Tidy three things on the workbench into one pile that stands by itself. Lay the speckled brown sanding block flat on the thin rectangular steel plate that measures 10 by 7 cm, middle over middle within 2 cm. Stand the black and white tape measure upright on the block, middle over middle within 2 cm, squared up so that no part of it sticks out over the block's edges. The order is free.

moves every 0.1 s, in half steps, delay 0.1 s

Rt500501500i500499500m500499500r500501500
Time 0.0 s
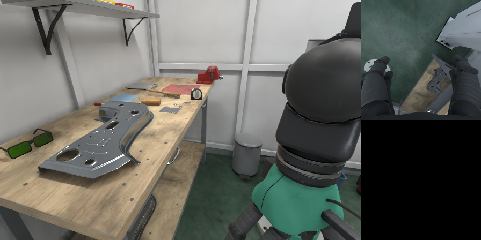C525 R534573289496600493403494474126t518426647i518574647m482574647r482426647e553512312

R498500517498504501500t500509500i500491500m500491500r500509500
R495498541495512503500t500512500i500488500m500488500r500512500
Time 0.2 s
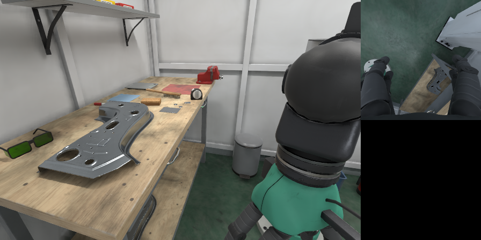C525 R534573291496600492403494476125t518429647i518570647m482570647r482430647e553512314

R492498570494520505500t500511500i500489500m500489500r500511500
R488496592492526506500t500507499i500490499m500490499r500510499
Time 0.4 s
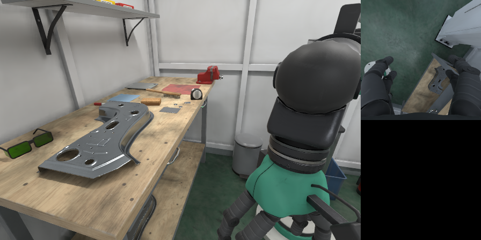C525 R532573298493599490402492483108t518438647i518562647m482562647r482438647e554512322

R487496604489528508500t500505500i500491500m500491500r500509500
R486496607489528508500t500505500i500496500m500496500r500504500
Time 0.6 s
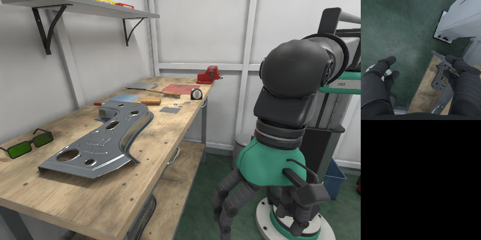C525 R531572310489599487401488494098t518442647i518556647m482556647r482444647e556512335

R486496607489528506500t500501500i500498500m500498500r500501500
R483496606491528505500t500506501i500484500m500484500r500516500
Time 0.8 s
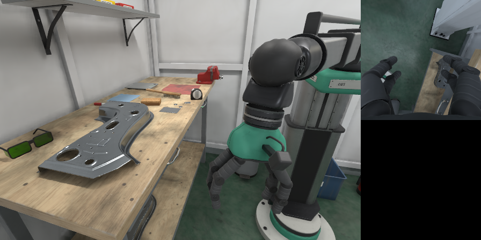C525 R529572321485598484401486506094t518444647i518554647m482554647r482445647e557512347

R483494606491528505500t500501500i500499500m500499500r500502500
R485494605492528506500t500508500i500490500m500490500r500510500
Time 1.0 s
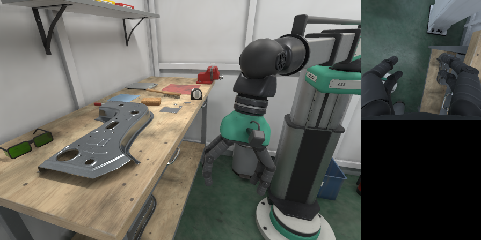C525 R527571333482597482403485517084t518447647i518546647m482546647r482454647e558512359

R483494606492528506500t500500499i500507499m500507499r500493499
R482496604491528505500
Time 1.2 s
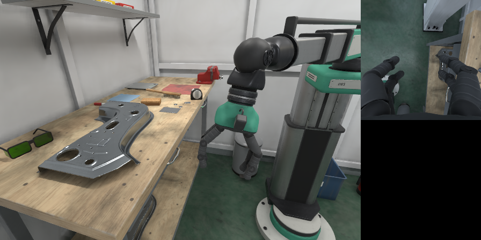C525 R525570345478596481405483528081t518450647i518546647m482546647r482454647e559511371

R481496605493528504500i500507500m500507500r500493500
R481496605493526504500m500503500
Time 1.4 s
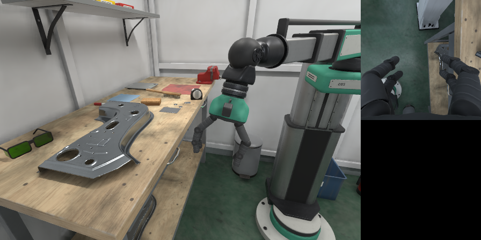C525 R522570357474595481409483539089t518447646i518552646m482552646r482448646e560512381

R480494603493526504500i500501500r500499500
R478494604494526505500
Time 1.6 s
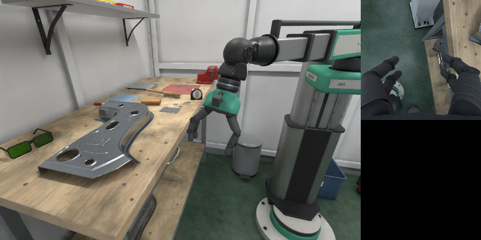C525 R520569368471594480414484548090t518447646i518553647m482553647r482447647e560512392

R478496604496526505500
R475496603495526503500
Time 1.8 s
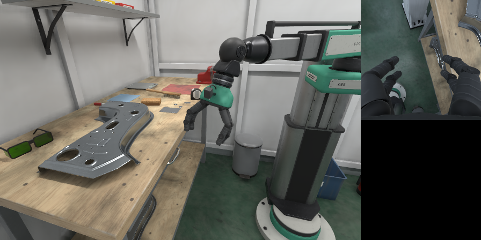C525 R517569380468593481419484557090t518447646i518553647m482553647r482447647e560512402

R473496603495526503500
R473496603495526503500
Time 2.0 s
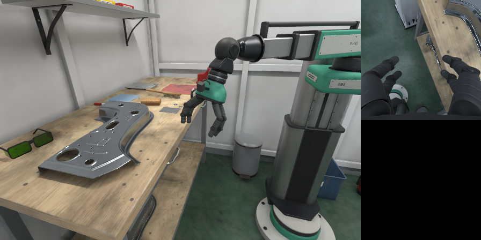C525 R514568392465592482426485565090t518447646i518553647m482553647r482447647e559512411

R472496601496526502500
R469498600496526502500
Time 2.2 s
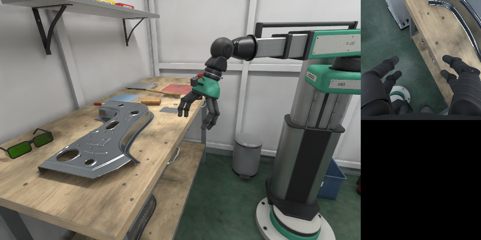C525 R510568403463591484433485573090t518447646i518553647m482553647r482447647e557512420

R469498600496524502500
R467498601496524502500
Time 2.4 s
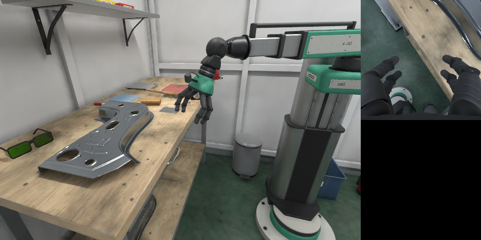C525 R507568415461591486440486579090t518447646i518553647m482553647r482447647e555512428

R464498598496524500500
R461498597496524500500
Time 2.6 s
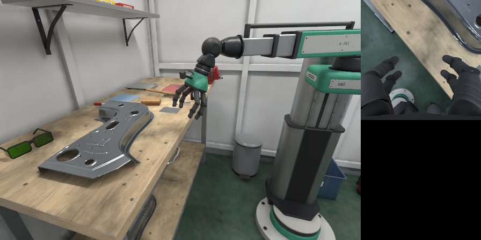C525 R503567426460591487448488584090t518447646i518553647m482553647r482447647e552512437

R459498598498524501500
R457498599498524501500
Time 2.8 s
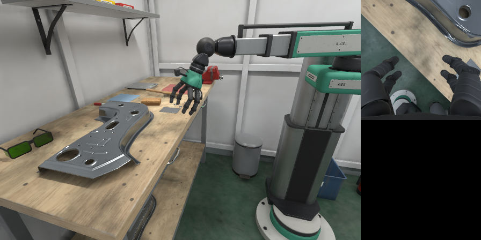C525 R498567437458590490456489589090t518447646i518553647m482553647r482447647e548512445

R454500597496522500500
R453500595496522500500
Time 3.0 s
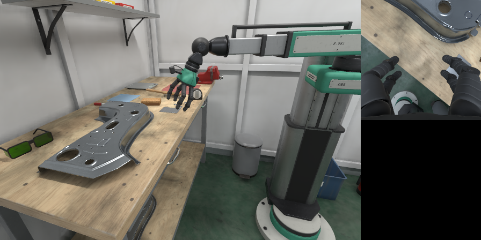C525 R493567448458590492463491593090t518447646i518553647m482553647r482447647e544512453

R450500594497522499500
R449500592497520499500
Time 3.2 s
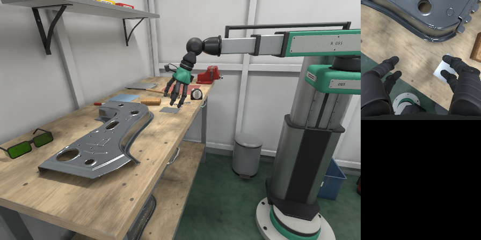C525 R487567458457590494471493596090t518447646i518553647m482553647r482447647e538512461

R446500591496520497500
R444500591496520497500
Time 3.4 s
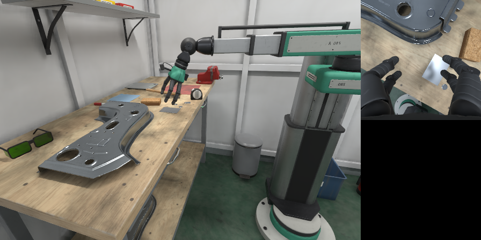C525 R481567469458591496479495598090t518447646i518553647m482553647r482447647e532511469

R444502591497520499500
R443502589497518499500
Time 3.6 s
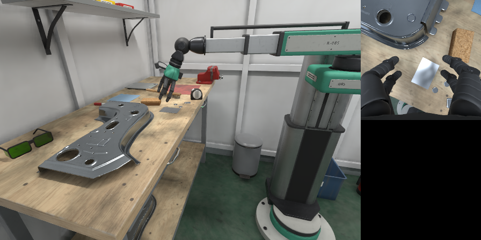C525 R474567479458591498486496599090t518447646i518553647m482553647r482447647e525512477

R442502587497516499500
R440502588496516497500
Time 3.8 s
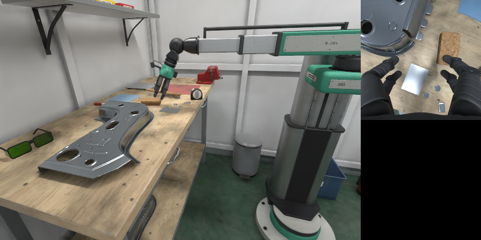C525 R468568488459591499492498600090t518447646i518553647m482553647r482447647e518512485

R443500584496516497500
R447500575497512499500
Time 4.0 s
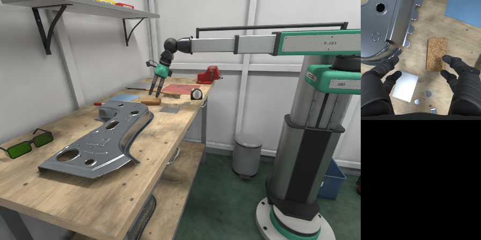C525 R461568498460592500499500600090t518447646i518553647m482553647r482447647e510511493

R457500561500508500500
R469502544500506500500
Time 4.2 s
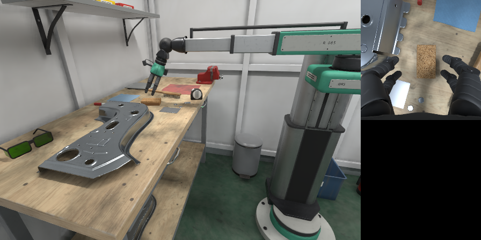C525 R456568505460592501502500600090t518447646i518553647m482553647r482447647e505511499

R483502527
R494500510
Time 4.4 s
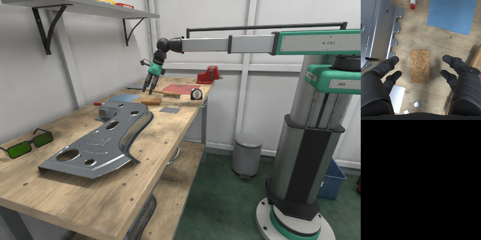C525 R454568509460592501503500600090t518447646i518553647m482553647r482447647e502512502

hold
hold
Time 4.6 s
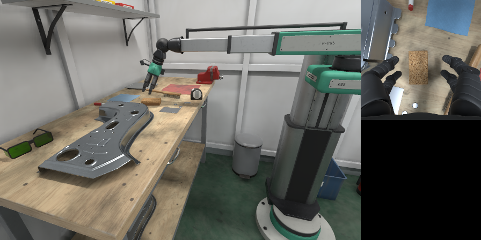C525 R454568509460592501503500600090t518447646i518553647m482553647r482447647e502512502

hold
R507500492500502500500
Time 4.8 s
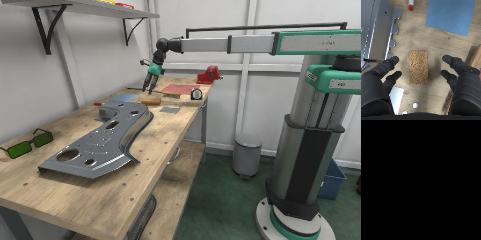C525 R454568509460592501503500600090t518447646i518553647m482553647r482447647e503512502

R514500484
R511500487500502500500
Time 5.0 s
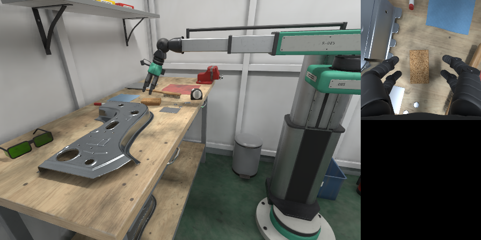C525 R455568507460592501504500600090t518447646i518553647m482553647r482447647e504512500

R503500496
hold
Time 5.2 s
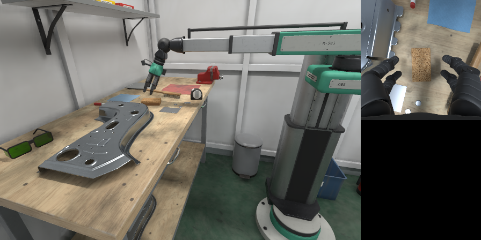C525 R456568506460592502505500600090t518447646i518553647m482553647r482447647e505512500

hold
hold
R500510500e499510498
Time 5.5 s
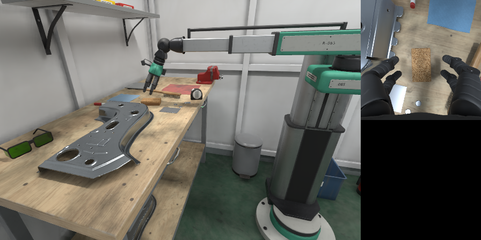C525 R456568506460592502505500600090t518447646i518553647m482553647r482447647e504512500

R500526500e499526498
R500540500e499538498
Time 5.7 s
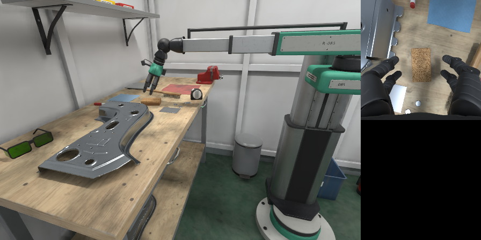C525 R456569506460592502505500600090t518447646i518553647m482553647r482447647e504514500

R500540500e500540500
R500530500e500530500
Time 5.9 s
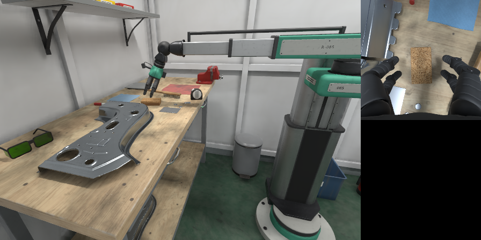C525 R455574506460592502505500600090t518447646i518553647m482553647r482447647e504519500

hold
hold
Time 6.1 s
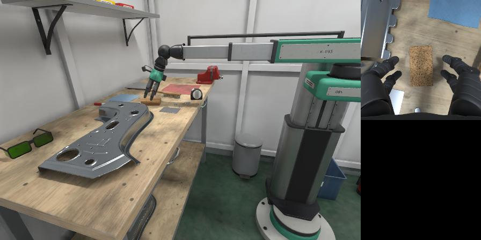C525 R455577506460592502505500600090t518447646i518553647m482553647r482447647e504521500

hold
R500506500
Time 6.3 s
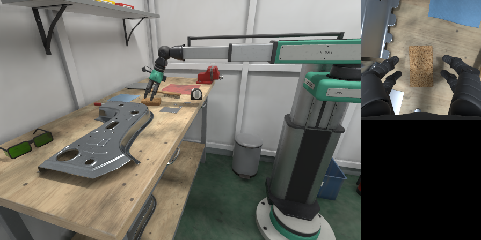C525 R456577506460592502505500600090t518447646i518553647m482553647r482447647e504520500

R500520500e500520500
R500534500e500534500
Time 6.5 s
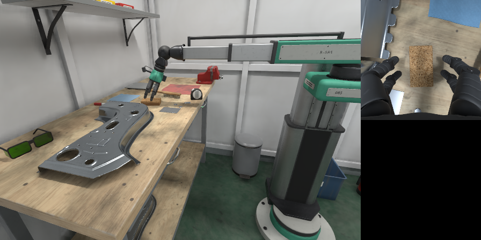C525 R456578506460592502505500600090t518447646i518553647m482553647r482447647e504522500

R500540500e500538500
R500532500e500532500
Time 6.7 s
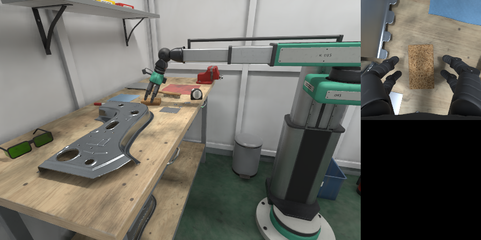C525 R456582506460592502505500600090t518447646i518553647m482553647r482447647e504527500

R500516500e500516500
hold
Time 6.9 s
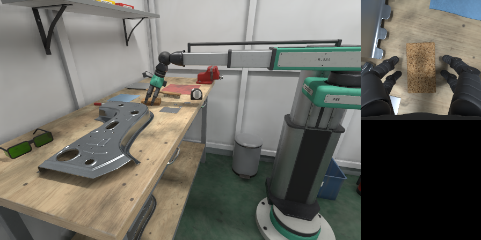C525 R455585506460592502505500600090t518447646i518553647m482553647r482447647e504529500

hold
hold
hold
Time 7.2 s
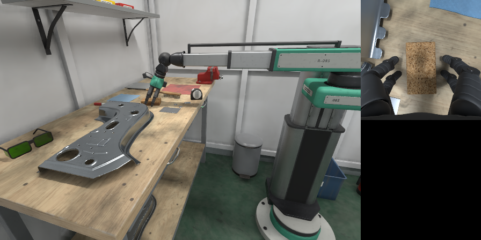C525 R456585506460592502505500600090t518447646i518553647m482553647r482447647e504529500

R501500502502500499500t500508500i500493500m500493500r500507500
Rt500513500i500488500m500488500r500512500
Ri500488500m500488500r500512500
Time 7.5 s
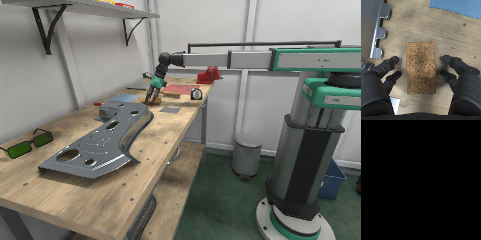C525 R456585506460592502505500600082t518451646i518550647m482550647r482450647e504529499

Rt500506500i500488500m500488500r500512500
Rt500503500i500488500m500488500r500512500
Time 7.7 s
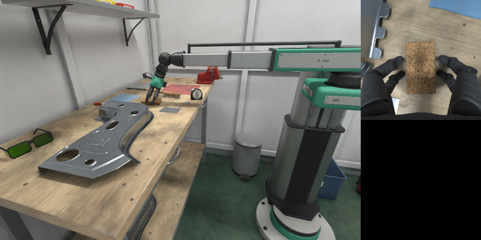C525 R456585506460592502505499600067t518459646i518542647m482542647r482458647e504529499

R500500500t500503500i500495500m500495500r500505500
Rt500504500i500501500m500501500r500499500
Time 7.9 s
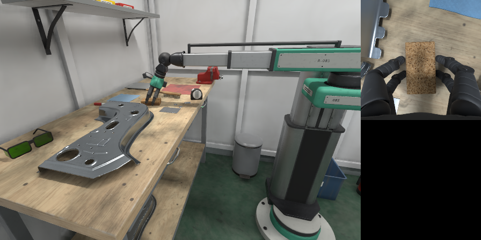C525 R456585506460592502505499600060t518460646i518536647m482537647r482462647e504529499

Rt500503500i500495499m500495499r500505499
Rt500509499i500483497m500483497r500516497
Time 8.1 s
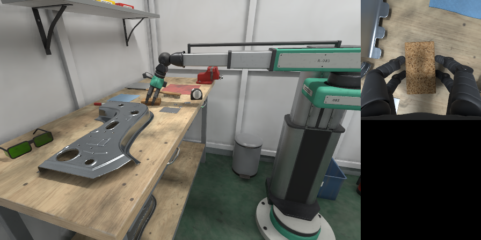C525 R456585506460592502505499600060t518462647i518538647m482538647r482461647e504529499

Rt500516497i500473493m500473493r500526494
Rt500519496i500471492m500471492r500530492
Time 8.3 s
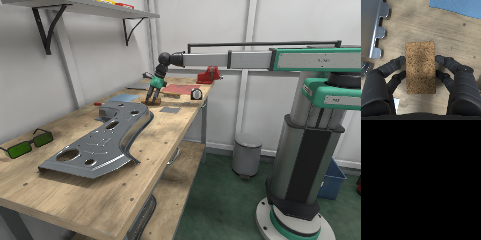C525 R456585506460592502505499600057t518462647i518535646m482535646r482462646e504529499

R500490500e503490501
R500474500i500473493m500473493e503474501
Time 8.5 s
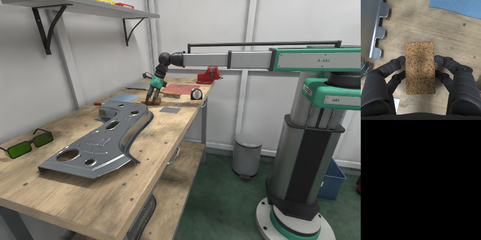C525 R456585506460592502505499600056t518462646i518534646m482535646r482463646e504528499

R500462500e503462501
R500460500e503462501
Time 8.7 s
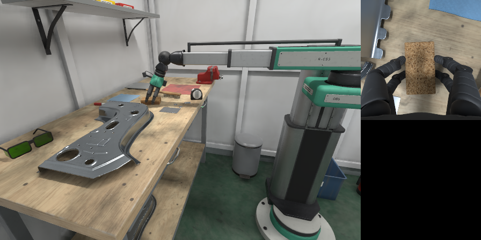C525 R456581506460592502505500600056t518462646i518534646m482535646r482463646e504524499

R500472500e503472501
hold
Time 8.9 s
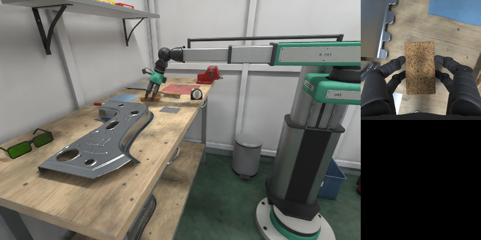C525 R456577507460592502505500600056t518462646i518534646m482535646r482463646e504520499

R500500500
hold
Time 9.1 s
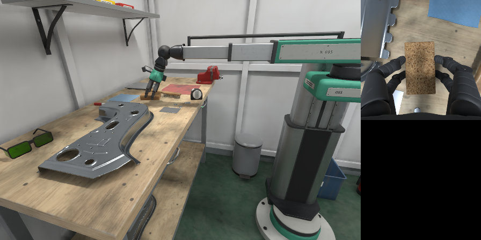C525 R456577507460592502505500600056t518462646i518534646m482535646r482463646e504520499

hold
R517498484500504500500
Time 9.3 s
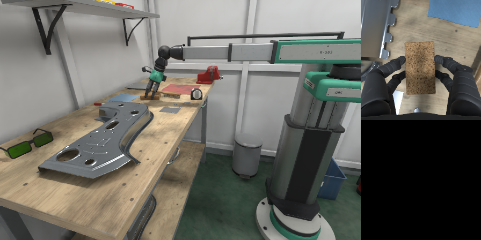C525 R456577507460592502505499600056t518462646i518534646m482535646r482463646e504520499

R535498468500508500500
R554498451500514500500
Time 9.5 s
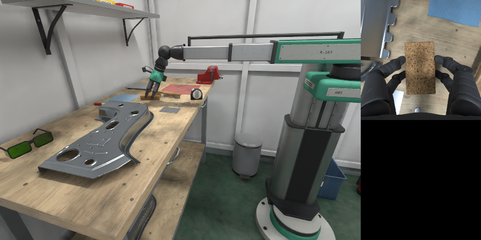C525 R458577504460592503507499600056t518462646i518534646m482535646r482463646e508520496

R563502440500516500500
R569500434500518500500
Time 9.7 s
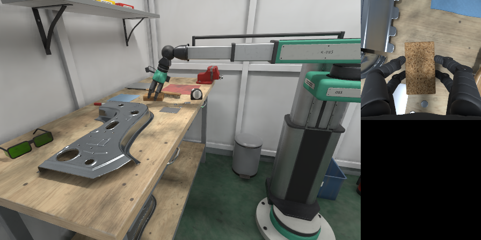C525 R465577499461592505512500599056t518462646i518534646m482535646r482463646e515520488

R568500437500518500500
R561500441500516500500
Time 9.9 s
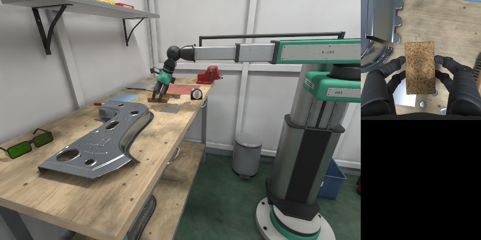C525 R473577491461592508519500598056t518462646i518534646m482535646r482463646e523520481

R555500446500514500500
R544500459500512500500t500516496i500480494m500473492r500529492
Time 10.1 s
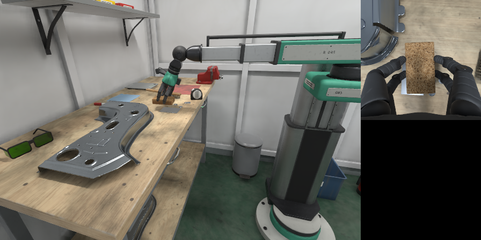C525 R479577485461592511525499597025t518476644i518517642m482520643r482479643e529520474

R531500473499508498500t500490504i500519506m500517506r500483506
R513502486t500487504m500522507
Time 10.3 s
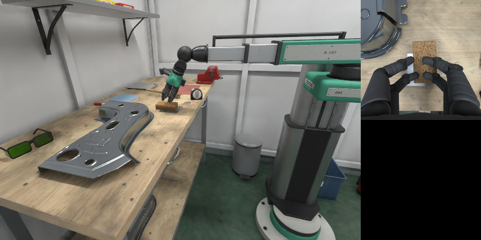C525 R484576481462592512529499596009t518483642i518508640m482508639r482492639e533520471

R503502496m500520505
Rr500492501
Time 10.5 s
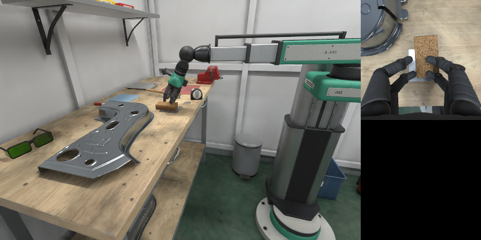C525 R485577480462592512530499595040t518471646i518527646m482527646r482473646e533520470

R500500500
R500500500t500498500i500502500m500502500r500498500
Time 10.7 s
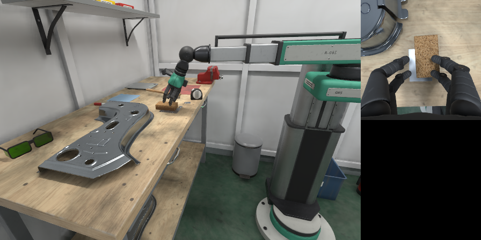C525 R485577480462592512530500595046t518469646i518531647m482531646r482469647e533520470

R497500504t500490500i500510500m500510500r500490500
R495500507500498500500t500482500i500518500m500518500r500482500
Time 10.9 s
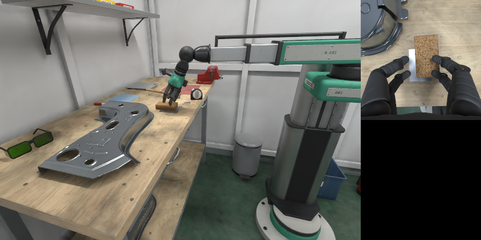C525 R485577480462592512530500595052t518465646i518533647m482533646r482466647e533520471

R489500513i500516500m500516500
R487500518500498500500m500510500
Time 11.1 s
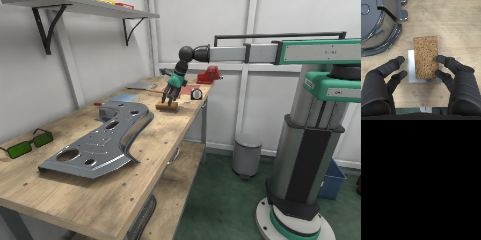C525 R484577482462592512529500596077t518453647i518546647m482546647r482454647e532520472

R485500519500496500500
R486500516500496500500
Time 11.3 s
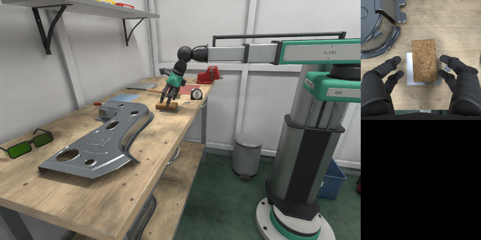C525 R482577484462592511528500596082t518451646i518549647m482549647r482451647e530520474

R489500513i500501500
R494500510500498500500
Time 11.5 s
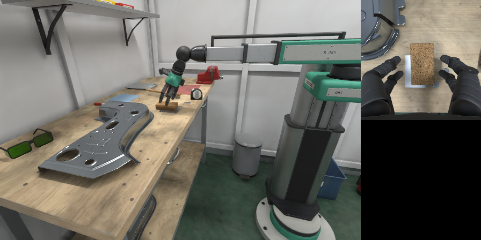C525 R481577485462592511527500596083t518450646i518549647m482549647r482451647e529520476

R497500506
hold
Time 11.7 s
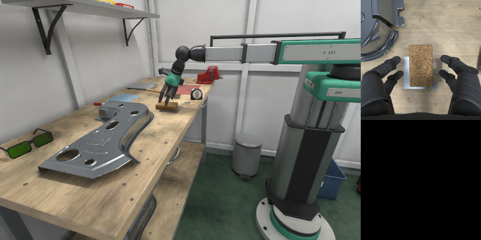C525 R480577486462592511526500597083t518450646i518549647m482549647r482451647e528520476

hold
hold
R500506500e502508499
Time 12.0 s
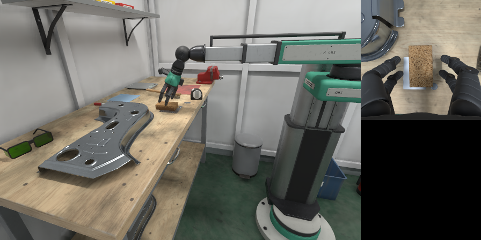C525 R480577486462592511526500597083t518450646i518549647m482549647r482451647e528520476

R500520500e502522499
R500534500e500534500
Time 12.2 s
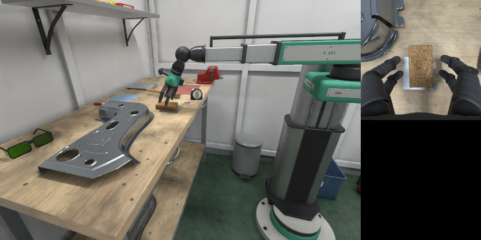C525 R480579486462592511526500596083t518450646i518549647m482549647r482451647e528522476

R500540500e502540499
R500532500e502532499
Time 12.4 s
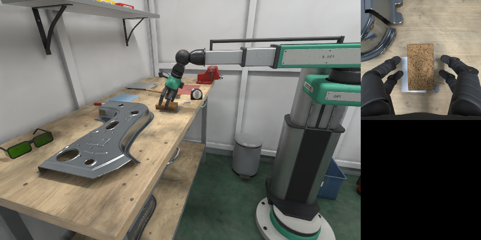C525 R480583486462592511526500596083t518450646i518549647m482549647r482451647e528527476

hold
hold
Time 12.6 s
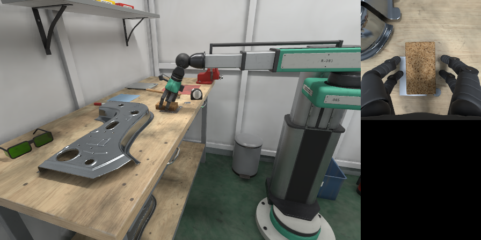C525 R480585486462592511526500596083t518450646i518549647m482549647r482451647e528529476

hold
hold
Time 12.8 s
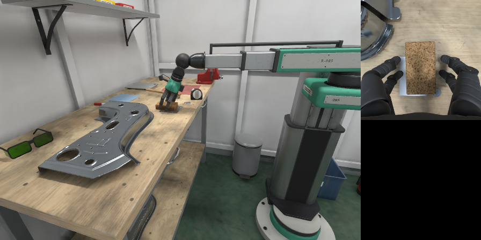C525 R480585486462592511526500596083t518450646i518549647m482549647r482451647e528528476

hold
Rt500509500i500492500m500492500r500508500
R501500497498500501500t500512500i500489500m500488500r500512500
Ri500489500m500488500r500512500
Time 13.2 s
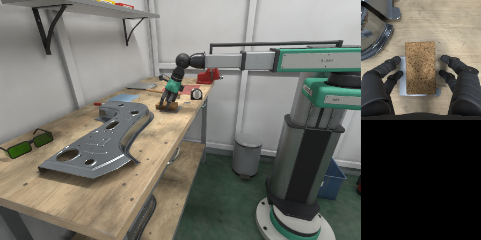C525 R480585486462592511526500596074t518455647i518546647m482546647r482454647e529528476

Rt500509500i500488500m500488500r500512500
Rt500502500i500496500m500496500r500504500
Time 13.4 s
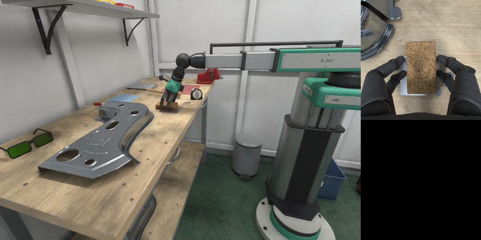C525 R480585486462592510526500596061t518462646i518539647m482538647r482462647e529528476

Rt500509499i500487498m500487498r500513498
Rt500516496i500477494m500476494r500524494
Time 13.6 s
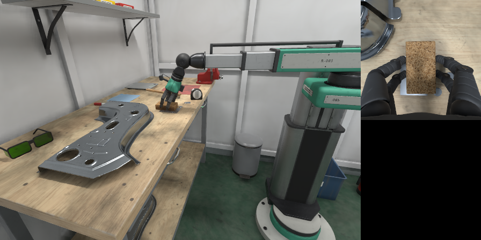C525 R480585486462592510526500596056t518464646i518536647m482536646r482464646e529528476

Rt500519496i500473493m500472493r500528493
Rt500518496m500473493
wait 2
R500492500e500492500
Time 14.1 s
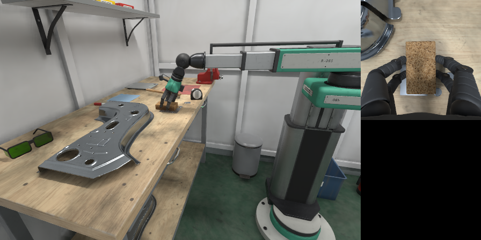C525 R480585486462592510526500596056t518464646i518536647m482536646r482464646e529528476

R500480500e500480500
R500476500e500476500
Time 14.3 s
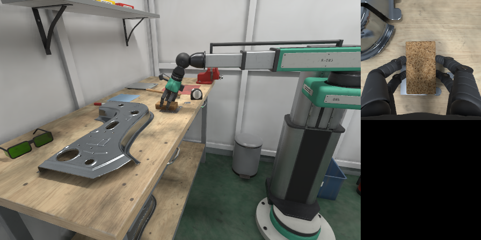C525 R480583486462592510526500596056t518464646i518536647m482536646r482464646e529526476

R500484500e500484500
hold
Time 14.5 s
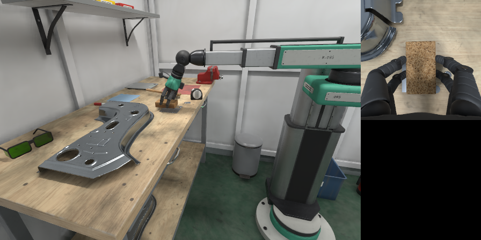C525 R480581486462592510526500596056t518464646i518536647m482536646r482464646e529524476

hold
R511502487500502500500
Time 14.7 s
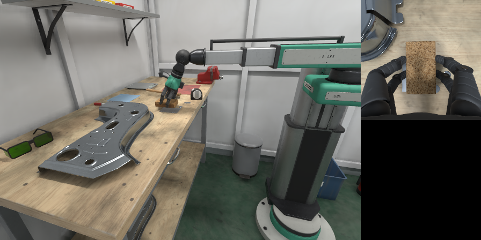C525 R480581486462592510526500596056t518464646i518536647m482536646r482464646e529524476

R520500474500504500500
R523500470
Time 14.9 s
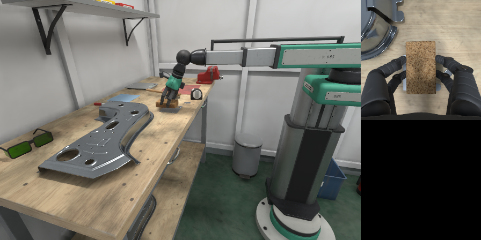C525 R482581483462592511528500596056t518464646i518536647m482536646r482464646e531524474

R516500476500502500500
R510500488
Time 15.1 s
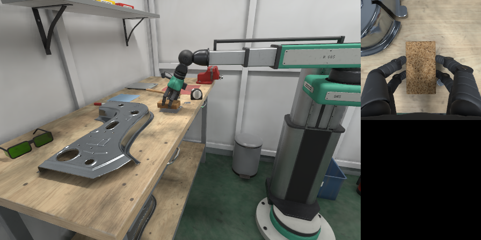C525 R485581480462592511528500596056t518464646i518536647m482536646r482464646e533524471

hold
hold
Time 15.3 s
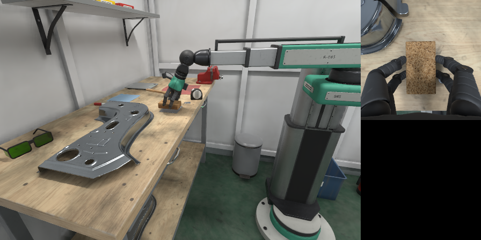C525 R485581480462592511529500596056t518464646i518536647m482536646r482464646e533524471

hold
R500504500
R500514500e499516498
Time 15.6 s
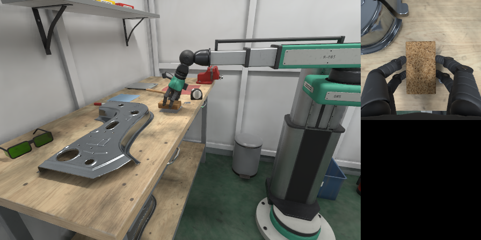C525 R485581480462592511529500596056t518464646i518536647m482536646r482464646e533525471

R500524500e499524498
R500522500e499522498
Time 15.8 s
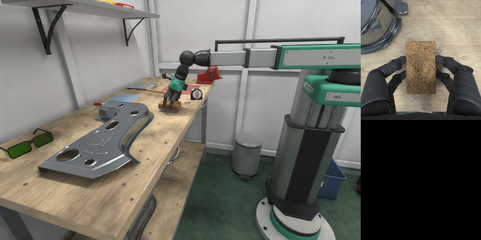C525 R485583480462592511529500596056t518464646i518536647m482536646r482464646e533527471

R500510500e499512498
hold
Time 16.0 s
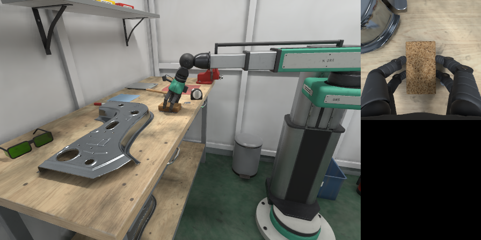C525 R485585480462592511529500596056t518464646i518536646m482536646r482464646e533529471

hold
Rt500512497i500481496m500481496r500519496
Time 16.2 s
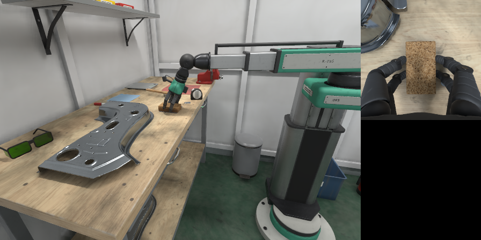C525 R485585480462592511529500596060t518462646i518538647m482538646r482462646e533529471

Rt500504499i500494499m500494499r500506499
Rt500499500i500501500m500501500r500499500
Rt500498500i500502500m500502500r500498500
Rt500497500i500503500m500503500r500497500
Rt500496500i500504500m500504500r500496500
Rt500493500i500508500m500508500r500493500
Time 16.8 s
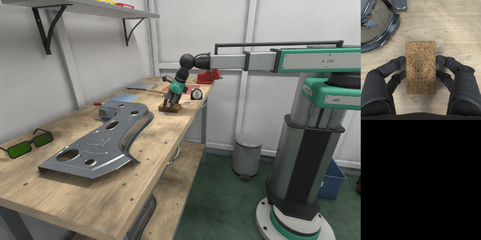C525 R485585480462592511529500596063t518461646i518539647m482539646r482461646e533529471

Ri500506500m500506500
hold
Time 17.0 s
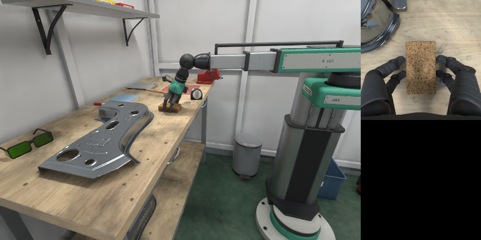C525 R485585480462592511529500596072t518456646i518544647m482544647r482457647e533529471

hold
hold
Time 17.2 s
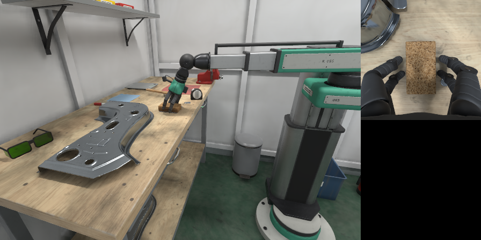C525 R485585480462592511529500596075t518454646i518546647m482545646r482455646e533529471

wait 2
R500490500e500490500
R500474500e499474498
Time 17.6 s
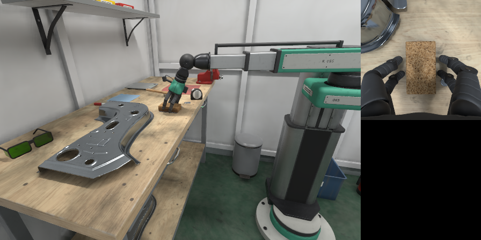C525 R485584480462592511529500596075t518454646i518546647m482545646r482455646e533528471

R500458500e504462498
R500448500e505456497
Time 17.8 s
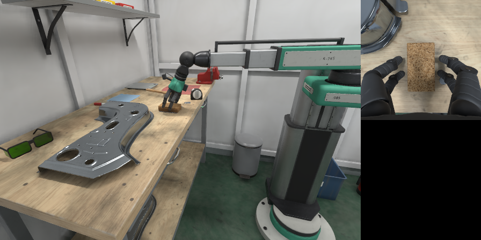C525 R485580480462592511529500596075t518454646i518546647m482545646r482455646e533524471

R500442500e507456496
R500446500e504458498
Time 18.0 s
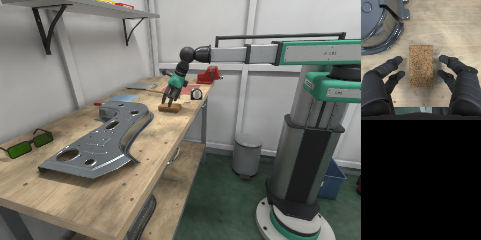C525 R485574480460591511529500596075t518454646i518546647m482545646r482454646e534518470

R500452500e499458498
R500462500e494458501
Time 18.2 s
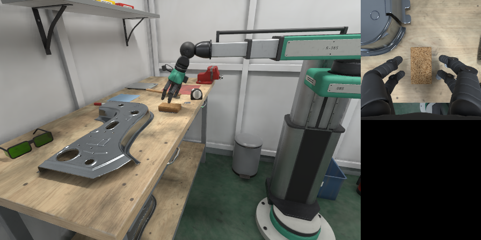C525 R485570480461591511529500596075t518454646i518546647m482545646r482454646e534513471

R500478500e496476500
hold
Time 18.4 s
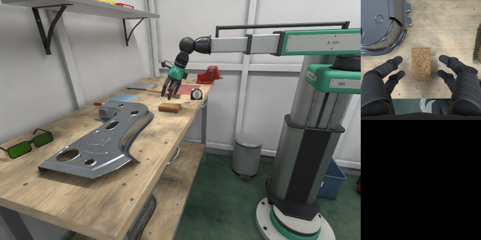C525 R485567480462592511529500596075t518454646i518546647m482545646r482454646e533510471

hold
hold
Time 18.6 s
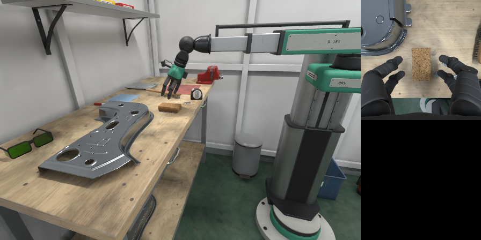C525 R485567480462592511529500596075t518454646i518546647m482545646r482454646e533510471

hold
R517500520500496500500t500505500i500495500m500495500r500505500
R538500541500492500500
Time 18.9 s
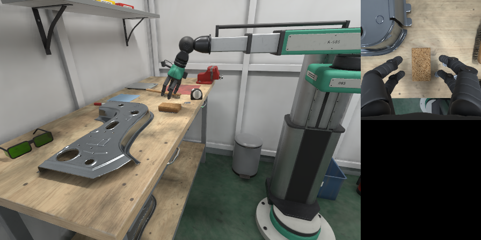C525 R485567480462592511528500596075t518455646i518546647m482545646r482455646e535510472

R556498563500488500500t500501500i500499500m500499500r500501500
R567500576501486502500t500506500i500492500m500492500r500508500
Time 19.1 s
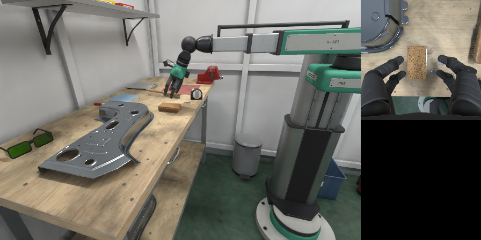C525 R490567486462592509525500597068t518459646i518542647m482542646r482458646e541510479

R574500581500486500500t500502500i500498500m500498500r500502500
R574500581500486500500t500507500i500489499m500489499r500511499
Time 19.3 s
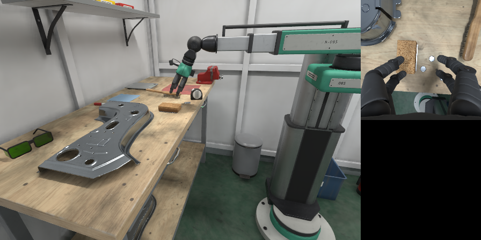C525 R498567495460592507519500598063t518461646i518539647m482539646r482461646e549510488

R572500582500484500500t500499500i500501500m500502500r500498500
R572500582502484499500i500503500
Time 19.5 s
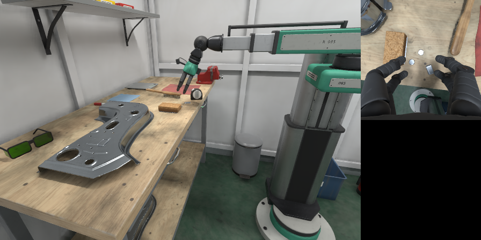C525 R506567504460592505513501599056t518463646i518535646m482535646r482465646e557510497

R567500576502486499500
R558500567500488500500
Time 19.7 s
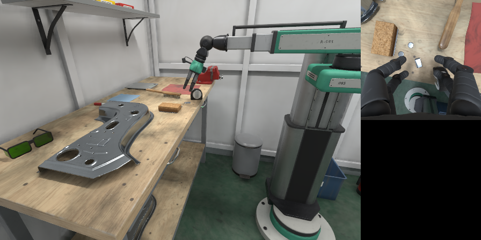C525 R514567513460592503507500600061t518461646i518539646m482539646r482461646e564510505

R545500551500490500500
R532500535502494499500
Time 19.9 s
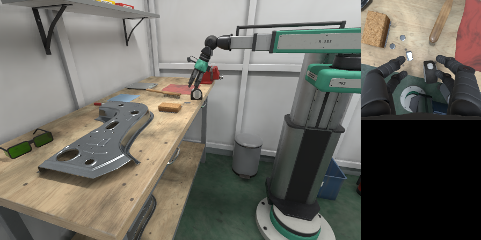C525 R520567520459591501503501600063t518461646i518540646m482540646r482460646e569510510

R516500518
hold
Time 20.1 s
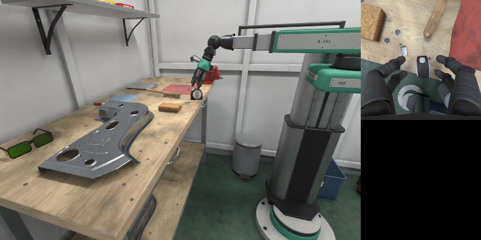C525 R523567523460591500501500600063t518461646i518540646m482540646r482460646e571510512

hold
hold
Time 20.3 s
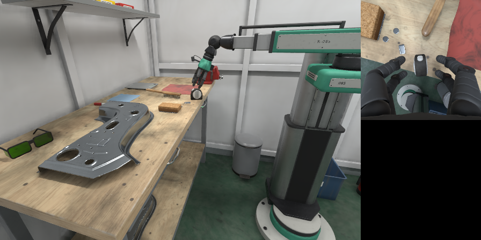C525 R523567524460592501501500600063t518461646i518540646m482540646r482460646e570510512

R500504500
R500518500e498518501
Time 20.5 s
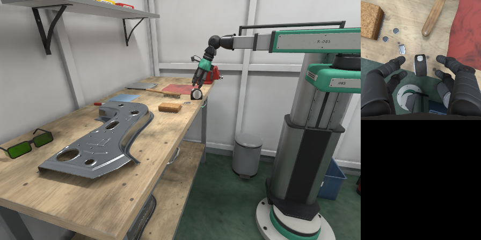C525 R523567524460592501501500600063t518461646i518540646m482540646r482460646e570511512

R500536500e498534501
R500548500e496544502
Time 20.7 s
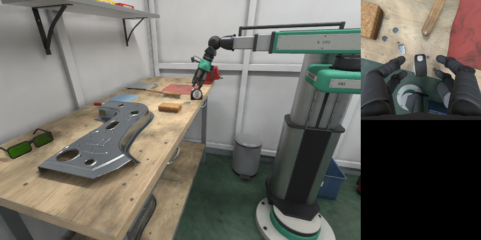C525 R523569524460592501501500600063t518461646i518540646m482540646r482460646e570514512

R500550500e496544502
R500548500e498542501
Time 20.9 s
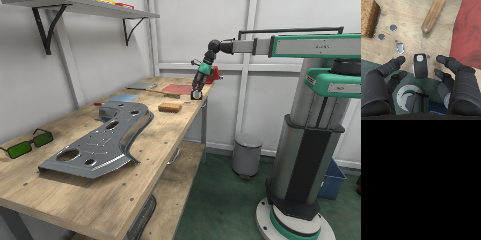C525 R523575524460592501501500600063t518461646i518540646m482540646r482460646e570519512

R500538500e503538501
R500520500e503520501
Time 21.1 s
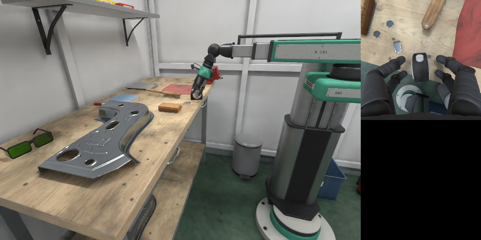C525 R523580523460592501501500600063t518461646i518540646m482540646r482460646e570524512

hold
hold
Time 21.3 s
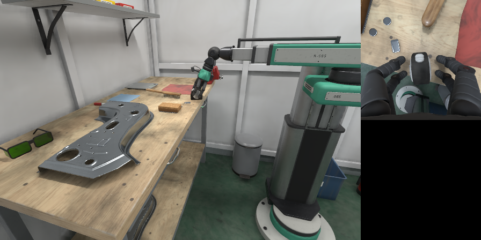C525 R523581524460592501501500600063t518461646i518540646m482540646r482460646e570525512

R500498500
hold
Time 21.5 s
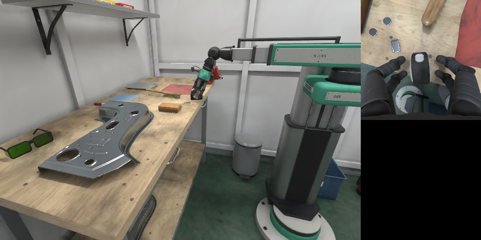C525 R523581524460592501501500600063t518461646i518540646m482540646r482460646e570525512

Rt500502500i500498500m500498500r500503500
R500500500500494500500t500511500i500489500m500489500r500511500
R502500499498488501500t500512500i500488500m500488500r500512500
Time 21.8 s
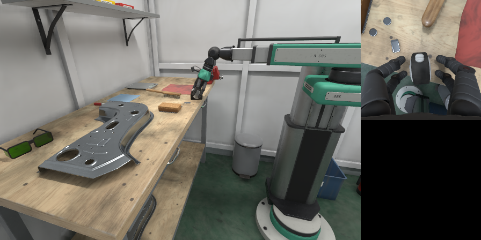C525 R523581523460592500500500600061t518462646i518539646m482539646r482461647e570525513

Rt500512500i500488500m500488500r500512500
Rt500511500i500488500m500488500r500512500
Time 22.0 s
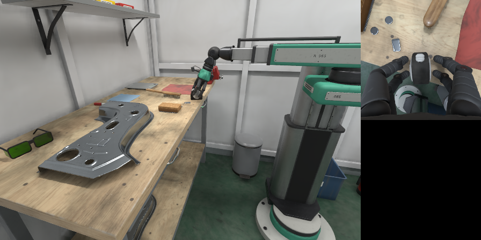C525 R523581523460591498496500600043t518471646i518530647m482530647r482470647e571525514

R500500500t500507500i500492500r500508500
Rt500504499i500493498m500493498r500507498
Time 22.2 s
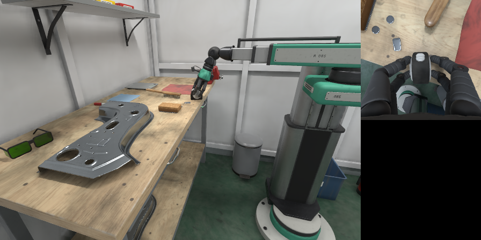C525 R523581523460591498496500600030t518477646i518524647m482524647r482476647e571525514

Rt500509497i500486495m500486495r500514495
Rt500516493i500477490m500477490r500523490
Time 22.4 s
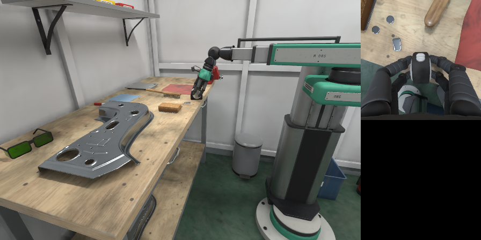C525 R523581523460591498496500600029t518478646i518523646m482522646r482478646e571525514

Rt500517493i500476490m500477490r500524490
Ri500477491m500477491
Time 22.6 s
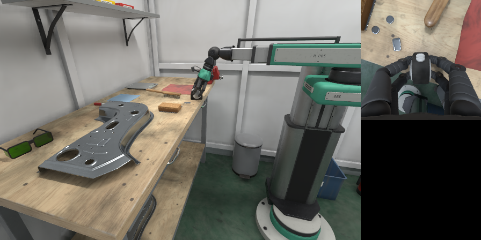C525 R523581523460591498496500600026t518479646i518521646m482521646r482479646e571525514

hold
R502492499e500492500
R502476499e500476500
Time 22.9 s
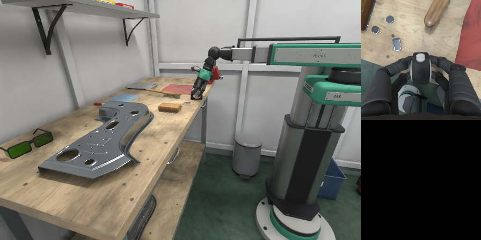C525 R523581523460591498496500600026t518479646i518521646m482521646r482479646e571524514

R500460500e500462500
R500450500e503456501
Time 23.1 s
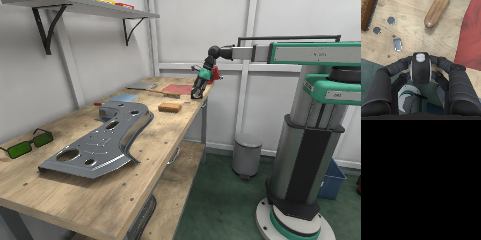C525 R524577523460591498496500600026t518479646i518521646m482521646r482479646e571520514

R500448500e504456500
R502454499e500458500
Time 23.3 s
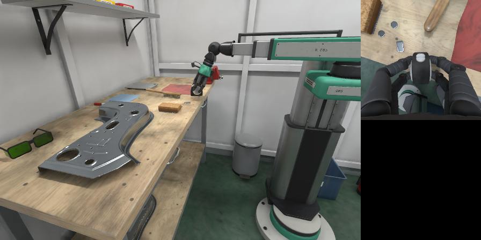C525 R523572523459591498496500600026t518479646i518521646m482521646r482479646e571515514

R500468500e497468499
R500486500
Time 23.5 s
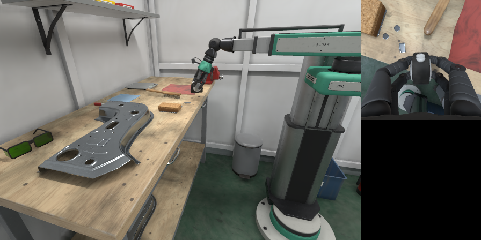C525 R524567523459591498496500600026t518479646i518521646m482521646r482479646e571511514

hold
hold
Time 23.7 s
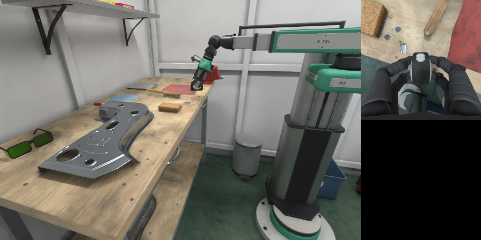C525 R523567523460591498496500600026t518479646i518521646m482521646r482479646e571510514

hold
R498500496
R483500480500504500500
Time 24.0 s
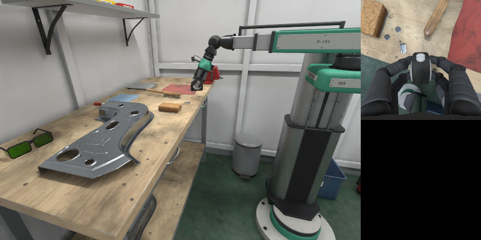C525 R523567523460591498496500600026t518479646i518521646m482521646r482479646e571510513

R463500460500508500500
R444500441502514499500
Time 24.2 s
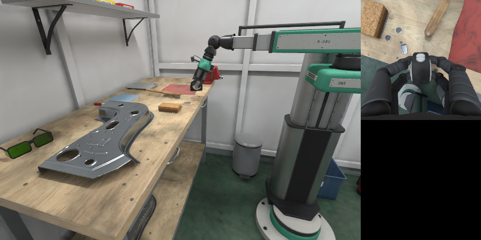C525 R521567520460592499498500600026t518479646i518521646m482521646r482479646e567510509

R431500425500516500500
R427500417500518500500
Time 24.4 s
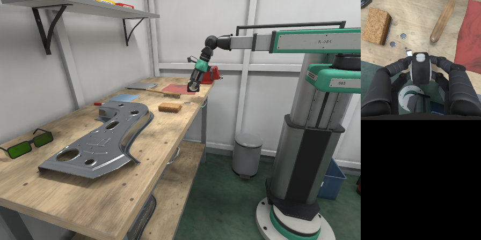C525 R514567513460592502504500600026t518479646i518521646m482521646r482479646e560510501

R428500418500518500500
R426498419498518501500
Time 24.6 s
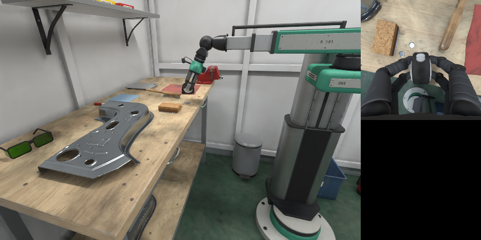C525 R506567504460592504511500599026t518479646i518521646m482521646r482479646e552510492

R426498419498518501500
R433498424500516500500
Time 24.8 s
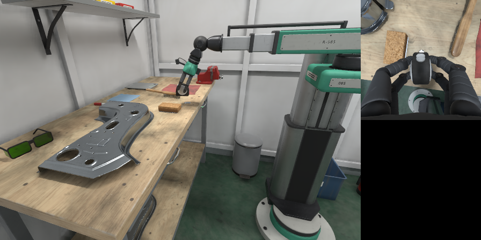C525 R498567495461592507518500598026t518479646i518521646m482521646r482479646e544510483

R442498433500514500500
R455500449498512501500
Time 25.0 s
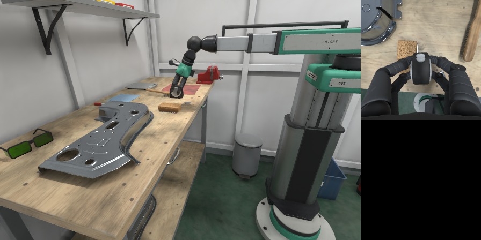C525 R490567486461592510524500597026t518479646i518521646m482521646r482479646e537510475

R468500465498508501500
R484500482
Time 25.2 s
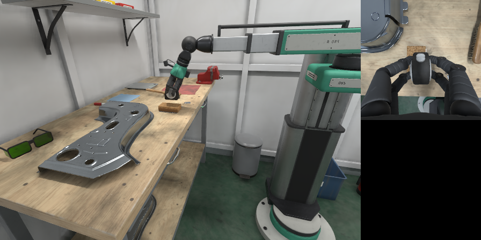C525 R486567481462592511528500596026t518479646i518521646m482521646r482479646e534510471

hold
hold
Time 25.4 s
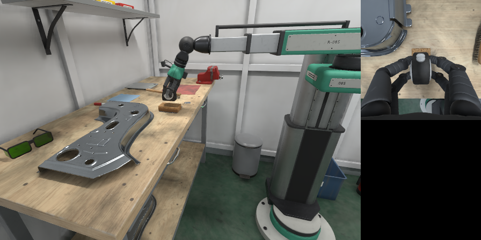C525 R484567480462592511529501596026t518479646i518521646m482521646r482479646e533510471

hold
hold
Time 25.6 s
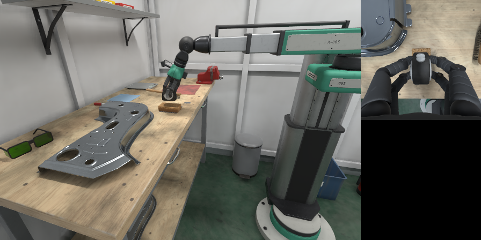C525 R485567480461592511528501596026t518479646i518521646m482521646r482479646e533510471

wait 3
R500504500
R500516500e501518497
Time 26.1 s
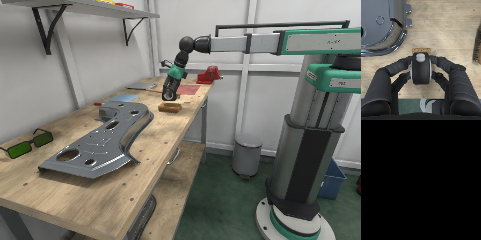C525 R485567480461592511528501596026t518479646i518521646m482521646r482479646e533511471

R500528500e501530497
R500532500e501534497
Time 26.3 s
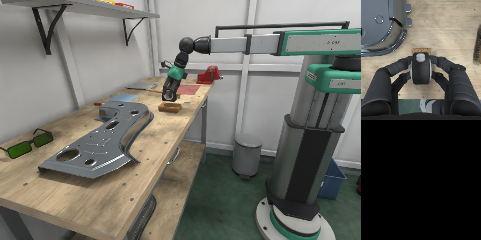C525 R484569480461592511528501596026t518479646i518521646m482521646r482479646e533514471

R501522502e501524497
Re501510497
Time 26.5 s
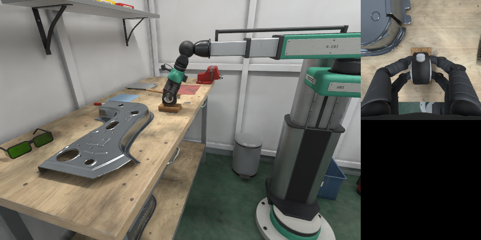C525 R484573480461592511528501596026t518479646i518521646m482521646r482479646e533517471

R502500499
hold
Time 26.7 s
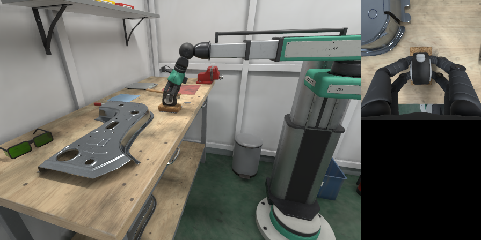C525 R485573480461592511528501596026t518479646i518521646m482521646r482479646e533517471

R500500500
hold
R500502500t500509497i500487496m500487496r500513496
Rt500501500i500499500m500499500r500501500
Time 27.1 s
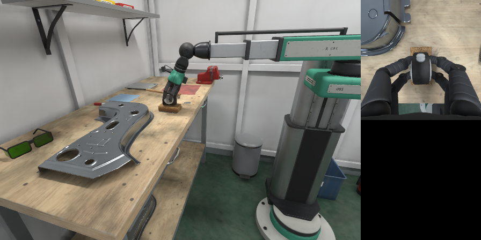C525 R484573480462592511528501596026t518479646i518521646m482521646r482479646e533517471

Rt500499500i500501500m500501500r500499500
R500500500502502499500t500498500i500502500m500502500r500498500
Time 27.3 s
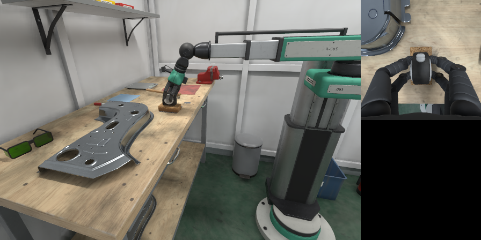C525 R485573480461592511528501596029t518478646i518523646m482522646r482478646e533517471

Rt500497500i500503500m500503500r500497500
R500500500500500500500t500493500i500507500m500507500r500493500
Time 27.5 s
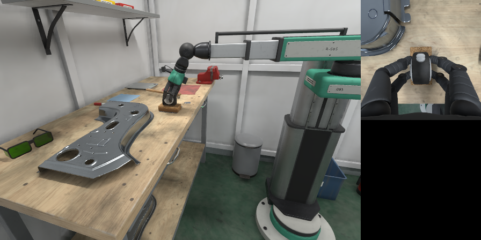C525 R485573480462592512529500596031t518477646i518524646m482524646r482476646e533517470

Rt500490500i500509500m500509500r500491500
Rr500492500
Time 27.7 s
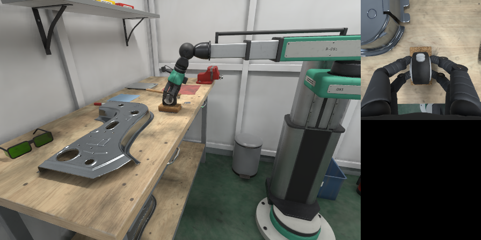C525 R485573480461592511529500596040t518472646i518528646m482528646r482473646e533517471

hold
Rm500502500
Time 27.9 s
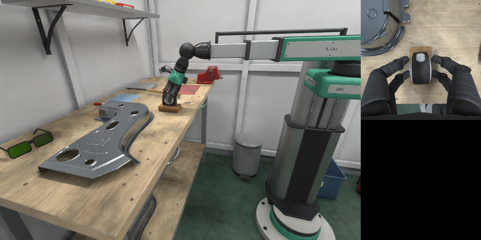C525 R485573480461592511529500596049t518467646i518532646m482532646r482468646e533517471

Ri500501501
hold
Rt500500501
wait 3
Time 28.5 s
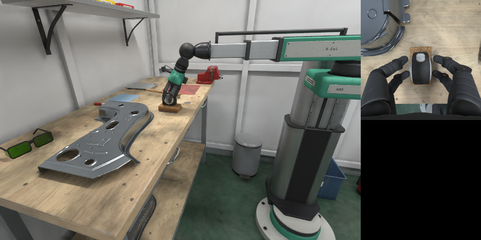C525 R485573480461592511529500596052t518466647i518534647m482533646r482467646e533517471

hold
hold
R499500498
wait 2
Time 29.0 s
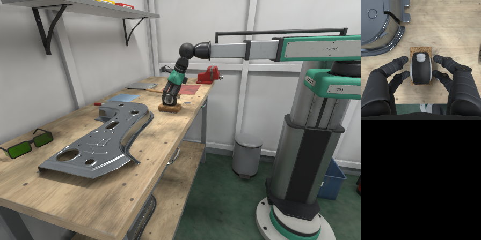C525 R484573480461592511529500596052t518466647i518534647m482533646r482467646e533517470

hold
R500496500
R500484500e500484500
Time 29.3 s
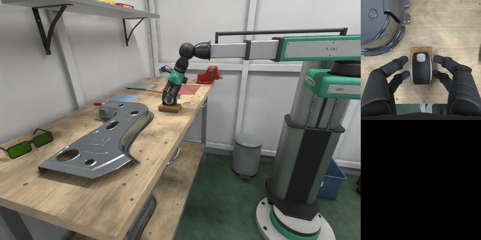C525 R484573480461592511529500596052t518466647i518534647m482533646r482467646e533517470

R500468500e500468500
R500454500e504460500
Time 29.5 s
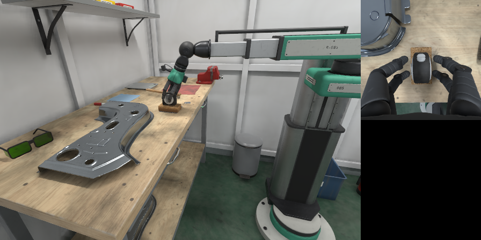C525 R484570480461592511529500596052t518466647i518534647m482533646r482467646e533513470

R500448500e506456499
R500448500e506456499
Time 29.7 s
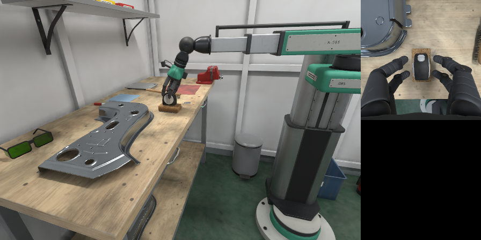C525 R484564480461591512529500596052t518466647i518534647m482533646r482467646e534508470

R500454500e500458500
R500470500e496468502
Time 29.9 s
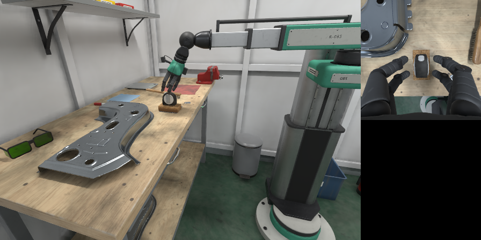C525 R484559480461591512529500596052t518466647i518534647m482533646r482467646e533503470

R500488500
hold
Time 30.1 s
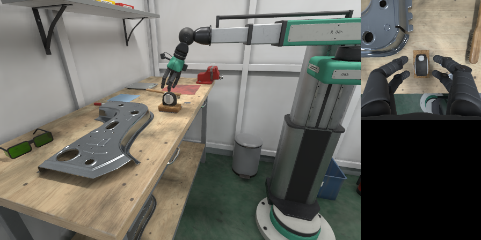C525 R484558480461592511529500596052t518466647i518534647m482533646r482467646e533501470

hold
R521500498t500494500i500506500m500507501r500493501
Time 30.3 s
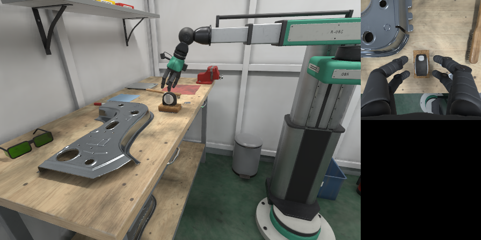C525 R485558480461592511529500596052t518466647i518534647m482533646r482467646e533501470

R545500495t500485500i500515500m500515501r500485501
R568500491t500478499i500522499m500522500r500478500
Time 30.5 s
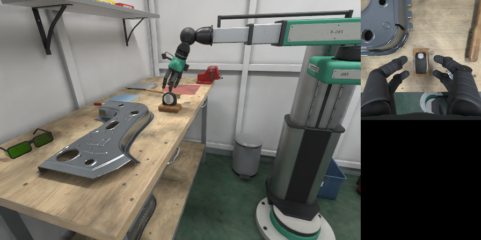C525 R489558479461592511529500596064t518460647i518540647m482540647r482460647e538501470

R580500489t500476500i500526500m500526500r500475500
R582500488t500474499i500527499m500527499r500473499
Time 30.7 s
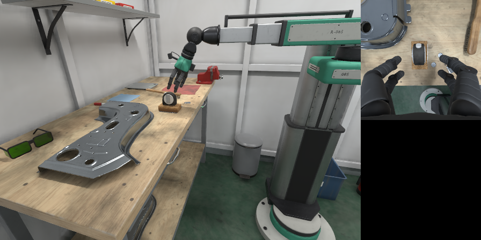C525 R498558478461592511529500596096t518444647i518556647m482555647r482445647e547501469

R572500491t500484500
R555502494t500492500i500509499
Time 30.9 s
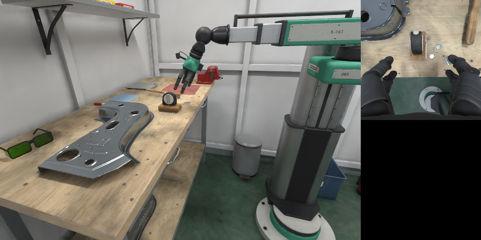C525 R507558477461591511529500596126t518428647i518572647m482572647r482428647e555501468

R538502496t500497500r500498500
R519500497
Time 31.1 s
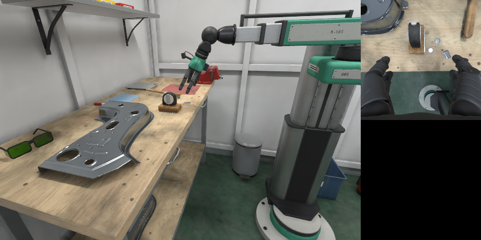C525 R511558477461592511529500596126t518426647i518574646m482574646r482426646e560501468

hold
Rt500501500
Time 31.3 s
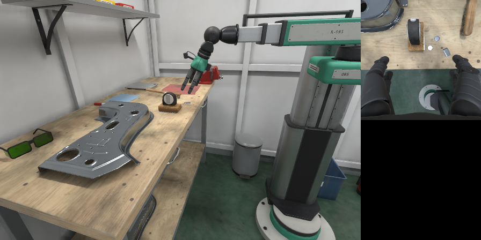C525 R512558477461591511529500596126t518425647i518574646m482574646r482426647e561501467

R500500500t500501500
hold
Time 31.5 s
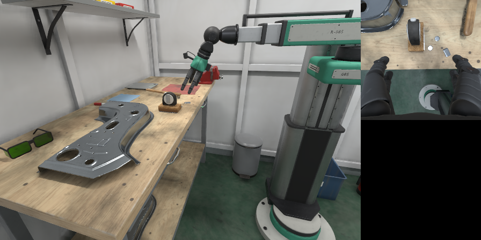C525 R512558477461592511529500596126t518426647i518574646m482574646r482426647e560501467

hold
hold
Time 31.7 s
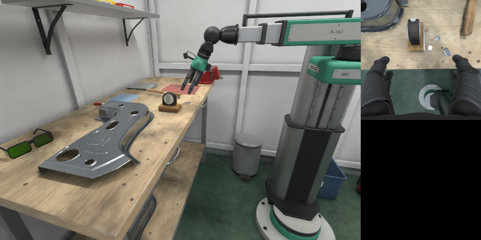C525 R512558477461592511529500596126t518426647i518574646m482574646r482426647e560501467

hold
hold
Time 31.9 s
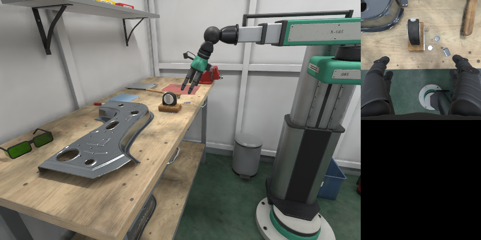C525 R512558477461592511529500596126t518426647i518574646m482574646r482426647e560501467

hold
hold
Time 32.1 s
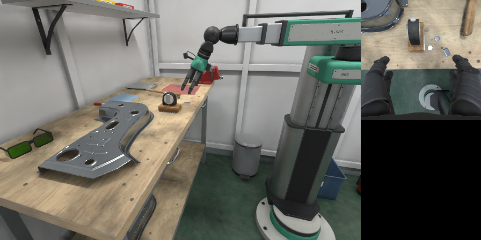C525 R512558477461592511529500596126t518426647i518574646m482574646r482426647e560501467

done
